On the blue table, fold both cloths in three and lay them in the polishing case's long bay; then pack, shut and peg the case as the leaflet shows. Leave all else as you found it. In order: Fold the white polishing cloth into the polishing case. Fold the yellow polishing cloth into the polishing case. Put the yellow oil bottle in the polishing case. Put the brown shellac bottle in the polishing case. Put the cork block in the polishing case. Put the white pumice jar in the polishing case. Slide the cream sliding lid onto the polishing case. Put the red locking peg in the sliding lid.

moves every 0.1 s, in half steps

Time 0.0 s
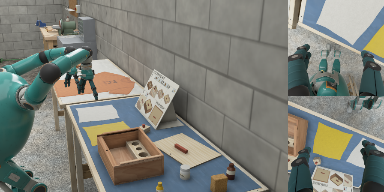C519 R422639674500600501431500572126t500425646i512574647m488574647e392591605 L383653748500600500569500428126t500575645i512426647m488426647e327613794

hold
Re512512497
Re529532494
Re537544495
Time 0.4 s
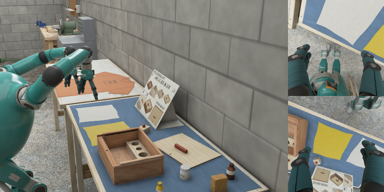C519 R421639674500600501431500572126t500425646i512574647m488574647e395594604 L383653748500600500569500428126t500575645i512426647m488426647e327613794

Re538544497
Re533538500
Re530534502
Re525530503
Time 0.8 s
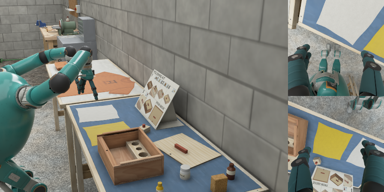C519 R422639674500600501431500572126t500425646i512574647m488574647e402603604 L383653748500600500569500428126t500575645i512426647m488426647e327613794

Re521524503
Re517520504
hold
Re512514504
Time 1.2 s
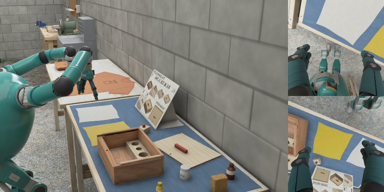C519 R422639673500600501431500572126t500425646i512574647m488574647e405607605 L383653748500600500569500428126t500575645i512426647m488426647e327613794

hold
Re512514504
hold
R499500503t500501500i500499500m500499500 Lt500498500i500502500m500502500
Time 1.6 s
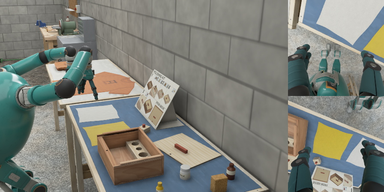C519 R422639674500600501431500572126t500425646i512574647m488574647e408610606 L383653748500600500569500428126t500575645i512426647m488426647e327613794

R492504510500504500500t500510500i500490500m500490500 L491502508500504500500t500490500i500510500m500510500e489494509
R482508523500508500500t500512500i500488500m500488500 L481506519500512500500t500488500i500512500m500512500e475486520
R467516542500516500500t500511499i500489499m500489499 L466510533500522500500t500489500i500511500m500511500e464490532
R455522559500526500500t500508499i500490499m500490499 L454514543500532500500t500492500i500511500m500511500
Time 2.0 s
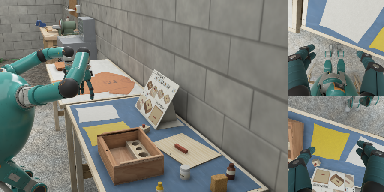C519 R416642680501600501438500578105t500438646i512560647m488560647e411610609 L378655753500600500560500420106t500562646i512439647m488439647e323611798

R443528574500538500500t500506500i500489500m500489500e548506562 L448516549500542500500t500494500i500511500m500511500
R436532583500548500500t500506500i500488500m500488500 L445518551500550500500t500495500i500511500m500511500
R434532587500554500500t500506500i500488500m500488500 L445518551500556500500t500494500i500511500m500511500
R434534587501560502500t500507500i500488500m500488500 L447516550498556501500t500493500i500511500m500511500
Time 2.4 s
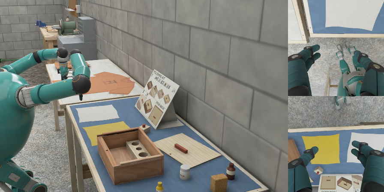C519 R402649698501600500470500595084t500445646i512546646m488546646e422612627 L366659764501600500525500403086t500555646i512453647m488453647e310616809

R433532585501564502500t500508500i500488500m500488500 L449516546499556503500t500492500i500511500m500511500
R435530581501562502500t500509500i500488500m500488500 L452516544501556502500t500492500i500511500m500511500
R439532579500562500500t500509500i500488500m500488500e515494611 L452516544500558500500t500491500i500512500m500512500
R439532579500564500500t500509500i500489500m500489500e506490607 L452516544500558500500t500491500i500512500m500512500
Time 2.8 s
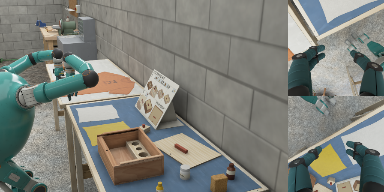C519 R388656716501600499517501599060t500456646i512533647m488533647e428612653 L355662774500600500482500402062t500545646i512466647m488466647e298621816

R440530581503564501500t500509500i500495500m500495500 L452514544500556500500t500491500i500505500m500505500
R436530583503564501500t500511500i500496500m500496500 L452516547501556502500t500489500i500505500m500505500
R436532585500562500500t500512500 L450516548501556502500t500488500
R434534587500558500500t500505499i500494499m500494499 L448516549500554500500t500496499i500506499m500506499
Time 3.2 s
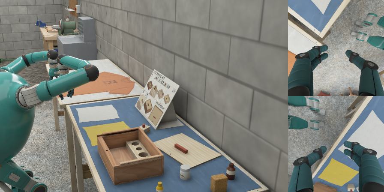C519 R373663735500600499560501580042t500468646i512527647m488527647e425611678 L344666784500600500443500418043t500532646i512472647m488472647e283625821

R439530579502550499500t500501500i500499500m500499500 L449516546500548500500t500498500i500501500m500501500e424504510
R445526570503542501500t500504499i500497499m500497499 L451516545500544500500t500495499i500503499m500503499
R455522559503532501500t500514497i500492498m500492498 L456514539500536500500t500485497i500509498m500509498
R463520550502522499500t500503500i500502500m500502500 L464512532501528502500t500497500i500499500m500499500
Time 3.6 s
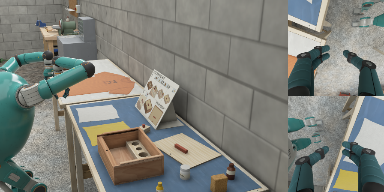C519 R361668749500600499580500560028t500476644i512522645m488522645e418611697 L333669793500600500421500439029t500524644i512478646m488478646e267626822

R474514538502514499500 L472508527501520502500
R482510523501508502500 L481506519500512500500
R489506512501504502500 L489502509
R496502505
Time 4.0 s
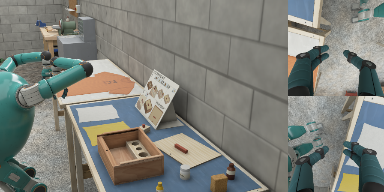C519 R358670754500600500584500555037t500472645i512527646m488527646e414612704 L330670796500600500416500445038t500528646i512473646m488473646e261626821

hold
hold
hold
B502497496
B505491485
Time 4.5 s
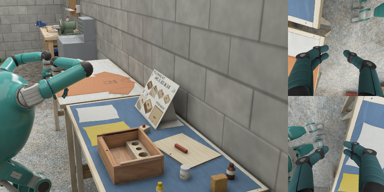C519 R359670753500600500584500554037t500472645i512527646m488527646e414612703 L331670796501600500416500446038t500528646i512473647m488473647e262626822

B509483472
B513476462
B516471454
B517469449
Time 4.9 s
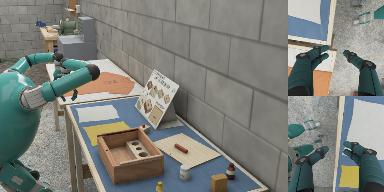C519 R379670740500600500590500544037t500472645i512527646m488527646e426612687 L357670786500600500410500456038t500528646i512473647m488473647e287626821

B517468448
L500500500 B516470452
B514475458
B511481468
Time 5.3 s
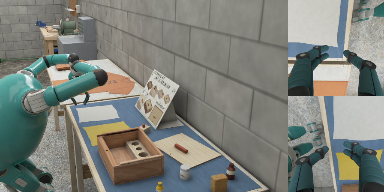C519 R400670723499600500595500531037t500472645i512527646m488527646e439612662 L384670772500600500405500469038t500528646i512473647m488473647e321626816

B507488480
hold
hold
hold
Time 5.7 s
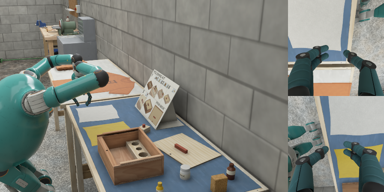C519 R402670721500600500596500528037t500472645i512527646m488527646e441612656 L388670769500600500404500471038t500528646i512473647m488473647e330626813

hold
hold
hold
hold
R501502502 L501502502
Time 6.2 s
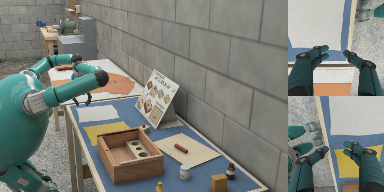C519 R402670721500600500596500528037t500472645i512527646m488527646e441612656 L388670769500600500404500471038t500528646i512473647m488473647e329626814

R509512506 L509512506
R517524515 L518524514
R527540523 L528540525
R536550531500502500500 L536552531500502500500
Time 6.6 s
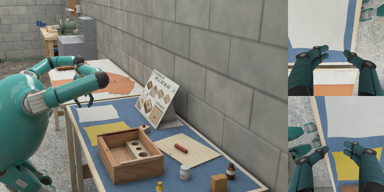C519 R406675724500600500596500528037t500472645i512527646m488527646e442616658 L392675773500600500404500471038t500528646i512473647m488473647e330629814

R537554533 L540556534
R536556531 L537556533
R529550524 L529550527
R521540518 L522540519502502499500
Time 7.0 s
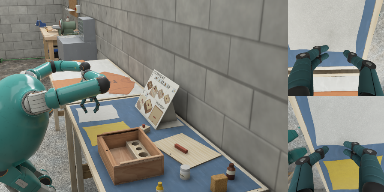C519 R413687730499600499596501528037t500472645i512527646m488527646e442624661 L399687779500600500404500472038t500528646i512473647m488473647e333635814

R512530511 L514530510
R506522506502500499500 L506522506
R501510502 L501512502
hold
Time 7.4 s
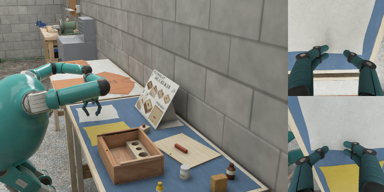C519 R415692732500600500596500527037t500472645i512527646m488527646e442627662 L401692781500600500404500473038t500528646i512473647m488473647e334638813

hold
R500500500
hold
hold
R501510502 L499512498500498500500
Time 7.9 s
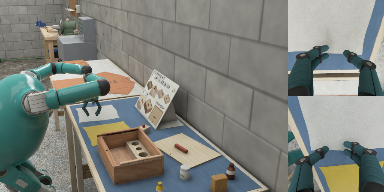C519 R415692732500600500596500527037t500472645i512527646m488527646e442627662 L401692781500600500404500473038t500528646i512473647m488473647e334638813

R502530506500498500500 L497534495500496500500
R502538506 L497544495500496500500
R500532504500498500500 L496532498
R500522500
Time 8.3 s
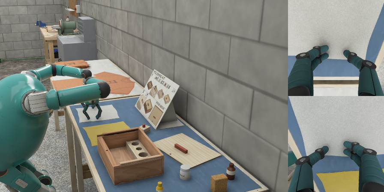C519 R415699733500600500596500529037t500472645i512527646m488527646e442631664 L401699780500600500404500471038t500528646i512473647m488473647e334641813

R499512498 L500502500
R499510498i500500501m500500501 L501504502
L501508502
R499508498
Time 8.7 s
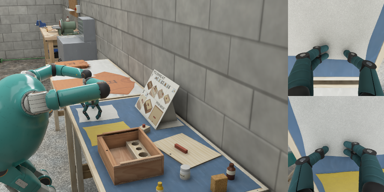C519 R415699733500600500596499529038t500472645i512527646m488527646e442631664 L401699780500600500404501471038t500528646i512473646m488473646e333641813

Rt500499501 L501508502
R500506500t500504500i500495500m500496500 Lt500495500i500505500m500505500
hold
Rt500505500i500495500m500495500 L500506500
Rt500504500i500495500m500496500 Lt500495500i500505500m500504500
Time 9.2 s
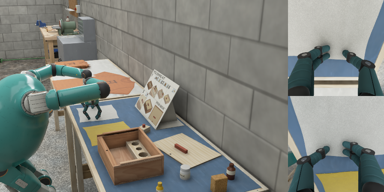C519 R415699733500600500596500529031t500476645i512524646m488524646e442631664 L401699780500600500404500471031t500525645i512477646m488477646e334641813

Rt500504500i500495500m500496500 Lt500495500m500504500
Rt500504500m500496500 Lt500495500i500504500m500504500
Rt500504500i500496500m500496500 Lt500495500i500504500m500504500
Rt500504500i500496500m500496500 Lt500495500i500504500m500504500
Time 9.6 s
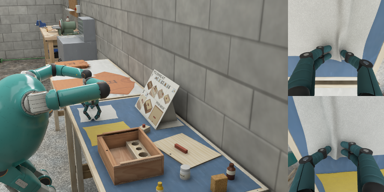C519 R415699733500600500596500529022t500480645i512519646m488520646e442631664 L401699780500600500404500471021t500520645i512482646m488481646e334641813

Rt500504500i500496500m500496500 Lt500496500i500504500m500504500
Rt500504500i500496500 Lt500496500i500504500m500504500
Rt500504501i500496501m500497501 Lt500496500i500504500m500504500
R501506497t500504501i500496501m500497501 Lt500496500i500504500m500504500
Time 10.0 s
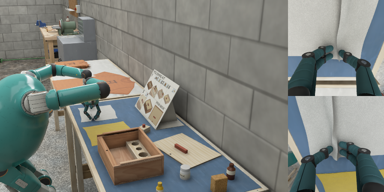C519 R415699733500600500596500529013t500485645i512515646m488516646e442631664 L401699780500600500404500471012t500515645i512486646m488486646e334641813

Rt500504500i500496500m500496500 Lt500496500i500504500m500504500
Rt500505500i500495500m500495500 L499508503t500496500i500504500m500504500
Rt500505500i500495500m500495500 Lt500496500i500504500m500504500
Rt500505500i500495500m500496500 Lt500496500i500505500m500504500
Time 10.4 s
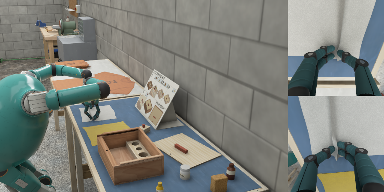C519 R415699733500600500596500529003t500490645i512510647m488511646e442631663 L401699780501600500404501471005t500511645i512489647m488490646e334641813

Rt500505500i500495500m500495500 L498506501t500501500i500505500m500504500
Rt500501500i500494500m500495500 Li500506500m500505500
R502506499i500494500m500495500 Li500506500m500505500
Rt500500499i500493499m500494499 Li500506500m500505500
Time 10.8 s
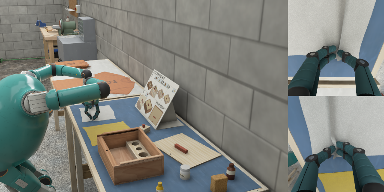C519 R415699733500600500596500529000t500490646i512507648m488508647e442631663 L401699780501600500404501471002t500513646i512493647m488494647e333641813

Ri500499499m500494499 Li500506500m500505500
Rm500494499 Lt500497499i500503499m500502499
R499506498t500504499i500496499m500498499 Lt500492497i500506497m500505497
Rt500509496i500492497m500495497 Lt500487495i500509495m500508496
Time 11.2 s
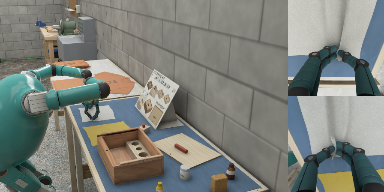C519 R415699733500600500596500529000t500489646i512506647m488505647e442631663 L401699780501600500404501471000t500512645i512497647m488497646e333641813

Rt500513494i500488495m500491495 Lt500486494i500510495m500510495
Rt500515493i500488495m500490495
hold
Lm500509496
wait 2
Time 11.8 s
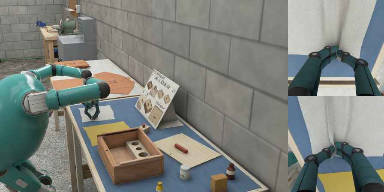C519 R415699733500600500596500529000t500490646i512503647m488505646e442631664 L401699780501600500404501471000t500510645i512498646m488497646e333641813

R502486499 L501488502
R504464500 L504464502
R507434503t500513494 L507434503
R509414504 L508412502
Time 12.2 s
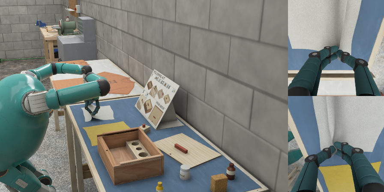C519 R416688734500600500596500529000t500491645i512503646m488504646e442627663 L402689781500600500404500471000t500510644i512498646m488498646e334638813

R509396504 L509396504
R511386503e489436497 L511386503
R512382504 L512382504e520446490
R510382505 L511384503
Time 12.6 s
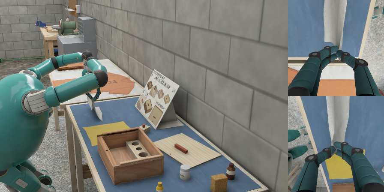C519 R418664734499600500596500529000t500491645i512503646m488504646e440614662 L404664781500600500404501471000t500509644i512498646m488498646e338628812

R512382504 L511384503498498501500
R515382502499498498500e486470504 L513382499e506392472
R525390484499496498500e481444488 L519390481500496500500e507374462
R538404462499494498500e480422461 L527392460502490499500e520388452
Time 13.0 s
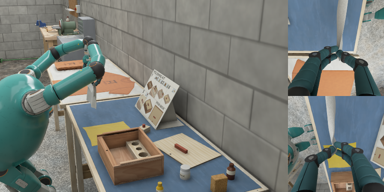C519 R423638732500600500595500531000t500491645i512503646m488504646e436603662 L408639779500600500405500468000t500509644i512498646m488498646e341609806

R553428434500490500500e495438432 L537424427502490499500e541418446
R563462413500488500500e511468413 L547460406500488500500e557448445
R570486401500488500500e519490403 L553484396500488500500e568468443
R567498401498488501500e521508406 L550496393500488500500e567480441
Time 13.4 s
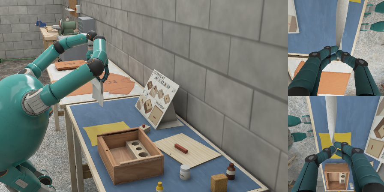C519 R437631713500600500592500539000t500491645i512503646m488504646e437595644 L418632759500600500408500460000t500509644i512498646m488498646e353596794

R567500401498488501500e515510408 L547500390500488500500
R567500401500488500500e503502404 L548500389499488498500
R566500399500488500500e498504411 L549502391499488498500
R564500403498488501500e499514423 L547502395500488500500
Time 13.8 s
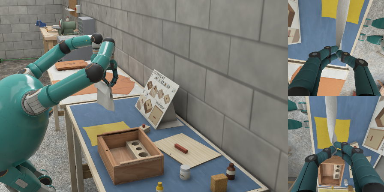C519 R452630691500600501588500548000t500491645i512503646m488504646e439596624 L429632734500600500413500452000t500509644i512498646m488498646e368593779

R559500411497490499500e496516434 L545500403502490499500
R551500420499492498500e495516444 L541500415501492497500
R541498434500494500500e495512454 L533500429499494498500
R532498449500496500500 L527500445
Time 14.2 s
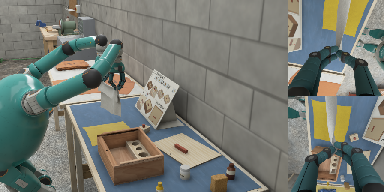C519 R463630675500600501585500553000t500491645i512503646m488504646e438599611 L437632717500600501415500447000t500509644i512498646m488498646e378592761

R524502463 L519502459499498498500
R516500476 L513500473
R507498489
R502500496 L501500497
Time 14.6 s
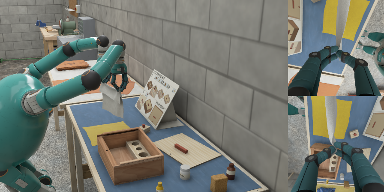C519 R466630670500600500585500553000t500491645i512503646m488504646e438600607 L440632712500600500416500446000t500509644i512498646m488498646e381592755

hold
hold
hold
hold
hold
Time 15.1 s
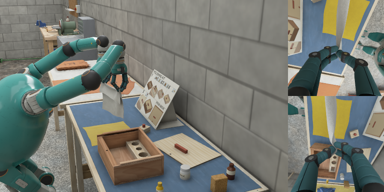C519 R466631670500600500585500553000t500491645i512503646m488504646e438601607 L440632712500600500416500446000t500509644i512498646m488498646e381592755

hold
hold
B500497499
B500493497
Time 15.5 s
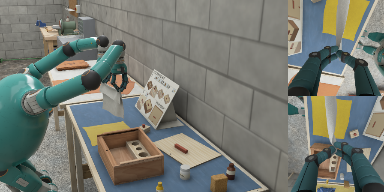C519 R466630670500600500585500553000t500491645i512503646m488504646e438601607 L440632712501600500416500446000t500509644i512498646m488498646e381592755

B501488495
B502484493
B502480491
B502476490
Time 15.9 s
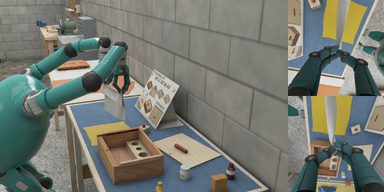C519 R469630662500600500586500551000t500491645i512503646m488504646e440601599 L444632704500600500415500448000t500509644i512498646m488498646e387592748

B502473489
B502470487
L502500499 B502468486
B502466485
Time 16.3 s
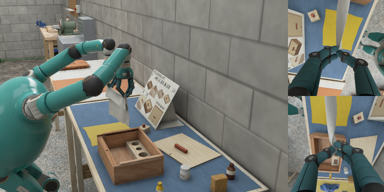C519 R476630645500600500588500548000t500491645i512503646m488504646e444601583 L452632688500600500413500451000t500509644i512498646m488498646e396592734

B502465485
B502464484
B503462484
B503462484
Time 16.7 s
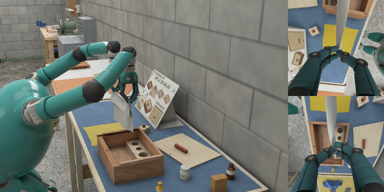C519 R482630623500600500590500544000t500491645i512503646m488504646e447601563 L461632668501600500410500456000t500509644i512498646m488498646e407592716

B503463484
B502464484
B502465485
B502467486
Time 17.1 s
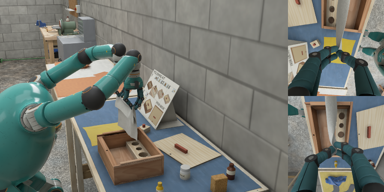C519 R488631602500600500592500539000t500491645i512503646m488504646e450601544 L468632647500600500408500460000t500509644i512498646m488498646e417592698

B502469486
B502472488
B502476490
B502479491
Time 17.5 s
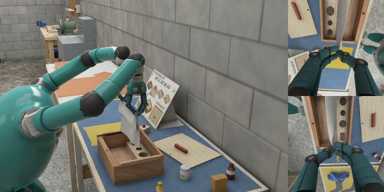C519 R491631585500600500593500536000t500491645i512503646m488504646e451601528 L474632630500600500407500463000t500509644i512498646m488498646e424592684

B501483492
B501487494
B501491496
B501495498
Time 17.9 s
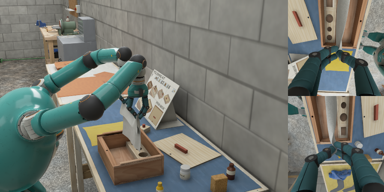C519 R493631576500600500594500534000t500491645i512503646m488504646e452601520 L476632622500600500406501465000t500509644i512498646m488498646e428592677

hold
hold
hold
hold
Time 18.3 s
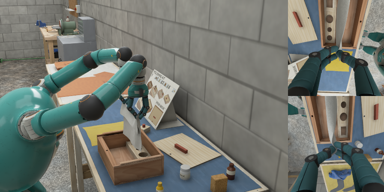C519 R493630576500600500594500534000t500491645i512503646m488504646e452601520 L476632622500600500406500465000t500509644i512498646m488498646e428592677

hold
hold
hold
hold
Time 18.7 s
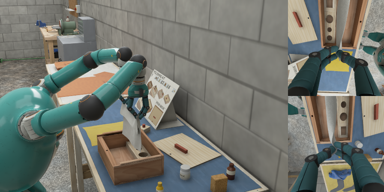C519 R493630576500600500594500534000t500491645i512503646m488504646e452601520 L476632622500600500406500465000t500509644i512498646m488498646e428592677

hold
hold
hold
hold
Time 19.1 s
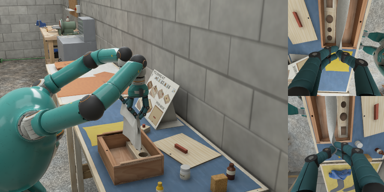C519 R493630576500600500594500534000t500491645i512503646m488504646e452601520 L476632622500600500406500465000t500509644i512498646m488498646e428592676

R500520500 L498520501
R499542503 L498542501
R499560503 L497560502
R499566503500498500500 L497566502
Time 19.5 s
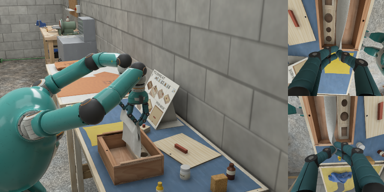C519 R493640576500600500594500534000t500491645i512503646m488504646e452604518 L476641622500600500406501465000t500509644i512498646m488498646e430596680

R499570503 L495570503
R497570502 L493570500499500503500
R488568500499498503500 L486568497
R481564496499498506500e495514484 L478564495499500506500
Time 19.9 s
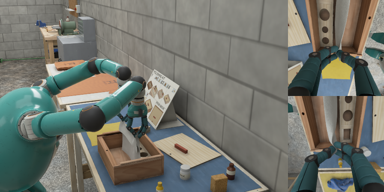C519 R492656577499600499594501535000t500491645i512503646m488504646e453609515 L473657622499600500406499465000t500509644i512498646m488498646e432602684

R470560490498500508500 L469560491496500509500
R461556487497500511500 L461556487496500512500e506524513
R457552484497500514500 L457552484496500512500e505520508
R453550482497500514500 L454552484496500512500e505522511
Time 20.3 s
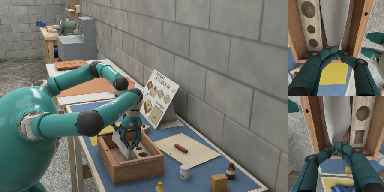C519 R483668574490599497593510535000t500491645i512503646m488504646e451612511 L465669619491600497407490465000t500509644i512498646m488498646e434608686

R453550482496500512500 L455552486494500513500
R457550484496500512500 L455550486494500513500
R464554487496500512500 L464554487496500512500
R476556492497500511500 L476556492496500509500
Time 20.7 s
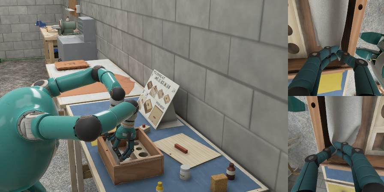C519 R474679570482598493592519535000t500491645i512503646m488504646e450615508 L456681616482598493408481466000t500509644i512498646m488498646e436614688

R511550503498500508500 L509550504498500508500
R543540516498500504500 L543540516497500507500
R553534521498500504500 L555536520
R548532517498500504500 L549534518499500503500
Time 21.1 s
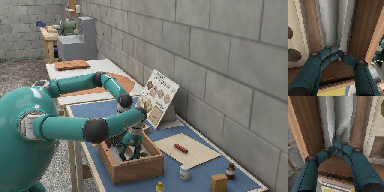C519 R482688573477597492591524534000t500491645i512503646m488504646e456620514 L464689619477597492409476466000t500509644i512498646m488498646e437622687

R536528513499500503500 L536526513499500503500
R523520507499500503500 L521520508499500503500
R512510504 L512510504
L504504502
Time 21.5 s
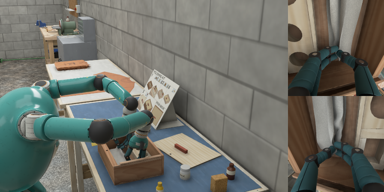C519 R487692575475597491590526534000t500491645i512503646m488504646e459623519 L468693621476597491409474466000t500509644i512498646m488498646e438626685

R500500500
hold
Li500508496
Rt500508496i500496497m500497498 Lt500494497i500503498m500503498
Rt500498499i500507499m500506500 Lt500503500i500492500m500493500
Rt500491500i500514500m500513501 Lt500508501i500486501m500486501
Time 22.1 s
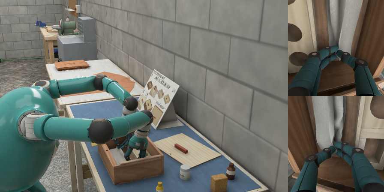C519 R487692575476597491590526534000t500491645i512504646m488505646e459623519 L468693621476597491409474466000t500509644i512496646m488496646e438626685

Rt500490501i500514501m500513501 Lt500510501i500485501m500485501
Rt500492501 Lt500507501i500490501m500490501
Rt500497500m500504500
Ri500501500
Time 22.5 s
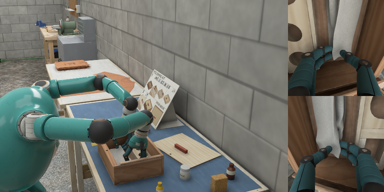C519 R487692575476597491590526534019t500481645i512518647m488518647e459623519 L468693621476597491409474466019t500518645i512483647m488483647e438626685

R500498500 L500498500
R501490502 L503490501
R504478502e500484504 L506478501e500496500
R508464502 L508464502e498478497
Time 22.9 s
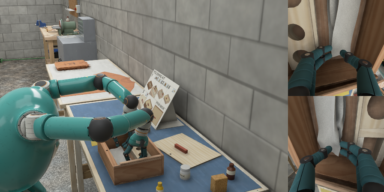C519 R487689575476597491590526534019t500481645i512518647m488518646e459622519 L469690621476597491409474466019t500519645i512482647m488482647e438626685

R511454503 L509454504e497468495
R508452502 L508450502e495468496
R502454503 L501452502
R498438508 L497434507
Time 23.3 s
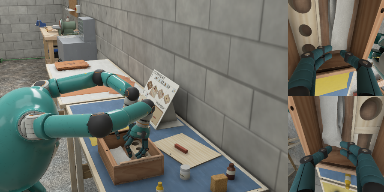C519 R488678576476597491590526534019t500481645i512518647m488518646e459618520 L470679622476597491409474466020t500519645i512482647m488482647e437619685

R491422520t500495500i500504500m500504500 L490418518t500504500i500496500m500496500
R475422547501500497500t500491500i500509500m500509500 L477420545t500510500i500491500m500491500
R461436574500500496500 L463432573501500497500t500509500
R451460595501500494500i500506500m500506500e515474550 L454454595501498494500m500494500
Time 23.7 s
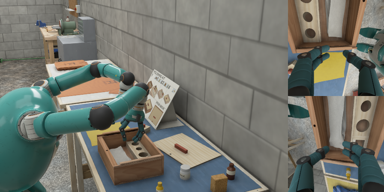C519 R482662588478597492591523534034t500473645i512525647m488525647e459612525 L464662633478597492409477466036t500527646i512475647m488475647e432610695

R448482601502500492500t500498500e516476556 L447480604503500493500e444476606
R446496602504500491500e517484560 L444496606505500492500e439484602
R445504603505500490500e517488565 L444502606504500491500e430490599
R445506603505500490500e514486571 L446506605504500491500
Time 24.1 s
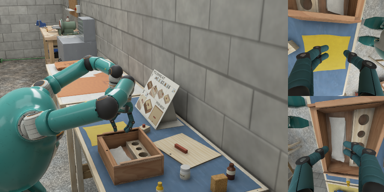C519 R469662611486599494592515535037t500472645i512527647m488527647e463608538 L452661657486599494408484465038t500528645i512473647m488473647e418606718

R446506605505500490500 L445508608505500490500
R446506605505500490500 L444506606505500490500
R446508602505500490500 L446508605504500491500
R447514600505500490500e497490592 L447514604505500492500
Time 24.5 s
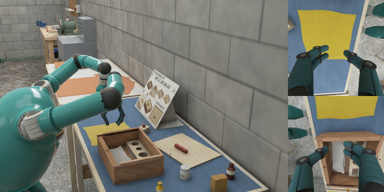C519 R457663634494600497593507535037t500472645i512527647m488527647e464606558 L439663680494600497407493465038t500528645i512473647m488473647e397608737

R449526599504500491500e493498594 L448524601505500492500
R453548591505500492500e492510592 L451546595505500492500
R459568578503500493500 L457564582503500493500
R473580550502498496500 L471578556502500496500
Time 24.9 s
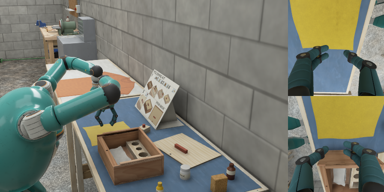C519 R447675652500600499593501536037t500472645i512527647m488527647e462607578 L429675699499600499407499464038t500528645i512473647m488473647e374612747

R485584528 L484584531
R495574510 L494576513
R498560501 L498562504
R497544499502500499500 L498546501
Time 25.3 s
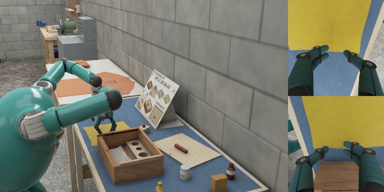C519 R446690654500600500593500536037t500472645i512527647m488527647e463616583 L428690702499600500407499464038t500528645i512473647m488473647e371616748

R500530500 L498530501
Re499500503 L500514500
R500504500 Le500496500
hold
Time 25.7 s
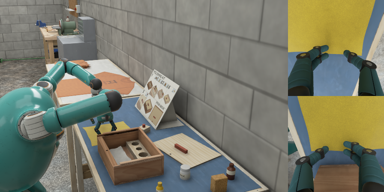C519 R446693655500600500593500536037t500472645i512527647m488527647e464617584 L428693702500600500407500464038t500528645i512473647m488473647e371617748

hold
hold
hold
R500502500 L499504498
R504516502 L500520496500498500500
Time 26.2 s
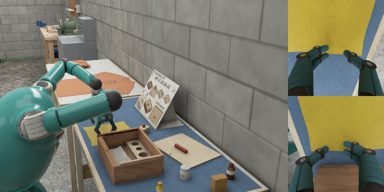C519 R446693655500600500593500536037t500472645i512527647m488527647e464618584 L428693702500600500407500464038t500528645i512473647m488473647e372617748

R506532506500498500500 L501538494500496500500
R505536504 L501538497500496500500
R501528502 L500526500
R500516500 L500514500
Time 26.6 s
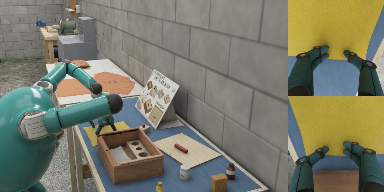C519 R447699655501600500593499537037t500472645i512526646m488526646e464621585 L428700701500600500407500462038t500528645i512474646m488474646e374619748

L499512498i500499500
R500510500 L500510500i500499500
R500508500t500499501m500501501 L500506500
R500506500i500501501
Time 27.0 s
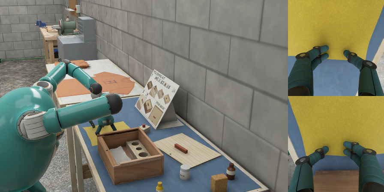C519 R447699655501600500593499537037t500472645i512526646m488526646e464621585 L428700701500600500407500462038t500528645i512474646m488473646e374619748

Rt500503501i500497501m500497501 Lt500497501i500503501m500503501
Rt500505500i500496500m500496500 L499504498t500496500i500504500m500504500
R500504500i500495500m500495500 Lt500495500
Rt500506500i500495500m500495500 Lt500495500i500505500m500505500
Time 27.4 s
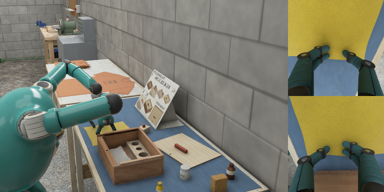C519 R447699655500600500593500537029t500476646i512523647m488523646e464621585 L428700701500600500407500462032t500525645i512477646m488476646e374619748

Rt500505500i500495500m500495500 Lt500495500
Rt500505500i500495500m500496500 Lt500495500i500504500m500504500
R499506498t500505500i500495500m500495500 Lt500495500i500505500m500504500
Rt500505500i500495500m500496500 Lt500495500m500504500
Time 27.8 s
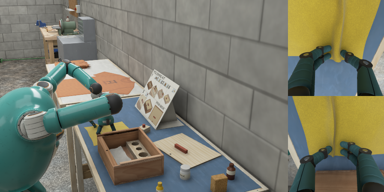C519 R447699655500600500593500537018t500482645i512518647m488518646e464621585 L428699701500600500407500462021t500519645i512481646m488481646e374619748

R500506500t500505500i500495500m500496500 Lt500495500i500504500m500504500
Rt500505500i500495500m500496500 Lt500495500i500505500m500504500
Rt500505500i500495500m500496500 Lt500495500m500504500
Rt500504500i500495500m500496500 Lt500496500i500504500m500504500
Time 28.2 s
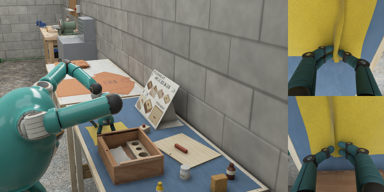C519 R447699655500600500593500537007t500488645i512512646m488513646e464622585 L428700701500600500407500462011t500513645i512486646m488485646e374619748

Rt500504500i500495500m500496500 Lt500496500i500504500m500504500
Rt500504500i500495500m500496500 Lt500496500i500504500m500504500
Rt500504500i500495500m500496500 Lt500496500i500505500m500504500
Rt500505500i500495500m500496500 Lt500501500i500505500m500504500
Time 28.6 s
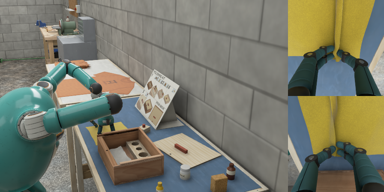C519 R447699656500600500593499537000t500491645i512508647m488509646e464621585 L428699701500600500407500462006t500511646i512488647m488488647e374619748

Rt500505500i500495500m500496500 Li500503500m500505500
R499506498t500500499i500499500m500495500 Li500501500m500505500
R499506498t500500499m500495500 Lt500499500m500505500
Rm500494499 Lt500499500m500506500
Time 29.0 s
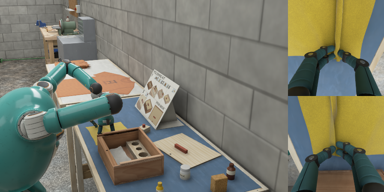C519 R447699656501600501593499537000t500491646i512508647m488507647e464621585 L428699701500600500407500462006t500513646i512489647m488492647e374619748

Rm500494500 L498504501m500506500
Rt500503499i500497499m500497499 Lt500495498i500505498m500504498
Rt500508497i500493497m500494497 Lt500490496i500509497m500506497
Rt500513494i500489495m500491495 Lt500486494i500512495m500508495
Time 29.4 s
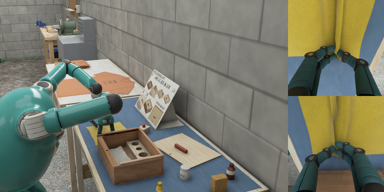C519 R447699656501600500593499537000t500491645i512506647m488505647e464621585 L428699701500600500407500462001t500511645i512490647m488496646e374619748

Rt500514493m500490495 L498504501
Rt500513494
Ri500491496
hold
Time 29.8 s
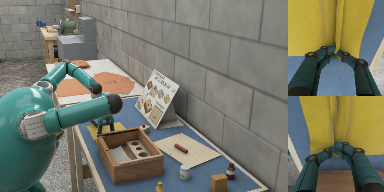C519 R447699655500600500593500537000t500492645i512505646m488504646e464621585 L428700701500600500407500462000t500510645i512490646m488496646e374619748

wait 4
R500502500 L498502501
R500500500 L498500501
hold
R500500500 L500498500
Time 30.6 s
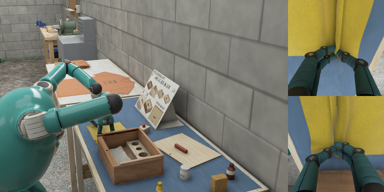C519 R447698655500600500593500537000t500492645i512504646m488504646e464621585 L428699701500600500407500462000t500510645i512490646m488496646e374619748

hold
R502496499 L501496502
R502484499 L503484501
R503466501 L504466502
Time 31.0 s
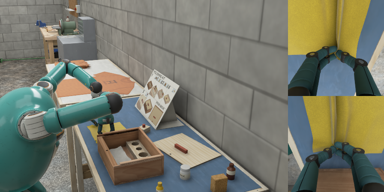C519 R447696655500600500593500537000t500493645i512504646m488504646e464621585 L428697701500600500407500462000t500508644i512495645m488495646e373619748

R507442503 L507442503
R509418504 L508418502
R512398504 L509398504
R512388504e484442493 L509386504
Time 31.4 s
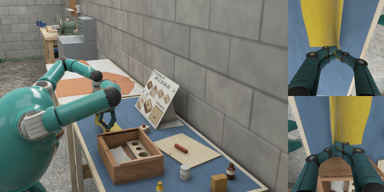C519 R449677656500600500593500537000t500493645i512504646m488504646e463613583 L430677702500600500407500462000t500508644i512495645m488495646e371615748

R510384505e481440496 L509384504e499472491
R510382505e478444499 L510382505
R512382504e478450502 L512382504
R516384499e477452501 L515386498
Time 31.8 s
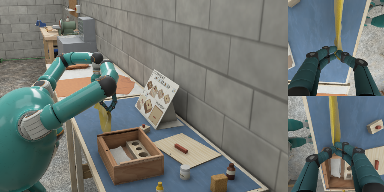C519 R451651657500600500593500537000t500493645i512504646m488504646e458600582 L432651703500600500407500463000t500508644i512495645m488495646e372609746

R522394482e481456488 L522394479
R530404457499502498500e488460465 L533404458
R541434429e502476440 L543434430
R548464408e513492416 L552464406
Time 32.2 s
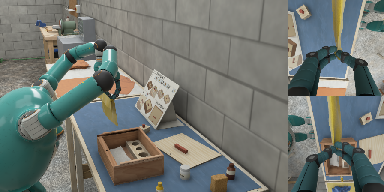C519 R459633646500600500593499536000t500493645i512504646m488504646e456592575 L440634692500600500407500463000t500508644i512495645m488495646e385601739

R553488396e517506404 L554488395500502500500
R550496393498502501500e512510403 L554498395
R549500394e507514406 L553502396
R549500394e501516407 L552500394
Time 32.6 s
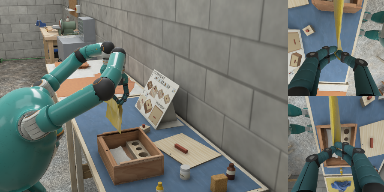C519 R470632622500600500593500536000t500493645i512504646m488504646e459594553 L452633668499600500407500463000t500508644i512495645m488495646e404596725

R550500395500502500500e496516411 L552500394499502498500
R550502395e489516415 L554502395
R550502395e486516421 L554500395
R548502396e483518428 L551502397500502500500
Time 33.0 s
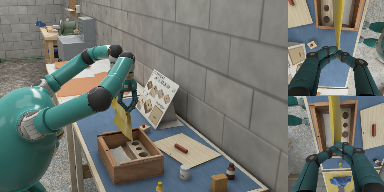C519 R482632599500600500594500535000t500493645i512504646m488504646e457598534 L464632645499600500407499464000t500508644i512495645m488495646e419594706

R545498403e482514438 L546500405
R539500416e483514451 L540502418
R533498432 L535498431
R527502445 L527502445
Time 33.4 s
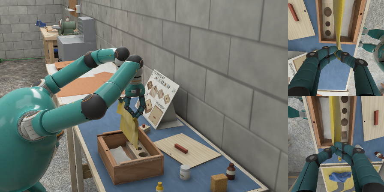C519 R490632582500600500594500535000t500493645i512504646m488504646e454601523 L473633628499600500406499465000t500508644i512495645m488495646e427594686

R520500461500502500500 L519500462
R513500475 L513500475
R506498487 L507500489
hold
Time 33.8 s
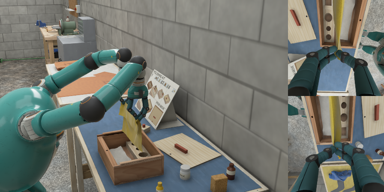C519 R493632577500600501594500534000t500493645i512504646m488504646e453602520 L475633623499600500406499465000t500508644i512495645m488495646e429594679

L500500500
hold
hold
hold
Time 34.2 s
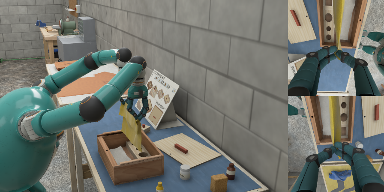C519 R493632577500600500594500534000t500493645i512504646m488504646e453602520 L475633623500600500406500465000t500508644i512495645m488495646e429594679

hold
hold
hold
hold
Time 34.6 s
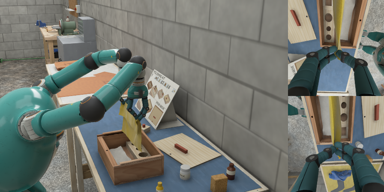C519 R493632577500600500594500534000t500493645i512504646m488504646e453602520 L475633623500600500406500465000t500508644i512495645m488495646e429594679

hold
hold
hold
R500504500 L500504500
R500524500 L500522500
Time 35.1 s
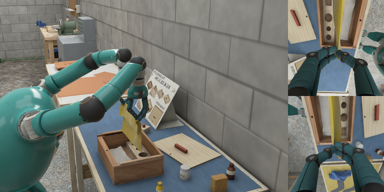C519 R493633577500600500594500534000t500493645i512504646m488504646e453602520 L475634623500600500406500465000t500508644i512495645m488495646e429595679

R501544502 L500544500
R503562501500498500500 L500562500
R500572500 L497572499
R494574499499498503500e498522482 L493576497
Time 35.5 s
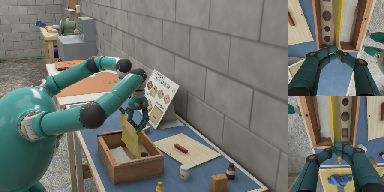C519 R493647577500600500594500535000t500493645i512504646m488504646e453607517 L475648623500600500406500465000t500508644i512495645m488495646e431600683

R488572496e495518482 L488574496
R477568491499500506500e494520480 L477568493497500507500
R465564486497500511500e493516481 L466564488496500512500
R457558484497500514500 L457560484496500512500
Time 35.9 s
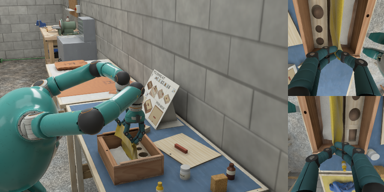C519 R487662575494600498593506535000t500493645i512504646m488504646e452611513 L469662621494600498407494465000t500508644i512495645m488495646e434607686

R452556483495500515500 L452556483494500513500
R451554482494500513500 L452554483494500513500
R453552482496500512500 L452554483495500515500
R457558484497500514500 L454560484495500515500e508530502
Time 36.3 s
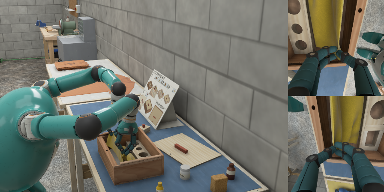C519 R477674571485599494592516535000t500493645i512504646m488504646e450614509 L458675617484599494408483465000t500508644i512495645m488495646e435614688

R468560490497500514500 L469560489496500512500
R504554502496500509500 L506554501498500508500
R540546515499500506500 L540548515499500506500
R554542518498500504500 L553544521498500504500
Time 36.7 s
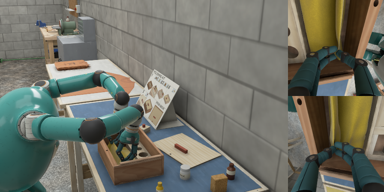C519 R479685572478597492591523534000t500493645i512504646m488504646e453619511 L461686618478597492409477466000t500508644i512495645m488495646e437621688

R550542516498500504500 L549542518498500504500
R537534514499500503500 L537534514498500504500
R524524508499500503500 L524524508
R512514504 L512514504498500501500
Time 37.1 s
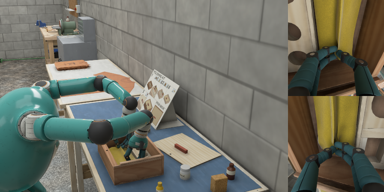C519 R486692575475596491590527534000t500493645i512504646m488504646e459624518 L468693621476597491410474466000t500508644i512495645m488495646e438628686

L504504502500500500500
hold
hold
hold
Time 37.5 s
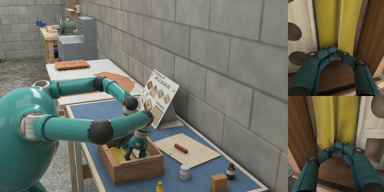C519 R486692575475596491590526534000t500493645i512504646m488504646e459624519 L468693621476597491410474466000t500508644i512495645m488495646e438628686

R508494502 L508494502
R515490505 L515490505
R519490507 L518490505
R517492508e507492515 L516492507
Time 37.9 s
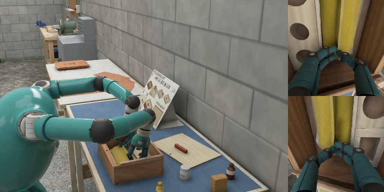C519 R489690576475596491590526534000t500493645i512504646m488504646e460624520 L471691622475597491410474466000t500508644i512495645m488495646e438628685

L509496504
hold
hold
hold
R502500499 L500498500i500506498
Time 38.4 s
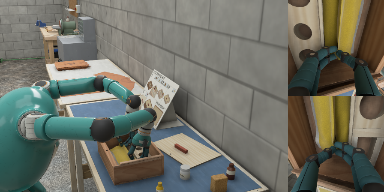C519 R490690576475596491590526534000t500493645i512504646m488504646e461623521 L472691622476597491410474466000t500508644i512495645m488495646e438628685

R502496499t500506497i500497498m500496498 L500496500t500495497i500502499m500503498
R503488501t500496500i500506500m500506500 L502488499t500504500i500494501m500494500
R503478501t500489501i500512501m500512501 L503478501t500509501i500488502m500488501
R504466502t500488501i500513501m500513501 L506464501t500511502i500488502m500487501
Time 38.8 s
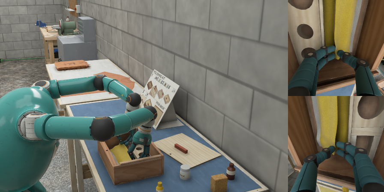C519 R491686576475596491590526534007t500487645i512512646m488511646e460622522 L472687622476597491410474466009t500514644i512488646m488488646e438626685

R507460503i500509501 L507454503t500507502i500492501m500491501
R504472502i500504500m500504500 L504442502t500503501m500496500
Rt500499500 L497432507500498500500m500499500
L480422529503490501500
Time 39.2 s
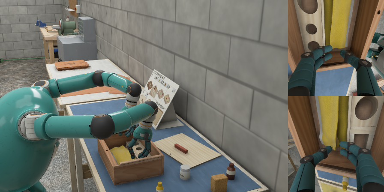C519 R491682577475597491590526534019t500481646i512518647m488517647e460620522 L472674624476597491410474465019t500519646i512482647m488482646e437620685

L462424552507478500500
R501500502 L449444572512460497500e460446587
L439470583515444498500e449450599
R500500500 L437488584515436498500
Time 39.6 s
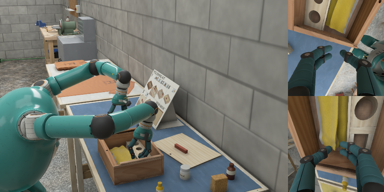C519 R491682577475596491590526534019t500481646i512518647m488517647e460620522 L460664640481598493427481435020t500519646i512482647m488482646e429609702

L444498576514436496500
L448504571514436496500
L449504570514434496500
L449504570513434494500e436476559
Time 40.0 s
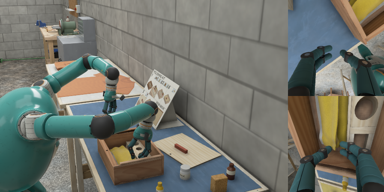C519 R491682577475596491590526534019t500481646i512518647m488517647e460620522 L449664656488599495467492406020t500519646i512482647m488482646e416604719

R500494500 L449504570511434495500e430478558
R500468500 L448502571508436495500
R504442495500498500500t500496500i500504500m500504500 L448502571508436495500
R513428475503488498500t500489500i500511500m500512500 L446504572507440493500
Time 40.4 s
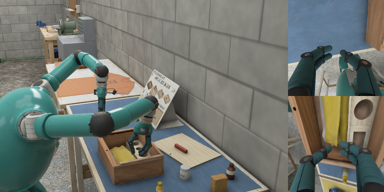C519 R492673576476597491590526536023t500479646i512519647m488519647e460618522 L437665671495600498515498401020t500519646i512482647m488482646e399601732

R524426452508474497500m500511500e481468481 L448504571506446494500
R529448437512458497500e476480470 L454504562504456495500
R528476432514444496500 L462502552503468498500
R529496434514438496500 L472502539502480499500
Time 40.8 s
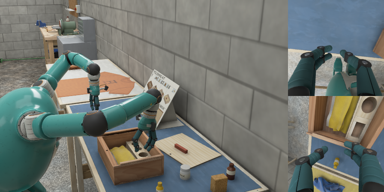C519 R498664562481598493573519566041t500470646i512528647m488529647e455614516 L427666684499600499543500410020t500519646i512482647m488482646e382604742

R528502440515436493500 L483502525502488499500
R524506445513436494500 L491502513
R522508446512436493500
R524512447512436493500
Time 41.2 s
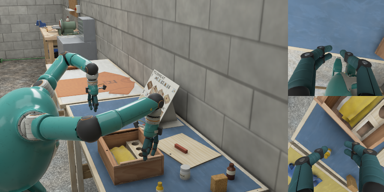C519 R504665550489599496534507594041t500470646i512529647m488529647e451616509 L426666686500600500546500411020t500519646i512482647m488482646e377605743

R524512447510436494500e481500477
R524514445507436493500
R526516444506438491500 L500500500
R525524442506442491500
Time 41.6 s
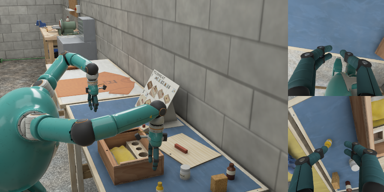C519 R510669538496600499488501599041t500470646i512529647m488529647e447617504 L426666686500600500546500411020t500519646i512482647m488482646e377605743

R524528445505450492500
R521536454503464493500
R515542467501480497500
R507538481
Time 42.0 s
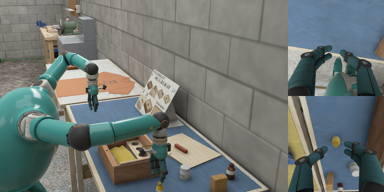C519 R514677529499600500465500594041t500470646i512529647m488529647e445620501 L426666686500600500546500411020t500519646i512482647m488482646e377605743

R501528494
R500514500
R500504500
hold
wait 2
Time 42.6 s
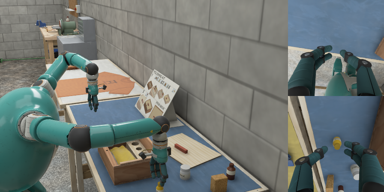C519 R514680528499600500465500594041t500470646i512529647m488529647e445621501 L426666686500600500546500411020t500519646i512482647m488482646e377605743

R503508501t500505500i500495500m500495500
R507516500
R507522500t500505500i500495500m500494500
R504522502t500501500i500499500m500499500
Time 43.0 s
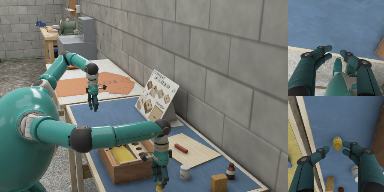C519 R516683529499600500465500594031t500475646i512524647m488524647e446623501 L426666686500600500546500411020t500519646i512482647m488482646e377605743

R501520502t500507498i500495499m500495499
R500516500t500504500i500497500m500496500
R500510500t500505500i500495500m500495500
Rt500503500i500496500m500495500
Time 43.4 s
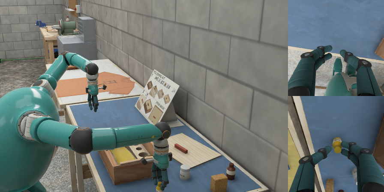C519 R516686529499600500465500594022t500480645i512520646m488520647e447624501 L426666686500600500546500411020t500519646i512482647m488482646e377605743

R500500500t500504500i500495500m500495500
Rt500504500i500495500m500495500
Rt500504500i500496500m500495500
Rt500504500i500495500m500495500
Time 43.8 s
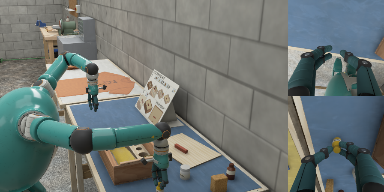C519 R516686529499600500465500594012t500485645i512515646m488514647e447624501 L426666686500600500546500411020t500519646i512482647m488482646e377605743

Rt500504500i500495500m500495500
Rt500499500i500495500m500495500
Rt500504498i500497498m500496498
Rt500513494i500492496m500491495
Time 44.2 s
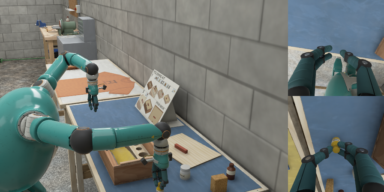C519 R516686529499600500465500594009t500485645i512512646m488511647e446624501 L426666686500600500546500411020t500519646i512482647m488482646e377605743

Rt500521490i500488494m500487493
R500496500t500521490i500486494m500486493
R500480500t500519491i500485493m500485493
R500460500
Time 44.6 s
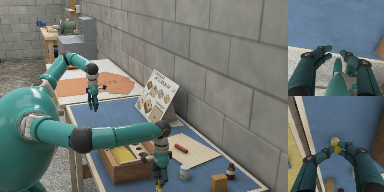C519 R516683529499600500465500594005t500489644i512512646m488511646e446623501 L426666686500600500546500411020t500519646i512482647m488482646e377605743

R502434499t500516492i500484493e496472505
R501412502e498468508
R499394513
R495388527
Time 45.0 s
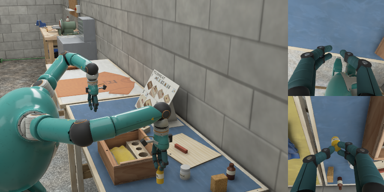C519 R515663530499600500465500594005t500489644i512512646m488511646e446617503 L426666686500600500546500411020t500519646i512482647m488482646e377605743

R486404553500500500500
R477426580
R471460601
R468488610e517488527
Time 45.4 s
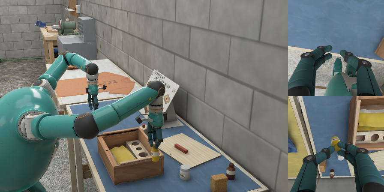C519 R510650549500600500465500594005t500489644i512512646m488511646e449613508 L426666686500600500546500411020t500519646i512482647m488482646e377605743

R465510614e521494529
R467518616e523498533
R467522616
R467524616
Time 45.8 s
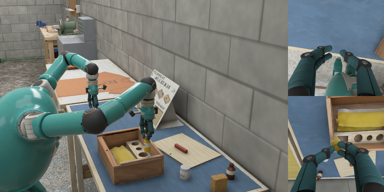C519 R502654574500600499465500594005t500489644i512512646m488511646e455612516 L426666686500600500546500411020t500519646i512482647m488482646e377605743

R465524614
R465524614e531500561
R466526611e530500566
R468528607e529502572
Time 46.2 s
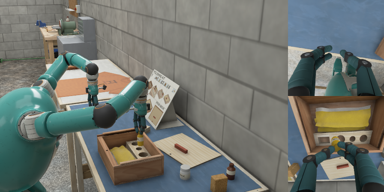C519 R494659598499600499465500594005t500489644i512512646m488511646e462613530 L426666686500600500546500411020t500519646i512482647m488482646e377605743

R472534598
R477538583
R482546558
R489546535
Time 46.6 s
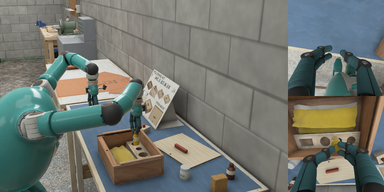C519 R489668615499600499465500594005t500489644i512512646m488511646e466616543 L426666686500600500546500411020t500519646i512482647m488482646e377605743

R493538516
R498528504
R500514500
hold
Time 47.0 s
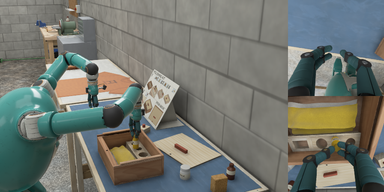C519 R489673616499600500465500594005t500489644i512512646m488511646e467619544 L426666686500600500546500411020t500519646i512482647m488482646e377605743

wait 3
R502500499502500499500
R507502500504500500500
R510504501507500503500
R510504501507500503500
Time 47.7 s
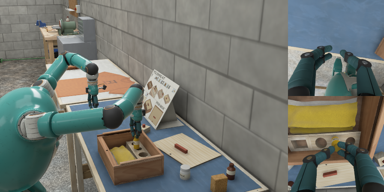C519 R490674616499600503465497594005t500489644i512512646m488511646e467620543 L426666686500600500546500411020t500519646i512482647m488482646e377605743

R511502503508500502500
R511502503508500502500
R510504501507500500500
R510504501507500500500
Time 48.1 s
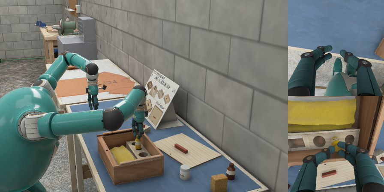C519 R492675616498600508465491593005t500489644i512512646m488511646e467621542 L426666686500600500546500411020t500519646i512482647m488482646e377605743

R508504502506500501500
R503506501
R498510501
R500510500
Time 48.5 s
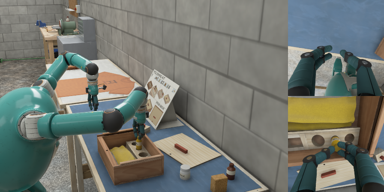C519 R493676617497599511465489593005t500489644i512512646m488511646e467623541 L426666686500600500546500411020t500519646i512482647m488482646e377605743

R500510500
R500510500
R500510500
R500510500
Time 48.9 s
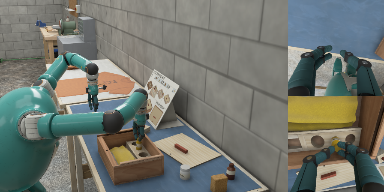C519 R493678617497599511465489593005t500489644i512512646m488511646e467624541 L426666686500600500546500411020t500519646i512482647m488482646e377605743

R500510500i500484492m500486494
R500510500
R500510500e500498500
R500510500
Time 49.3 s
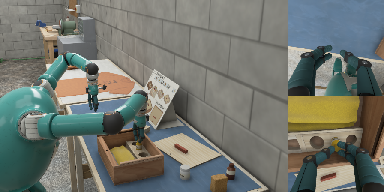C519 R493681617497599511465489593005t500489644i512511646m488511646e468624541 L426666686500600500546500411020t500519646i512482647m488482646e377605743

R500508500
R500508500
R500510500
R500508500
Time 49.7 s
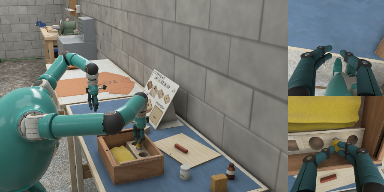C519 R493683617497599511465489593005t500489644i512511646m488511646e468625541 L426666686500600500546500411020t500519646i512482647m488482646e377605743

R500508500
R499512498
R500500500
hold
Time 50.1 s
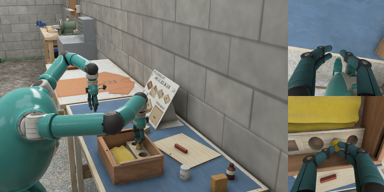C519 R493683617497599511465489593005t500489644i512512645m488511646e468625541 L426666686500600500546500411020t500519646i512482647m488482646e377605743

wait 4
Rt500510496i500489496m500490497
Rt500502499i500497499m500498499
Rt500499500i500501500m500501500
Rt500498500i500502500m500502500
Rt500497500i500503500m500504500
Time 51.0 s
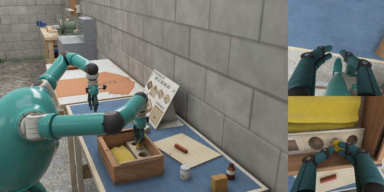C519 R493682617497599511465489593008t500487644i512513646m488512646e468625541 L426666686500600500546500411020t500519646i512482647m488482646e377605743

Rt500494500i500505500m500507500
Rt500492501i500507500m500509500
Rt500494501
Rm500503501
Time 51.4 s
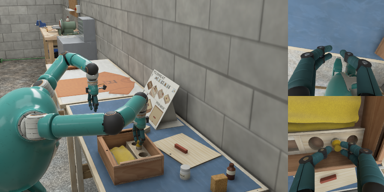C519 R493683617497599511465489593023t500480645i512520646m488520646e468625541 L426666686500600500546500411020t500519646i512482647m488482646e377605743

hold
R500498500
R500492500
R500484500
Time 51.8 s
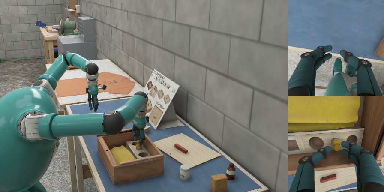C519 R493682617497599511465489593025t500479645i512521646m488521647e468625541 L426666686500600500546500411020t500519646i512482647m488482646e377605743

R500474500t500499500
R500464500t500493500i500506500m500506499
R502454499t500490500i500509500m500509499
R506446491m500508500
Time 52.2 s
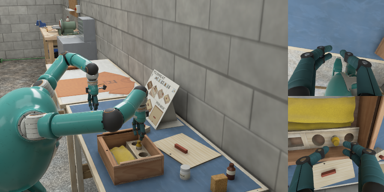C519 R493673617497599511465489593038t500472645i512527646m488527646e467622541 L426666686500600500546500411020t500519646i512482647m488482646e377605743

R517438468500504500500
R529440441501508497500
R542460417501512494500m500501500e478480443
R550484403500514493500e474486436
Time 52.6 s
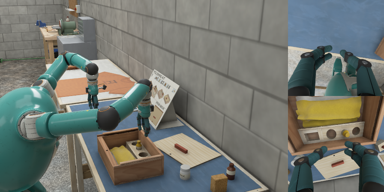C519 R501662602501599512472489595044t500469645i512530646m488530647e464617533 L426666686500600500546500411020t500519646i512482647m488482646e377605743

R553504393500518493500
R552514391502520492500
R552512394504520491500
R553514396504522491500
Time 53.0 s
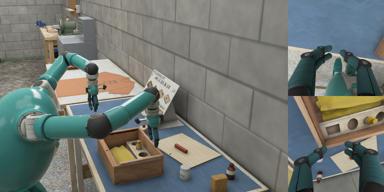C519 R513665579508599513485488598044t500469645i512530646m488530647e458618519 L426666686500600500546500411020t500519646i512482647m488482646e377605743

R553516396504522491500e469502451
R552516394504522491500
R553516393504522491500
R553516396505522490500
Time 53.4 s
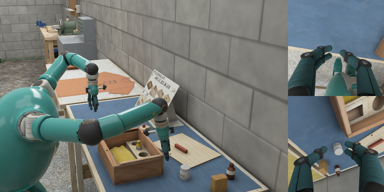C519 R525668556517597514501485599044t500469645i512530646m488530647e452620509 L426666686500600500546500411020t500519646i512482647m488482646e377605743

R553514393505522490500
R549514398504518491500
R546514407503514493500
R541512419503512493500e503504501
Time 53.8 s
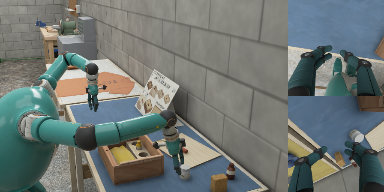C519 R536671535524596516513481597044t500469645i512530646m488530647e450623506 L426666686500600500546500411020t500519646i512482647m488482646e377605743

R534510434502510496500
R526506448501506497500
R520504464501504497500
R512502478
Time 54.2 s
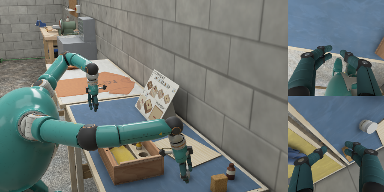C519 R542673525527595516517479596044t500469645i512530646m488530647e452624507 L426666686500600500546500411020t500519646i512482647m488482646e377605743

R504502488
hold
hold
hold
B502498503
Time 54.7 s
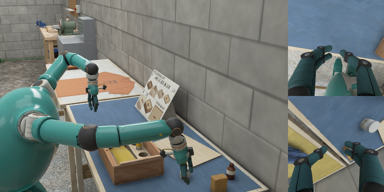C519 R542673524527595516517479596044t500469645i512530646m488530647e452624507 L426666686500600500546500411020t500519646i512482647m488482646e377605743

B506492510
B511485518
B516480526
B520475533
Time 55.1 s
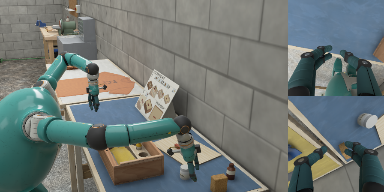C519 R552673529527595517512479597044t500469645i512530646m488530647e462624508 L427666686500600500551500414020t500519646i512482647m488482646e376605740

B523471538
B526468542
R502502499 B527467543
B526468542
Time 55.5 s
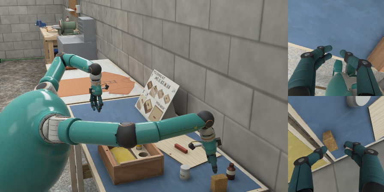C519 R574673544524595520500479598044t500469645i512530646m488530647e488624513 L432666684500600500561500421020t500519646i512482647m488482646e374605732

B524470540
B521473536
B517477529
B513483521
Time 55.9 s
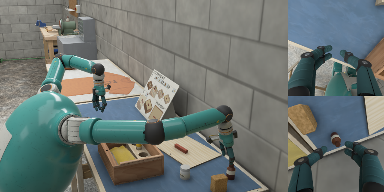C519 R593673560522595522489479597044t500469645i512530646m488530647e510624519 L435666683500600500569500428020t500519646i512482647m488482646e372605725

B508490513
B503497505
hold
hold
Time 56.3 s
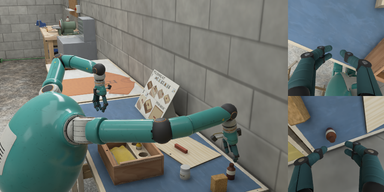C519 R596673564521595523487479597044t500469645i512530646m488530647e515624521 L436666684500600500571500429020t500519646i512482647m488482646e372605723

hold
hold
hold
hold
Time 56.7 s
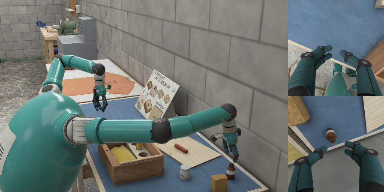C519 R596673564521595523487479597044t500469645i512530646m488530647e515624521 L436666684500600500571500429020t500519646i512482647m488482646e372605723

R501510497t500504500i500496500m500495500
R500522493
R502528492t500504500i500496500m500495500
R503528493t500504500i500496500m500495500
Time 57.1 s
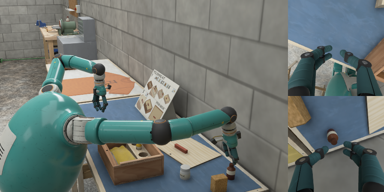C519 R596677562521595523487480597036t500472645i512527646m488525647e515626520 L436666684500600500571500429020t500519646i512482647m488482646e372605723

R500528496t500504500i500496500
R499528498t500501500i500500501m500499500
R500526500t500506499i500496500m500495499
R500522500t500503500i500497500m500497500
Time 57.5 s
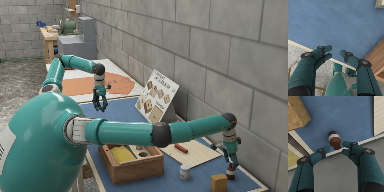C519 R596683562521595523487479597030t500476645i512524647m488522646e515628519 L436666684500600500571500429020t500519646i512482647m488482646e372605723

R500512500t500504500i500495500m500495500
R500504500t500503501i500495500m500496500
Rt500504500i500495500m500495500
Rt500504500i500495500m500495500
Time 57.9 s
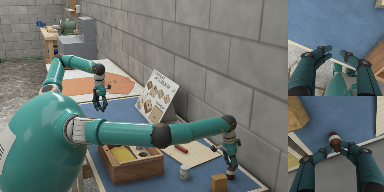C519 R596684562521595523487479597019t500481645i512518647m488517646e515629519 L436666684500600500571500429020t500519646i512482647m488482646e372605723

Rt500505500i500495500m500495500
Ri500495500m500495500
Rt500502500i500495500m500498500
Rt500504499i500497499m500497499
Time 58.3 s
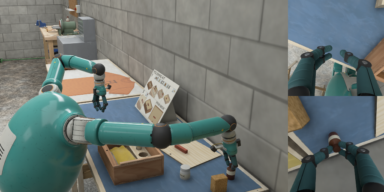C519 R596684562521595523487479597013t500484646i512514647m488513647e515629519 L436666684500600500571500429020t500519646i512482647m488482646e372605723

Rt500512495i500492496m500491496
Rt500519490i500486493m500485493
Rt500517491i500487494m500487494
R498498501t500517492i500487495m500487495
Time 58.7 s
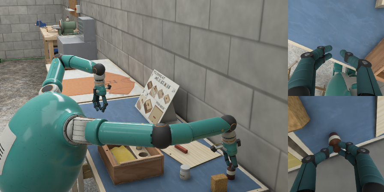C519 R596685562521595523487479597009t500486644i512513646m488512646e515629519 L436666684500600500571500429020t500519646i512482647m488482646e372605723

R488488507
R475476516i500486495m500486495
R453468530502498499500t500517492i500486494m500486494
R430466542500496500500t500518492i500485494m500485494
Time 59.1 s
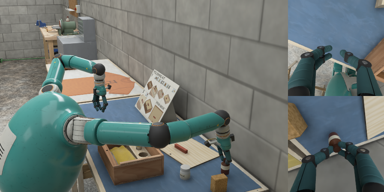C519 R589679567522595523486479597009t500486644i512513646m488512646e513626515 L436666684500600500571500429020t500519646i512482647m488482646e372605723

R414466552500496500500t500519491i500484493m500485493
R406464557501494502500e476470470
R402466559501494502500
R401466560501494502500
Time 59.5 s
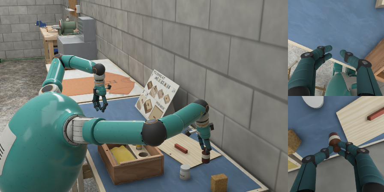C519 R567672579521595524482480596009t500486644i512513646m488511646e508620508 L436666684500600500571500429020t500519646i512482647m488482646e372605723

R401466560499492503500
R404466561499492503500
R402466562501492502500
R402466562501492502500
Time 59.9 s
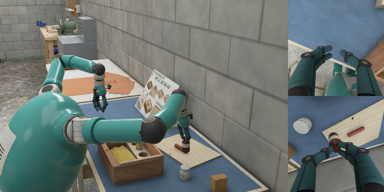C519 R546664592520595525477480595009t500486644i512513646m488511646e507617507 L436666684500600500571500429020t500519646i512482647m488482646e372605723

R399464561501492502500e510484524
R404466561501492502500e513480532
R402466562499490503500
R401466560498492501500
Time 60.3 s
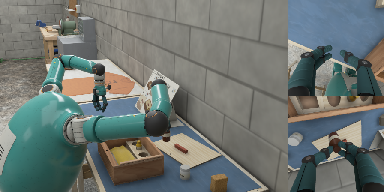C519 R524657605518595526471480594009t500486644i512513646m488511646e510614514 L436666684500600500571500429020t500519646i512482647m488482646e372605723

R402464559500492500500
R402466559501492502500
R404472561501494502500
R404480561500494500500e514472586
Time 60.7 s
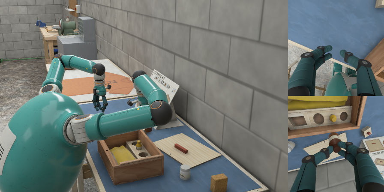C519 R502650618517595527467480592009t500486644i512513646m488511646e514610530 L436666684500600500571500429020t500519646i512482647m488482646e372605723

R405500560500494500500e511476588
R409526555e510490591
R435556539501496502500e509510570
R463576521e509526541
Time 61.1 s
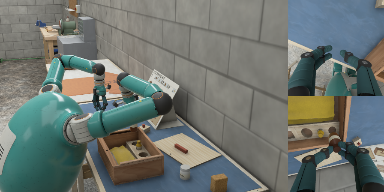C519 R485658628516595527464480591009t500486644i512513646m488511646e516608548 L436666684500600500571500429020t500519646i512482647m488482646e372605723

R485576507
R494562502
R497544499
R499530498
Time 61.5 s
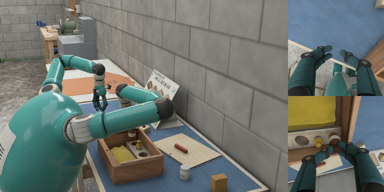C519 R484670628516595528464479591009t500486644i512513646m488511646e518614551 L436666684500600500571500429020t500519646i512482647m488482646e372604723

R500514500
R500504500
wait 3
R503500501
R507504503498500501500
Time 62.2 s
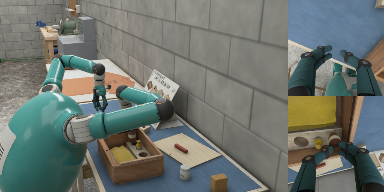C519 R484672629516595528464479591009t500486644i512513646m488511646e518616551 L436666684500600500571500429020t500519646i512482647m488482646e372604723

R508506505496500500500
R509506506496500500500
R509504506
R509504504497500499500
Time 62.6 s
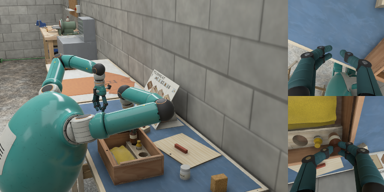C519 R486673630515596525464481591009t500486644i512513646m488511646e519616553 L436666684500600500571500429020t500519646i512482647m488482646e372604723

R509506504496500500500
R509506506
R508506505498500501500
R503508501
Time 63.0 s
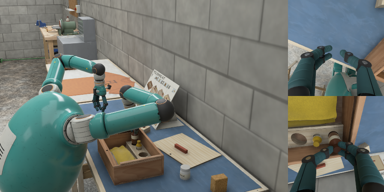C519 R488674631515596523464483592009t500486644i512513646m488511646e519617554 L436666684500600500571500429020t500519646i512482647m488482646e372604723

R500510500
R500510500
R500510500
R500510500
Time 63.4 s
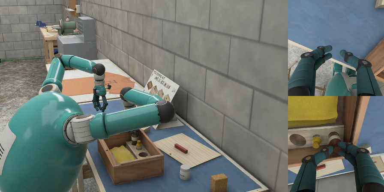C519 R488677631515596523464484592009t500486644i512513646m488511646e519619554 L436666684500600500571500429020t500519646i512482647m488482646e372604723

R500508500
R500508500
R498510501
R497510499
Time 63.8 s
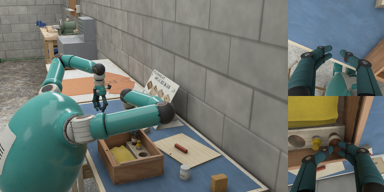C519 R488679631515596523464484592009t500486644i512513646m488511646e519620554 L436666684500600500571500429020t500519646i512482647m488482646e372604723

R500510500
R502510499
R500510500
R500508500
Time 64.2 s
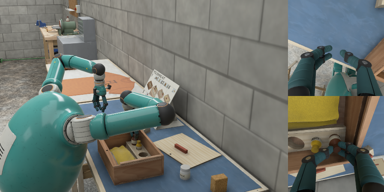C519 R488681631515596523464483592009t500486644i512513646m488511646e519621554 L436666684500600500571500429020t500519646i512482647m488482646e372604723

R500508500
R500508500
R500508500
R500506500
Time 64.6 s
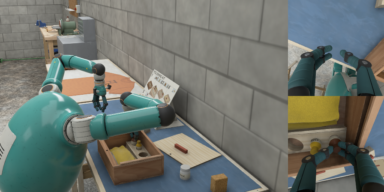C519 R488683631515596523464483592009t500486644i512513646m488511646e520622554 L436666684500600500571500429020t500519646i512482647m488482646e372604723

R500506500
R499510498
R500500500
R499498498
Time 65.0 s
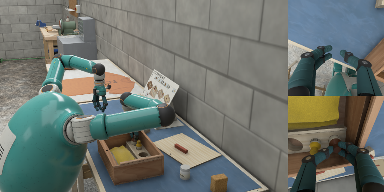C519 R488683631515596523464483592009t500486644i512513646m488511646e520622554 L436666684500600500571500429020t500519646i512482647m488482646e372604723

hold
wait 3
Rt500514494i500488495m500489496
Rt500505499i500496499m500496499
Rt500499500i500501500m500501500
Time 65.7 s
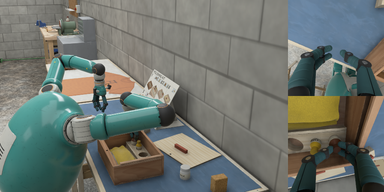C519 R487683631515596523464483592010t500485645i512513646m488512646e520622554 L436666684500600500571500429020t500519646i512482647m488482646e372604723

Rt500498500i500502500m500502500
hold
Ri500501500
hold
R501494497
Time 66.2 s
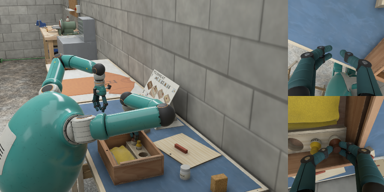C519 R487683631515596523464484592014t500483645i512515646m488514646e520622554 L436666684500600500571500429020t500519646i512482647m488482646e372604723

R502486496m500500499
R502476499
R500468500t500497500i500503500m500503500
R500458500t500487500i500512500m500514501
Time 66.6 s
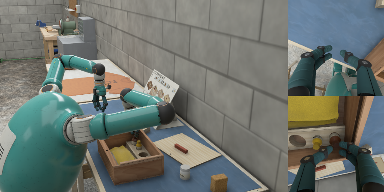C519 R488677630515596523464483592017t500482645i512517646m488515646e519620553 L436666684500600500571500429020t500519646i512482647m488482646e372604723

R505448497t500479500i500521500m500522501
R520440480496494498500t500473500i500526500m500528500
R538438459495488496500t500473500i500527500m500528500
R559456439496480493500t500482500i500519500
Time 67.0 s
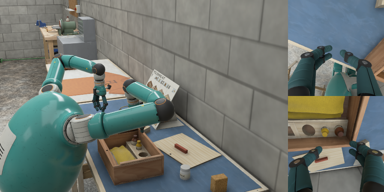C519 R494664624515596522458486589077t500451645i512546647m488546647e518614546 L436666684500600500571500429020t500519646i512482647m488482646e372604723

R574476423494472490500
R580496414490468488500e477500392
R579506415488464489500e470502400
R578512418487460487500e467506410
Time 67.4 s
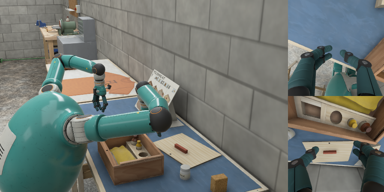C519 R511663606518596520435497576089t500446645i512552647m488552647e514614523 L436666684500600500571500429020t500519646i512482647m488482646e372604723

R580512417487458487500e463508415
R580512417485456488500e460502426
R579512415484456486500
R580512417484454486500
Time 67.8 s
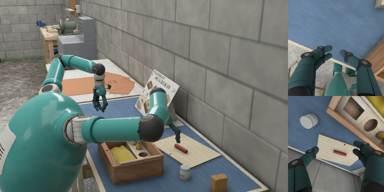C519 R530666587522596516415511551089t500446645i512552647m488553647e505615506 L436666684500600500571500429020t500519646i512482647m488482646e372604723

R580512417484454486500
R578512418484454486500
R580512414483456487500
R579512415483458487500
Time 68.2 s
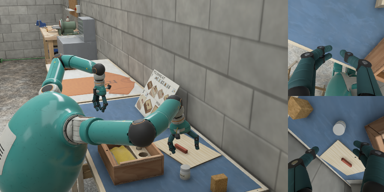C519 R548669569526596512404524518089t500446645i512552647m488553647e497615496 L436666684500600500571500429020t500519646i512482647m488482646e372604723

R578512418484460489500
R578512418485462491500
R578512418485466491500
R571512425487472491500
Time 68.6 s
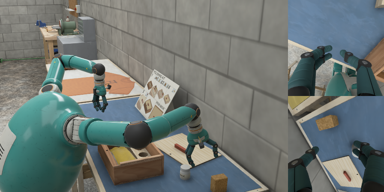C519 R565671551529595509405530489089t500446645i512552647m488553647e494615493 L436666684500600500571500429020t500519646i512482647m488482646e372604723

R563512434490478495500
R551512446492484495500
R540514458495488496500
R525516472496494498500
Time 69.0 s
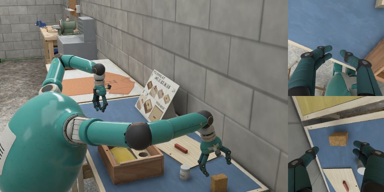C519 R576674540531595508408532476089t500446645i512552647m488553647e495616493 L436666684500600500571500429020t500519646i512482647m488482646e372604723

R514514484
R506508494
R502504499
hold
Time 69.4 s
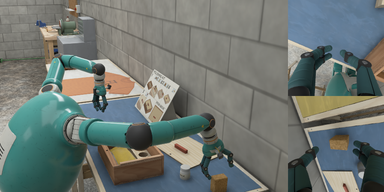C519 R577676538531595508408532476089t500446645i512552647m488553647e496616494 L436666684500600500571500429020t500519646i512482647m488482646e372604723

hold
hold
R504510502500498500500t500508500i500496500m500495500
R508520505500496500500
R508526505500494500500t500506500i500495500m500495500
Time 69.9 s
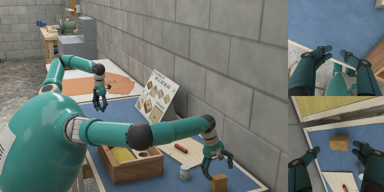C519 R578678539531595508409532475081t500452645i512550647m488549647e496617494 L436666684500600500571500429020t500519646i512482647m488482646e372604723

R505528504502494499500t500501500i500495500m500496500
R501530502500494500500m500497500
R500528500500494500500t500501500
R500526500t500501500i500498500m500497500
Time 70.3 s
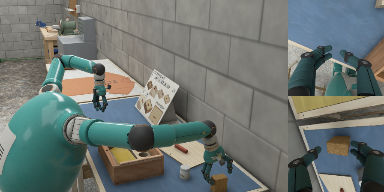C519 R578684539531595510410532471076t500453645i512546647m488546647e497618495 L436666684500600500571500429020t500519646i512482647m488482646e372604723

R500522500t500507500i500493500m500492500
R500514500t500504500i500495500m500495500
Rt500505500i500495500m500495500
Rt500505500i500495500m500495500
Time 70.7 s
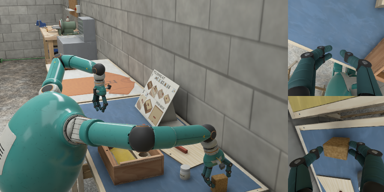C519 R578688539531595510410532470065t500458645i512541647m488540647e498619495 L436666684500600500571500429020t500519646i512482647m488482646e372604723

Ri500495500m500495500
Rt500500501i500495500m500495500
Rt500508499i500495499m500495499
Rt500517497i500489498m500489498
R500496500t500525494i500484497m500484497
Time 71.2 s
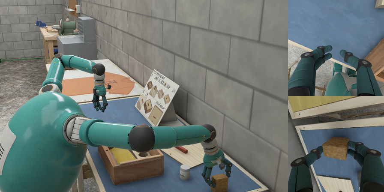C519 R578688539531595510410532470059t500461645i512537647m488537647e498619495 L436666684500600500571500429020t500519646i512482647m488482646e372604723

R497478502
R492458505500502500500t500523495i500481497m500481497
R470444519499512503500
R445438532500524504500i500481496m500481496
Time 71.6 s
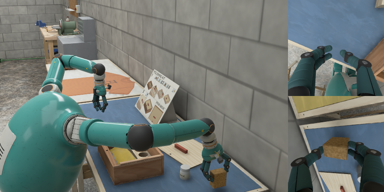C519 R575680541530595509409531474057t500462645i512537647m488537647e496617494 L436666684500600500571500429020t500519646i512482647m488482646e372604723

R422436545502538506500
R410444552501550509500
R405450555499558510500
R407456554499562510500
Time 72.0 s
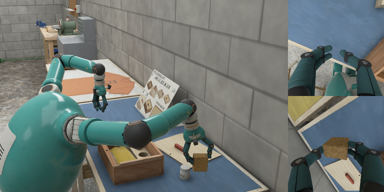C519 R556667551527596499404527508057t500462645i512537647m488537647e494614493 L436666684500600500571500429020t500519646i512482647m488482646e372604723

R410458552500566507500e524496527
R411460554499566506500e532494536
R411460554497566502500e538494545
R408462553494566502500
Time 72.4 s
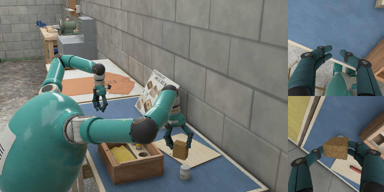C519 R536658562521597487418525552057t500462645i512537647m488537647e500613500 L436666684500600500571500429020t500519646i512482647m488482646e372605723

R407460554493566500500
R401464557493564497500
R398482560492558495500e540478581
R400506558492550495500e531470580
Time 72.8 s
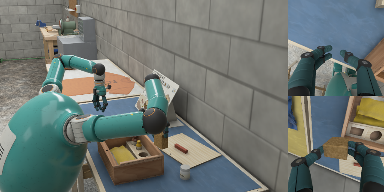C519 R515651574515595474452530582057t500462645i512537647m488537647e509610515 L436666684500600500571500429020t500519646i512482647m488482646e372605723

R422544542494534499500e521484560
R450574526497520499500e517504539
R474578512
R489566505
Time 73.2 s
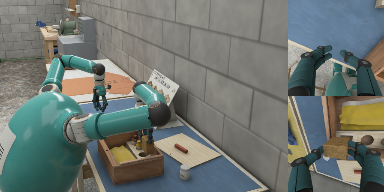C519 R503664580512594469468534588057t500462645i512537647m488537647e513610525 L436666684500600500571500429020t500519646i512482647m488482646e372604723

R497550502
R500532500501500502500
R500516500
hold
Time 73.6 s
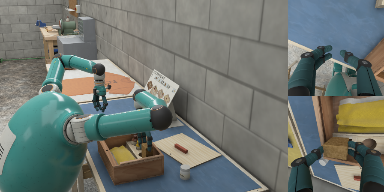C519 R502672580511594469467533589057t500462645i512537647m488537647e514613526 L436666684500600500571500429020t500519646i512482647m488482646e372604723

hold
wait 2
R500502500
R503506501503500501500
R506508501
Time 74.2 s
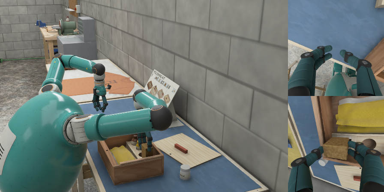C519 R502672580511595470467532589057t500462645i512537647m488537647e514613525 L436666684500600500571500429020t500519646i512482647m488482646e372604723

R506508501503498501500
R504508502503498501500
R504508502504500502500
R504508502504500502500
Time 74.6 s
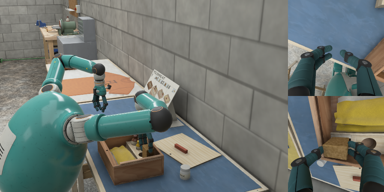C519 R503674581510595472466530589057t500462645i512537647m488537647e514614524 L436666684500600500571500429020t500519646i512482647m488482646e372604723

R504508502503498501500
R504508502503498501500
R506508501
R506508501503500501500
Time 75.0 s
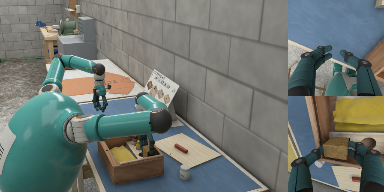C519 R504676581510596474465528590057t500462645i512537647m488537647e514615523 L436666684500600500571500429020t500519646i512482647m488482646e372604723

R504508502504500500500
R504508502504498500500
R504508502504498502500
R504510502
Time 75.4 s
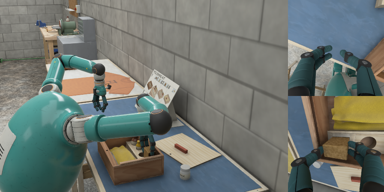C519 R505678582509597477464525590057t500462645i512537647m488537647e514616522 L436666684500600500571500429020t500519646i512482647m488482646e372604723

R503510501
R500510500
R500510500
R500510500
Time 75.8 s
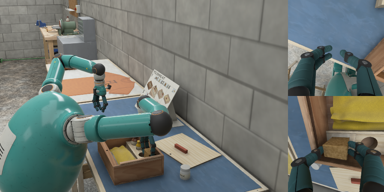C519 R506680582509597477464525590057t500462645i512537647m488537647e514617522 L436666684500600500571500429020t500519646i512482647m488482646e372604723

R500510500
R500510500
R500510500
R500510500
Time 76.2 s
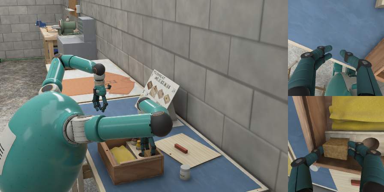C519 R506683582509597477464525590057t500462645i512537647m488537647e514618522 L436666684500600500571500429020t500519646i512482647m488482646e372604723

R500508500
R500508500
R500510500
R500510500
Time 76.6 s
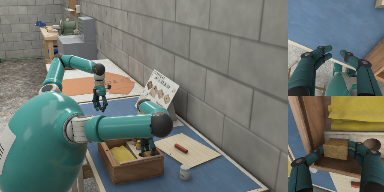C519 R506685582509597477464525590057t500462645i512537647m488537647e514619522 L436666684500600500571500429020t500519646i512482647m488482646e372604723

R500510500
R498510501
R498508501
R500508500
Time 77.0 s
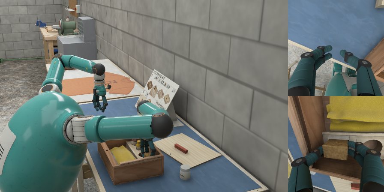C519 R506686582509597477464525590057t500463645i512537646m488537646e515620523 L436666684500600500571500429020t500519646i512482647m488482646e372604723

R500500500
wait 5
Rt500517497i500486498m500486498
Rt500506500i500495500m500495500
Rt500499500i500501500m500501500
Rt500498500i500502500m500502500
Rt500497500i500503500m500503500
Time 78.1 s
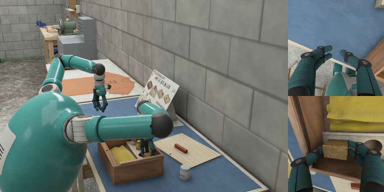C519 R506686582509597477464525590061t500460645i512539647m488539647e515620523 L436666684500600500571500429020t500519646i512482647m488482646e372604723

hold
Rm500502500
R501500497t500498500
hold
R500494500t500497500
R500486500
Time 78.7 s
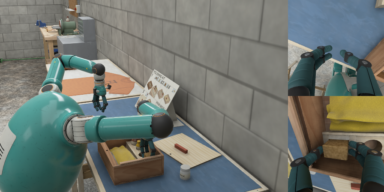C519 R505686582509597477464525590063t500460645i512540647m488541647e515620523 L436666684500600500571500429020t500519646i512482647m488482646e372604723

R500478500t500497499
R500472500
R502464499t500498499
R503456501t500498500i500503500m500502500
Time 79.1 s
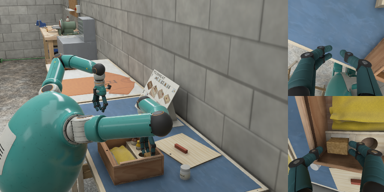C519 R505680582509597477464525590066t500457644i512540647m488541647e514617522 L436666684500600500571500429020t500519646i512482647m488482646e372604723

R503448501
R510444496t500499501m500502500
R536446482506500501500i500501500
R565454468511502503500
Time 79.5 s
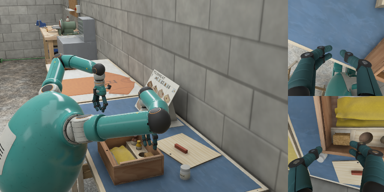C519 R509668581509597479464523590070t500456645i512543647m488542647e511613518 L436666684500600500571500429020t500519646i512482647m488482646e372604723

R587480457515502505500
R598504453519502507500
R598520450519502507500
R595528452518502505500
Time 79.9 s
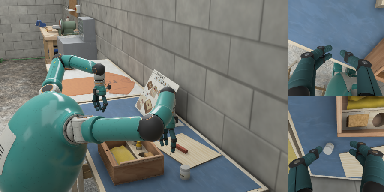C519 R529667571503600492465509593070t500456645i512543647m488542647e504615505 L436666684500600500571500429020t500519646i512482647m488482646e372604723

R580538459514502503500
R564544467511500503500
R542548481
R522546491502500499500
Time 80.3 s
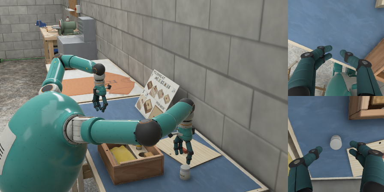C519 R544676564499600500465500594070t500456645i512543647m488543647e503617502 L436666684500600500571500429020t500519646i512482647m488482646e372604723

R510538496
R502526499
R498514501
hold
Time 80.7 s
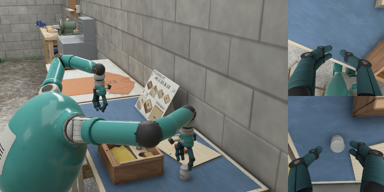C519 R545682564500600500465500594070t500456645i512543647m488543647e503618502 L436666684500600500571500429020t500519646i512482647m488482646e372604723

hold
hold
hold
R504508502t500505500i500495500m500495500e503496505
R506518506e504496507
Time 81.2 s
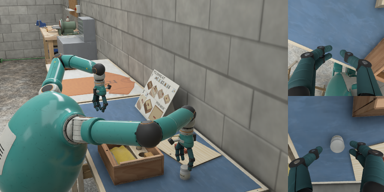C519 R545683564500600500465500594068t500456645i512542647m488542647e503618502 L436666684500600500571500429020t500519646i512482647m488482646e372604723

R506524506t500505500i500495500m500495500
R502526503t500505500i500495500m500495500
R500524500t500506500
R500518500t500503500i500497500
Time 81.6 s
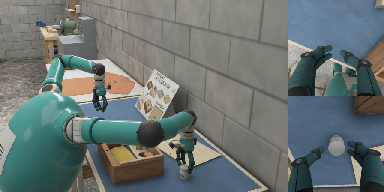C519 R546688565500600500465500594055t500463645i512536647m488536647e504619503 L436666684500600500571500429020t500519646i512482647m488482646e372604723

R500510500t500505500i500495500m500495500
R500504500t500505500i500495500m500495500
Ri500495500m500495500
Rt500505500i500495500m500495500
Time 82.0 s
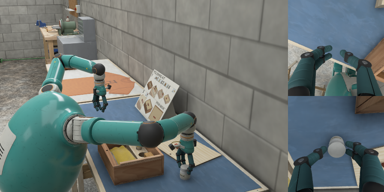C519 R546690565500600500465500594045t500469645i512531647m488531647e505619503 L436666684500600500571500429020t500519646i512482647m488482646e372604723

Rt500505500i500495500m500495500
Rt500505500i500495500m500495500
Rt500505500i500494500m500495500
Rt500504499i500497499m500497499
Rt500512496i500491497m500491497
Rt500520493i500485495m500485495
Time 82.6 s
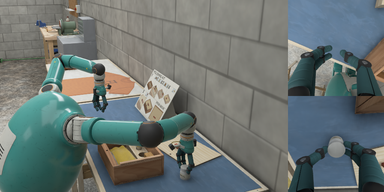C519 R546690565500600500465500594036t500473645i512526647m488527646e505619503 L436666684500600500571500429020t500519646i512482647m488482646e372604723

Rt500522492i500483495m500483495
R500496500t500522492i500483495m500483495
R500480500
R501460502
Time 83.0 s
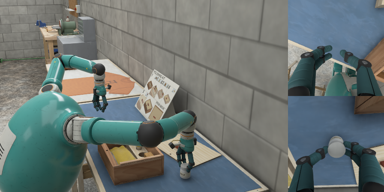C519 R546687565500600500465500594035t500474645i512526646m488526646e504619503 L436666684500600500571500429020t500519646i512482647m488482646e372604723

R496434505
R488414510
R467408523
R448410538
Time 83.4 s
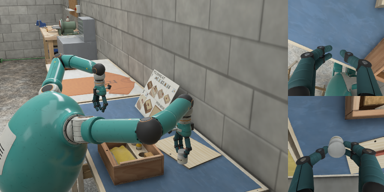C519 R541669568500600500465500594035t500474645i512526646m488526646e503616503 L436666684500600500571500429020t500519646i512482647m488482646e372604723

R429426552
R418444561
R411456565e516482533
R408466568
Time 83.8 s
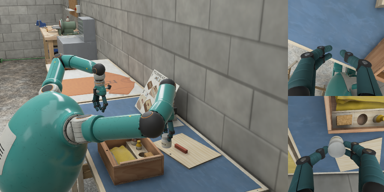C519 R522657581501600500465500594035t500474645i512526646m488526646e506612508 L436666684500600500571500429020t500519646i512482647m488482646e372604723

R403474568
R405486567
R408508565
R415534561e525494562
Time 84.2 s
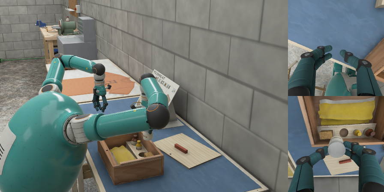C519 R502656596501600500465500594035t500474645i512526646m488526646e511610521 L436666684500600500571500429020t500519646i512482647m488482646e372604723

R440560543
R466576524
R485576510
R497562502
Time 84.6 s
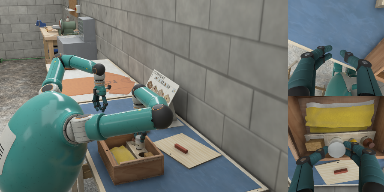C519 R495671600500600500465500594035t500474645i512526646m488526646e515613528 L436666684500600500571500429020t500519646i512482647m488482646e372604723

R500546500
R500530500
R500514500
hold
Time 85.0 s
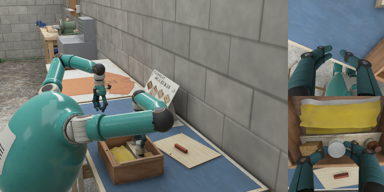C519 R495677600500600500465500594035t500474645i512526646m488526646e516617529 L436666684500600500571500429020t500519646i512482647m488482646e372604723

hold
R500500500
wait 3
R503500501
R504502502501500502500
R507506503
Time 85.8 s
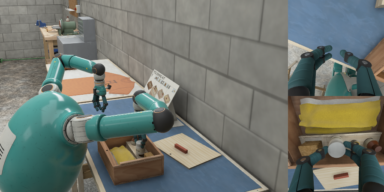C519 R495677601499600501465499594035t500474645i512526646m488526646e516617528 L436666684500600500571500429020t500519646i512482647m488482646e372604723

R508506505
R508506505
R508506505498500501500
R509506504499500503500
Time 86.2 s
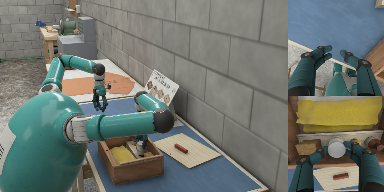C519 R497679602499600500465500594035t500474645i512526646m488526646e516618529 L436666684500600500571500429020t500519646i512482647m488482646e372604723

R508504502
R507504503
R508506505
R507506503
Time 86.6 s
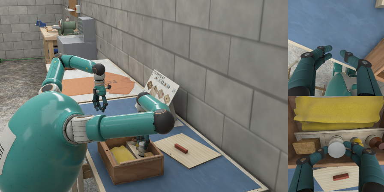C519 R499680603498600500465499594035t500474645i512526646m488526646e517619529 L436666684500600500571500429020t500519646i512482647m488482646e372604723

R503508501
R500510500
R498510501
R498510501e500498500
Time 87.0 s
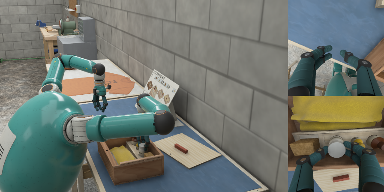C519 R499682603498600500465499594035t500474645i512526646m488526646e517620530 L436666684500600500571500429020t500519646i512482647m488482646e372604723

R500510500e499494498
R500508500e501504502
R500508500e501504502
R500510500
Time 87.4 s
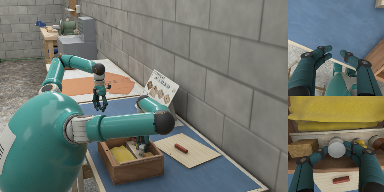C519 R499685603498600500465499594035t500474645i512526646m488526646e517620530 L436666684500600500571500429020t500519646i512482647m488482646e372604723

R500510500
R500510500501500502500
R500510500
R500510500
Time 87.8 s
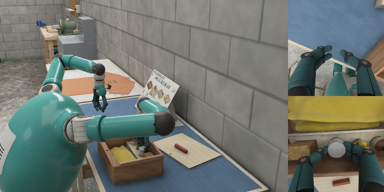C519 R499687603497600501465499594035t500474645i512526646m488526646e517621530 L436666684500600500571500429020t500519646i512482647m488482646e372604723

R500510500
R500508500
R500506500
R500506500
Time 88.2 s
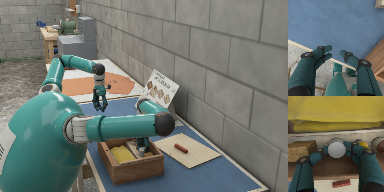C519 R499688603498600501465499594035t500474645i512526646m488526646e517622530 L436666684500600500571500429020t500519646i512482647m488482646e372604723

R500510500
R500500500
hold
hold
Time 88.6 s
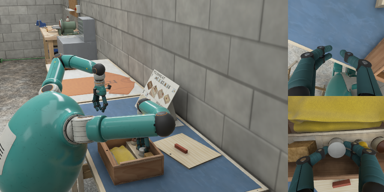C519 R499688603498600501465499594035t500474645i512526646m488526646e517622530 L436666684500600500571500429020t500519646i512482647m488482646e372604723

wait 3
Rt500514496i500489497m500489497
Rt500503499i500497499m500497499
Rt500499500i500501500m500501500
Rt500498500i500502500m500502500
Rt500497500i500503500m500503500
Rt500497500i500503500m500503500
hold
Rt500498500
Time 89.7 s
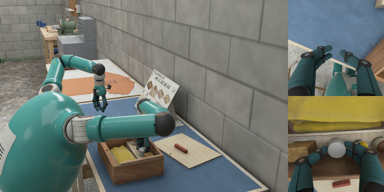C519 R499688603497600501465499594044t500470645i512531647m488531646e517622530 L436666684500600500571500429020t500519646i512482647m488482646e372604723

R500498500t500498500i500501500
R500492500
R500484500
R500474500
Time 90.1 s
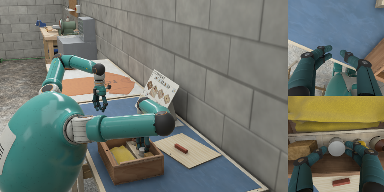C519 R499686603497600501465499594046t500468645i512531647m488531646e517621530 L436666684500600500571500429020t500519646i512482647m488482646e372604723

R500466500i500499500
R500456500t500506499i500495499m500496499
R507442503499502498500t500500501i500499500m500500501
R520426509499510498500t500507499i500494499m500494499
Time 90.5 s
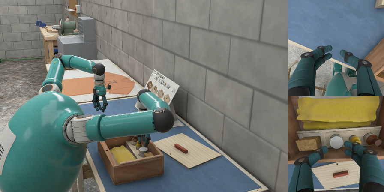C519 R500674603498600500467499594042t500470645i512529646m488530646e516617529 L436666684500600500571500429020t500519646i512482647m488482646e372604723

R537426517498522501500t500499501i500501501m500500501
R562458527498542501500e501484521
R581496534497556499500e506496529
R581518534498562497500i500501500
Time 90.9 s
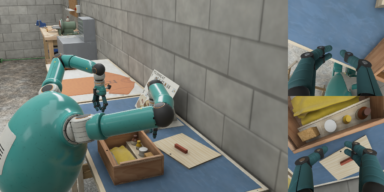C519 R514667609498600500500500600042t500470646i512529647m488529647e516614534 L436666684500600500571500429020t500519646i512482647m488482646e372604723

R571530531498564497500
R566538527498564497500
R564538526501564497500
R565540528501564497500
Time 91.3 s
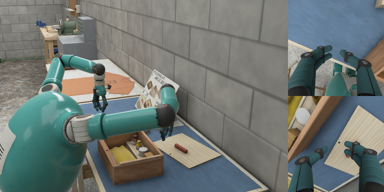C519 R528675616498600500548501588042t500470646i512529647m488529647e518618541 L436666684500600500571500429020t500519646i512482647m488482646e372604723

R565540528500562496500e505514537
R564540526500556496500e505512537
R562538527501548497500
R554538522501536497500
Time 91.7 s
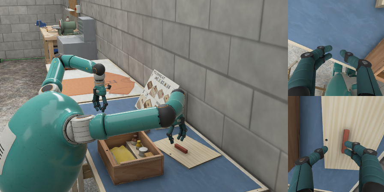C519 R542684622499600499578501562042t500470646i512529647m488529647e520621550 L436666684500600500571500429020t500519646i512482647m488482646e372604723

R544534517501524497500
R526526512
R513520506500504500500
hold
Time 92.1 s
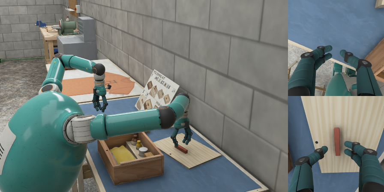C519 R547689624499600499583501555042t500470646i512529647m488529647e520625555 L436666684500600500571500429020t500519646i512482647m488482646e372604723

hold
hold
R500500500
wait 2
R500508504500498500500t500502500i500498500m500498500
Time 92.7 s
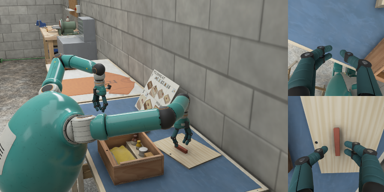C519 R547690624500600499583500556042t500470646i512529647m488529647e520626554 L436666684500600500571500429020t500519646i512482647m488482646e372604723

R501518509t500505500i500495500m500494500
R501524509500498500500t500505500i500495500
R500524504500498500500t500505500i500495500m500494500
R498522501t500502500i500498500m500499500
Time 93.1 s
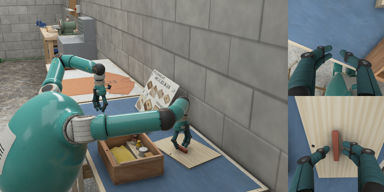C519 R547695625500600499582501557030t500476646i512524647m488523647e520628556 L436666684500600500571500429020t500519646i512482647m488482646e372604723

R500518500t500507498i500494499m500494499
R500510500t500504500i500497500m500496500
R500504500t500505500i500495500m500495500
Rt500503501i500496500m500495500
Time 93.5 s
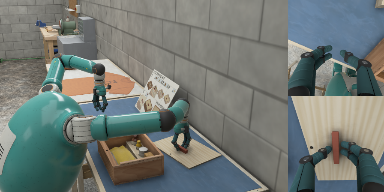C519 R547697625500600499582501557021t500481645i512520647m488519647e520629556 L436666684500600500571500429020t500519646i512482647m488482646e372604723

Rt500504500i500495500m500495500
Rt500505500i500495500m500495500
Rt500505500i500495500m500495500
Rt500499500i500495500m500499500
Rt500507497i500495498m500494498
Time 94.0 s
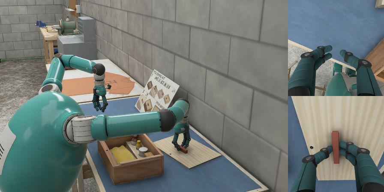C519 R547697625500600499582501557012t500485645i512514647m488514647e520629556 L436666684500600500571500429020t500519646i512482647m488482646e372604723

Rt500520491i500486494m500484493
Rt500531483i500478489m500476488
Rt500532480i500475487m500474486
R500496500t500532480
R501480502t500531481m500474487
R501458502i500475487
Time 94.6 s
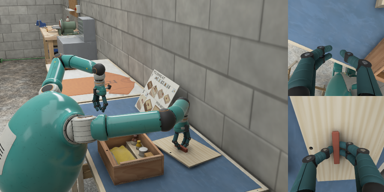C519 R547694625500600499582501557009t500487644i512514646m488513646e520629556 L436666684500600500571500429020t500519646i512482647m488482646e372604723

R498430501e496464498
R497408499500498500500i500474487m500472486e492448495
R485394495500490500500
R468390490500482500500
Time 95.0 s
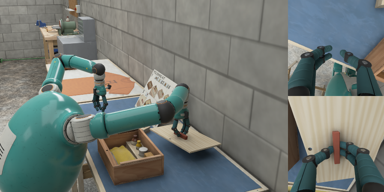C519 R545674625500600500579501561009t500488644i512514647m488514647e519619555 L436666684500600500571500429020t500519646i512482647m488482646e372604723

R442406482500466500500
R418424476500454500500
R402452468500446500500
R393476466500444500500t500529483i500473486m500472485e491478451
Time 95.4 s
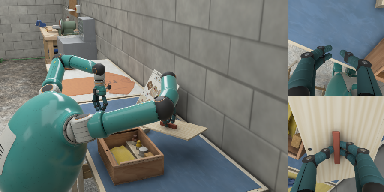C519 R526660618501600500553500585009t500488644i512514647m488514647e517612546 L436666684500600500571500429020t500519646i512482647m488482646e372604723

R397494468499450503500
R405500470499458503500
R423502475499468503500
R441502481501478502500
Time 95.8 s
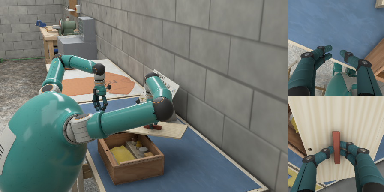C519 R508660612501600500526500597009t500488644i512514647m488514647e516610539 L436666684500600500571500429020t500519646i512482647m488482646e372604723

R456502487501486502500
R470500490498492501500
R485500495498496501500
hold
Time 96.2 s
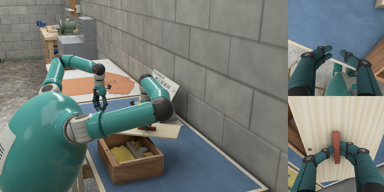C519 R502660610500600499520501598009t500488644i512514647m488514647e516610538 L436666684500600500571500429020t500519646i512482647m488482646e372604723

R500498500
hold
hold
B499502495
B496506487
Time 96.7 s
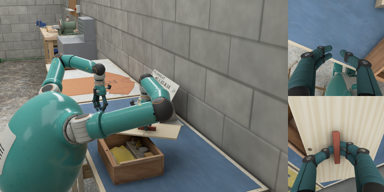C519 R502660610500600499521501598009t500488644i512514647m488514647e515610537 L436666683500600500570500429020t500519646i512482647m488482646e373604723

R498498501502500499500 B493511478
Rt500528484i500472485m500471484 B491516469
B489520460
B487523452
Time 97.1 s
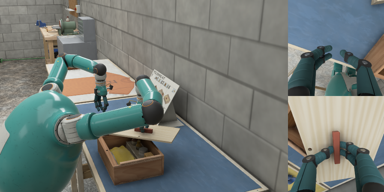C519 R497660603500600499530500595009t500488644i512514647m488514647e504610529 L438666682500600500564500423020t500519646i512482647m488482646e379604728

B485527445
B483530439
B482533434
B481535429
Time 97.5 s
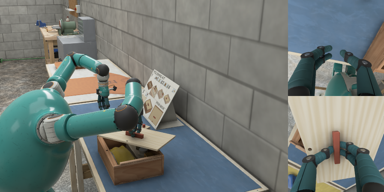C519 R486660591500600500547500588009t500488644i512514647m488514647e479610517 L442666679500600500549500413020t500519646i512482647m488482646e392604735

B480537426
B479539422
B479539421
B480539422
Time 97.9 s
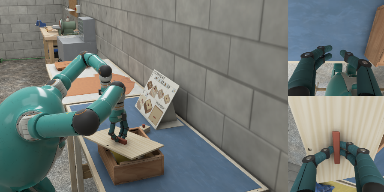C519 R468660578500600499566500575009t500488644i512514647m488514647e444610508 L446666675500600500527500404020t500519646i512482647m488482646e410604740

B480539423
B480538424
B481536427
B482534431
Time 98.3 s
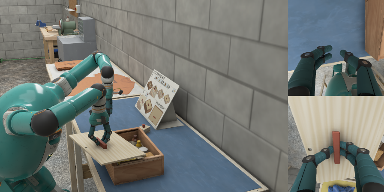C519 R448660571500600499582500558009t500488644i512514647m488514647e408610508 L449666670500600500504500400020t500519646i512482647m488482646e429604742

B483531438
B484527444
B486524450
B488521457
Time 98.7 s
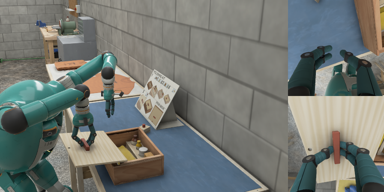C519 R432660568500600499590500543009t500488644i512514647m488514647e382610513 L450666665500600500486500401020t500519646i512482647m488482646e444604739

B490517465
Rt500527485 B493512474
B496508483
hold
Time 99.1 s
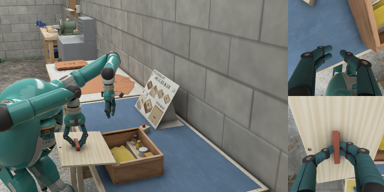C519 R424660568500600499594500535009t500488644i512514647m488514647e370610517 L451666663500600500478500402020t500519646i512482647m488482646e450604738

hold
hold
hold
hold
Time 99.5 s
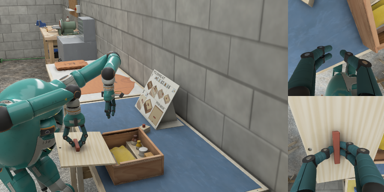C519 R424660567500600499594500535009t500488644i512514647m488514647e370610517 L451666663500600500478500402020t500519646i512482647m488482646e451604737

R492508510
R483520518
R476528525
R473534529502502499500i500472484m500470483
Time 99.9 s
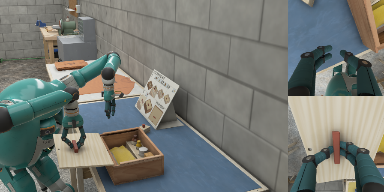C519 R421664571500600499594500535009t500488644i512514647m488514647e370611517 L451666663500600500478500402020t500519646i512482647m488482646e451604738

R474532530
R478526526
R484520520
R489514512
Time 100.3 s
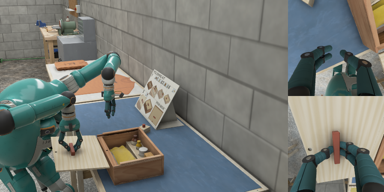C519 R417671576500600500594500534009t500488644i512514646m488514647e371613517 L451666663500600500478500402020t500519646i512482647m488482646e451604738

R494506506
hold
hold
hold
hold
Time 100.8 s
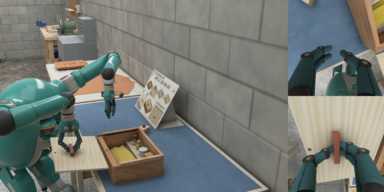C519 R416672577500600500594500534009t500488644i512514646m488514647e371613517 L451666663500600500478500402020t500519646i512482647m488482646e451604738

R504498491503498489500
R508498486505496478500t500527486
R515502493
R521504503
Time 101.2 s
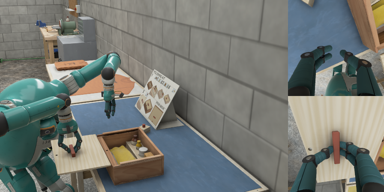C519 R418672575510600502593490535009t500487644i512514646m488513647e367614515 L451666663500600500478500402020t500519646i512482647m488482646e451604738

R524504508
R519504507
R515504505
R512504504
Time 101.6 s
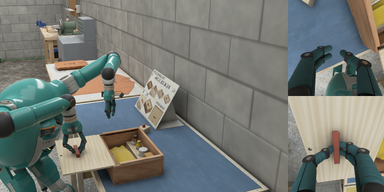C519 R422673577509600502593491535009t500487644i512514646m488513647e371615516 L451666663500600500478500402020t500519646i512482647m488482646e451604738

hold
R504500502
hold
R500498500
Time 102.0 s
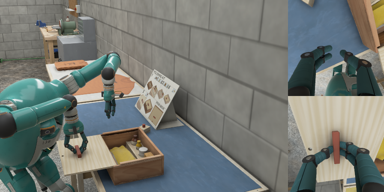C519 R423674577509600502593491535009t500487645i512514646m488513647e372616517 L451666663500600500478500402020t500519646i512482647m488482646e451604737

hold
hold
R503496501499500503500
R507496503498498504500
R510498505
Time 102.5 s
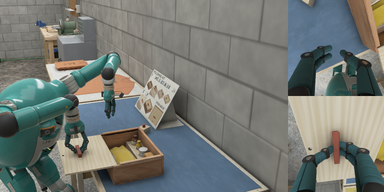C519 R424674578507600501593493536009t500487645i512514646m488513647e374616517 L451666663500600500478500402020t500519646i512482647m488482646e451604737

R515500505
R516500507e511494507
R516498507
R519498507501500497500
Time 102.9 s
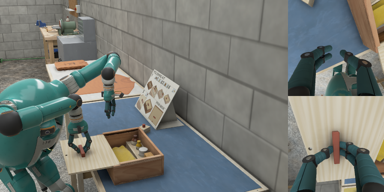C519 R428674579507600501593493536009t500487645i512514646m488513647e377615519 L451666663500600500478500402020t500519646i512482647m488482646e451605737

R516500507
R509500504
R504498502502500499500
hold
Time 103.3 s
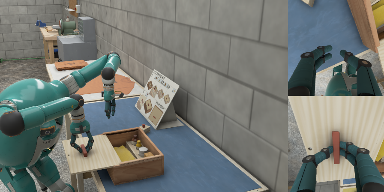C519 R430674580508600502593492536009t500487645i512514646m488513647e379615520 L451666663500600500478500402020t500519646i512482647m488482646e451605738

hold
R503498501t500531481i500475487m500474486
R518498505
R535498514
R552498519501500497500
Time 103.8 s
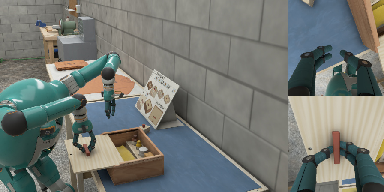C519 R433674581508600502593492536009t500487644i512514646m488513647e382616522 L451666663500600500478500402020t500519646i512482647m488482646e451605738

R562500523
R565500525
R567498524501500497500
R567498524
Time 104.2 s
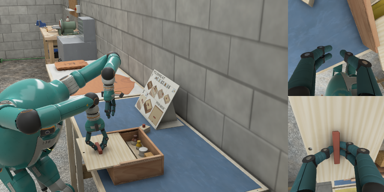C519 R447674586509600503593491536009t500487644i512514646m488513647e392618529 L451666663500600500478500402020t500519646i512482647m488482646e451605737

R568498526500500496500
R568498526
R564498523501500497500
R562498523
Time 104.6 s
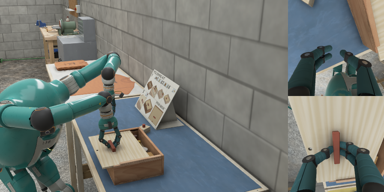C519 R462674592510599503593490536009t500488644i512514646m488514647e402619539 L451666663500600500478500402020t500519646i512482647m488482646e451605737

R556498521501500497500
R541498517
R526498512
R513498506
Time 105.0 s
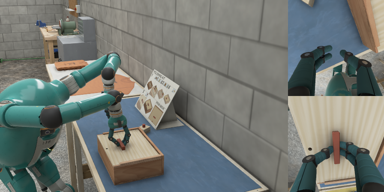C519 R471675596510599503593490536009t500487644i512514646m488513647e408621547 L451666663500600500478500402020t500519646i512482647m488482646e451605737

hold
hold
hold
R500498500500500500500
hold
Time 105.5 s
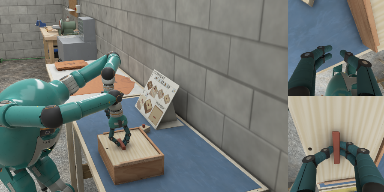C519 R471674596510599503593490536009t500487644i512514646m488514647e408621547 L451666663500600500478500402020t500519646i512482647m488482646e451605738

hold
hold
R500498500
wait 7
Rt500525486i500479490m500478489 L516506507t500503500i500497500m500497500
Rt500510496i500492497m500491497 L533510515500502500500t500511500i500489500m500489500
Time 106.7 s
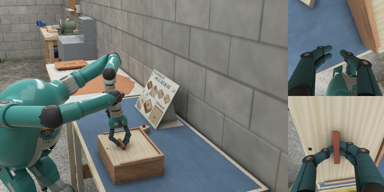C519 R471674596510599503593490536009t500487644i512514646m488514647e408621547 L453667664500600500478500403022t500520646i512481647m488481646e450605738

R503494501t500499500i500501500m500501500 L551516525500506500500i500489500
R504486502t500498500i500502500m500502500 L570522532500508500500
R504474502501500497500t500498500i500503500m500503500 L586528538500510500500
R502468499t500498499i500504500m500504500 L593530543499514498500
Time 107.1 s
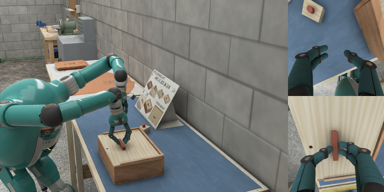C519 R472670596511599503593488536016t500483645i512517647m488516647e408619547 L469672671499600500471500404041t500529646i512471647m488472646e449609742

R496464490500498500500t500496500i500505500m500506500 L596532544501514497500
R490462476498496501500 L593532543501514497500
R477470448497488502500t500496501 L584530539499512498500
R465482423496476505500 L572526532499508498500
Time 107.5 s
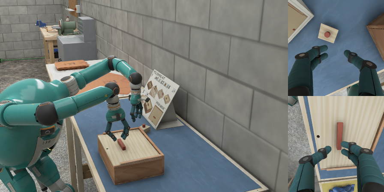C519 R469663588510599502590490542025t500479645i512521647m488521647e404616543 L489679680499600499462499407042t500530646i512471647m488471646e449613744

R459494405497468507500e450498439 L558522525502506499500e510502489
R454500397497462507500e444500438 L548522520502504499500e508500490
R453504395495458508500e442504442 L531520511
R455508398495456508500 L514518508
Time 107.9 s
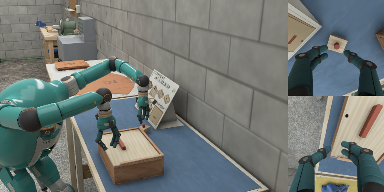C519 R459663565505600502574495567026t500478646i512521647m488521647e393616530 L497683684499600500460500408042t500530646i512471647m488471646e451614742

R460506407497462507500 L507510503
R465506418497470507500
R470504434498478504500
R476504447498484504500
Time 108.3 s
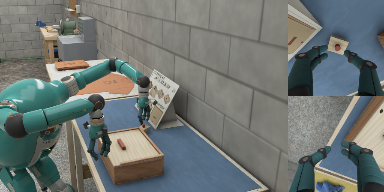C519 R452665548502600501558498581026t500478646i512521647m488521647e383618522 L498684684500600500460500408042t500530646i512471647m488471646e451614742

R483502461499490503500
R490502473498494501500
R494500487
hold
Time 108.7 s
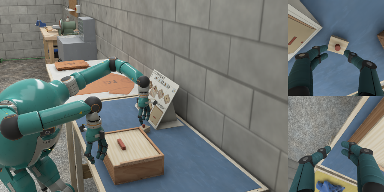C519 R450665543501600500555500583026t500478646i512521647m488521647e379619519 L498684684500600500460500408042t500530646i512471647m488471646e451614742

hold
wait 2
L500508496t500494500i500505500m500505500
L499516491
L499520491t500494500i500505500m500505500
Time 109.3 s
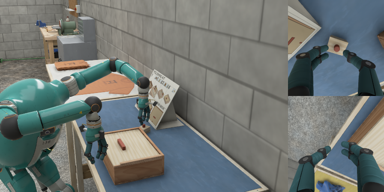C519 R450665544501600500555500583026t500478646i512521647m488521647e379619519 L498686683500600500460500408034t500525646i512474647m488474646e452614741

L500522493i500505500m500505500
L500522496t500494498i500504499m500504499
L500518500t500496500i500503500m500503500
L500510500t500495500i500505500m500504500
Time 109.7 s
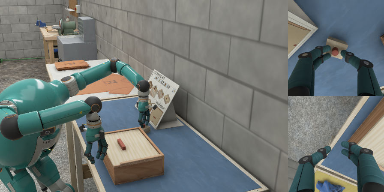C519 R450665544501600500555500583026t500478646i512521647m488521647e379619519 L498690682500600500460500408024t500520645i512479646m488479646e453615740

Lt500496500
Lt500495500i500505500m500504500
Lt500495500i500505500m500504500
Lt500496500i500505500m500504500
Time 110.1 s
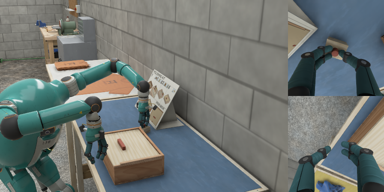C519 R450665544501600500555500583026t500478646i512521647m488521647e379619519 L498691682500600500460500408014t500515645i512484647m488483646e453616740

Lt500495500i500505500m500504500
Lt500500501i500505500m500504500
Lt500499500i500502500m500501500
Lt500491496i500507497m500506498
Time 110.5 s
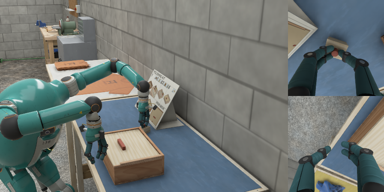C519 R450665544501600500555500583026t500478646i512521647m488521647e379619519 L498691682500600500460500408010t500514646i512487647m488486647e453616740

Lt500482491i500512494m500511495
Lt500478488i500516492m500515493
Lt500481489
L500494500t500481490i500514494m500516493
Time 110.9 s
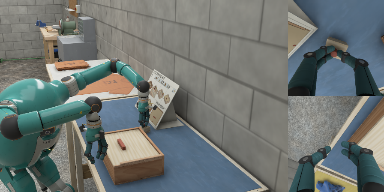C519 R450665544501600500555500583026t500478646i512521647m488521647e379619519 L498691682500600500460500408005t500510644i512489646m488486646e453616740

L500488500
L500480500
L500474500
L500468500
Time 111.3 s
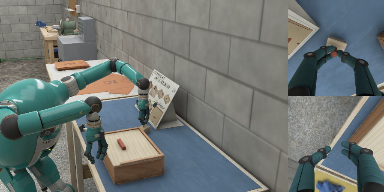C519 R450665544501600500555500583026t500478646i512521647m488521647e379619519 L498686682500600500460500408005t500510644i512489646m488486646e452615741

L500460500
L500448500
L498438497
L490422476500502500500e500476488
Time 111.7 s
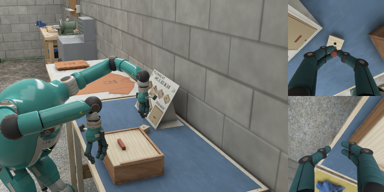C519 R450665544501600500555500583026t500478646i512521647m488521647e379619519 L497674682500600500460500408005t500510644i512489646m488486646e451613741

L477416453500504500500e507470474
L464428424500506500500e518472458
L455452403501508502500e526476444
L449472393501508502500e528478432
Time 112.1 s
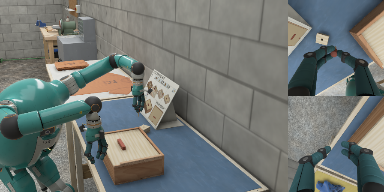C519 R450665544501600500555500583026t500478646i512521647m488521647e379619519 L489660664500600500455500411005t500510644i512489646m488486646e455606733

Re500494500 L447484389500508500500e527478426
L447486387500510500500
L448488388500512500500
L447492389498512501500t500482491m500517492
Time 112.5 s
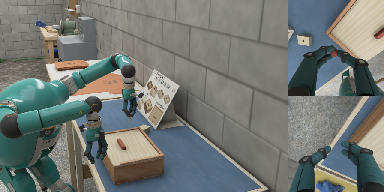C519 R450665544501600500555500583026t500478646i512521647m488521647e379618520 L478657639500600501448501414005t500510644i512489646m488486646e461602714

L447492389498510501500e510482406
L447492389500510500500e503480399
L446490388499510498500e498486395
L448492388497510499500e492492397
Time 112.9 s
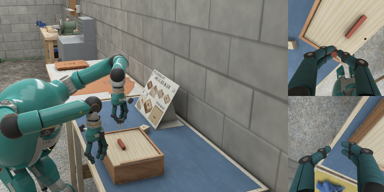C519 R450665543501600500555500583026t500478646i512521647m488521647e379618520 L466655614500600500442500419005t500510644i512489646m488487646e462599692

L449498393498508501500e484496396
L451504401498508501500
L458514411499506498500
L469528432
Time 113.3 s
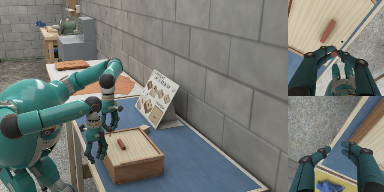C519 R450665543501600500555500583026t500478646i512521647m488521647e379618520 L457657593500600500438500422005t500510644i512489646m488487646e459599670

L481538458
L490536480498502501500
L498528494
L500516500
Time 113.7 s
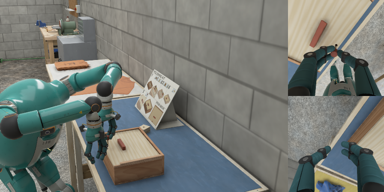C519 R450665544501600500555500583026t500478646i512521647m488521647e379618520 L455664589500600500437500422005t500510644i512489646m488487646e458603664

hold
L500500500
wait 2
L500502500502500499500
L499506498503500498500
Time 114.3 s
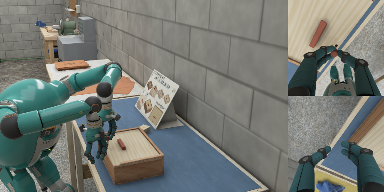C519 R450665544501600500555500583026t500478646i512521647m488521647e379618519 L455665589500600500437501422005t500510644i512489646m488487646e458603664

L497508495505500497500
L495510496505500497500
L496510498505500497500
L498510497505500497500
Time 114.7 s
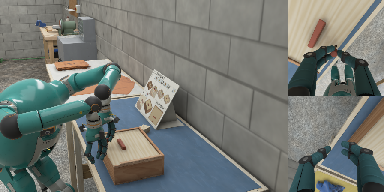C519 R450665544501600500555500583026t500478646i512521647m488521647e379618519 L454667589503600504437505422005t500510644i512489646m488487646e457604661

L498510497503500498500
L499510498
L500510500
L500510500
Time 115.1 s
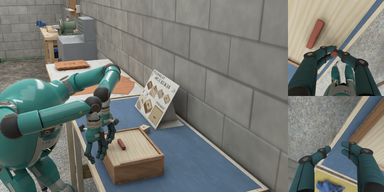C519 R450665544501600500555500583026t500478646i512521647m488521647e379618519 L454669588503600505437506422005t500510644i512489646m488487646e457605660

L500510500
L500510500
L500512500
L498512501
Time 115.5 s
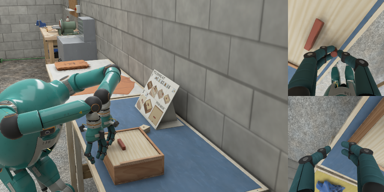C519 R450665544501600500555500583026t500478646i512521647m488521647e379618519 L454671588503600505437506422005t500510644i512489646m488487646e457606659

L498512501
L500510500
L502510499
L500510500
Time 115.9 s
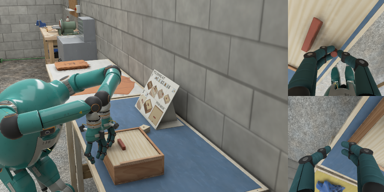C519 R450665544501600500555500583026t500478646i512521647m488521647e379618519 L454674588503600505437506422005t500510644i512489646m488487646e458607659

L500510500
L500510500
L500510500
L500508500
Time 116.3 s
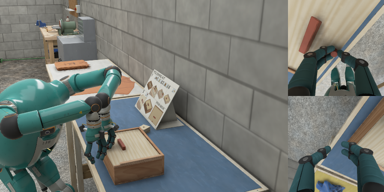C519 R450665544501600500555500583026t500478646i512521647m488521647e379618519 L454676588503600505437506422005t500510644i512489646m488487646e458608659

L500506500i500513495m500518492
L500508500e499498498
L500500500
hold
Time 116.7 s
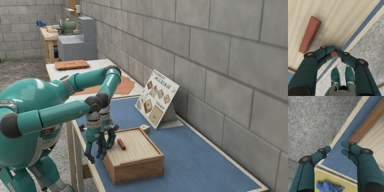C519 R450665544501600500555500583026t500478646i512521647m488521647e379618520 L454676588503600505437506422005t500510644i512489646m488487646e458607659

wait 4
Lt500483492m500517492
Lt500492497i500506498m500509497
Lt500501500i500499500m500500501
Lt500501500i500498500m500498500
Lt500502500i500497500m500497500
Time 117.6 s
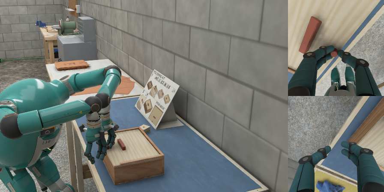C519 R450665544501600500555500583026t500478646i512521647m488521647e379618520 L454675588503600505437506422009t500512645i512487646m488485647e458607659

Lt500503500i500496500m500496499
Lt500509500i500492500m500493500
Lt500509500i500492500m500493500
Li500495500m500497500
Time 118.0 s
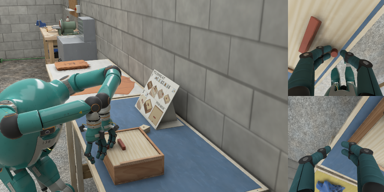C519 R450665544501600500555500583026t500478646i512521647m488521647e379618520 L454676588503600505437506422025t500520645i512480646m488478646e458607659

hold
Lm500502500
L500496500
L500490500
L500480500
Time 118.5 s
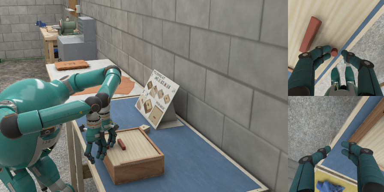C519 R450665544501600500555500583026t500478646i512521647m488521647e379618520 L454675588503600505437506422026t500522645i512479646m488479646e458607659

L500470500t500502500i500498500m500498500
L500458500t500510500i500490500m500490500
L498448501t500512500i500488500m500488500
L487436506
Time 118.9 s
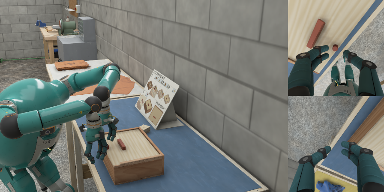C519 R450665544501600500555500583026t500478646i512521647m488521647e379618520 L454666588503600505437506422041t500530645i512472646m488472646e456603660

L475424513
L465428520
L460444523
L465462520
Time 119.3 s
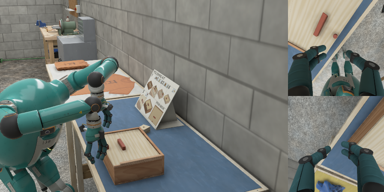C519 R450665544501600500555500583026t500478646i512521647m488521647e379618520 L447651592504600505437506422051t500534645i512467646m488467646e454595663

L476476515
L486488509
L493496504
hold
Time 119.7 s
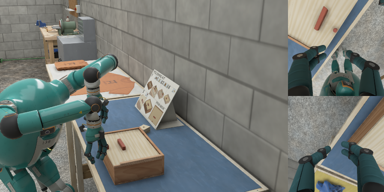C519 R450665544501600500555500583026t500478646i512521647m488521647e379618520 L443648594504600505437506422051t500534645i512467646m488467646e453593665

hold
hold
hold
hold
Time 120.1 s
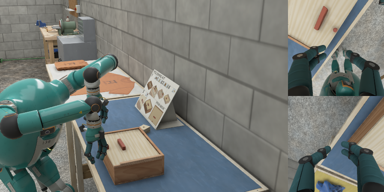C519 R450665544501600500555500583026t500478646i512521647m488521647e379618520 L443648594503600505437506422051t500534645i512467646m488467646e453593665

hold
hold
hold
hold
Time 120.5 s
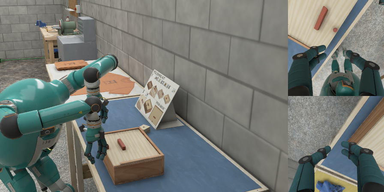C519 R450665544501600500555500583026t500478646i512521647m488521647e379618520 L443648594503600505437506422051t500534645i512467646m488467646e453593665

done
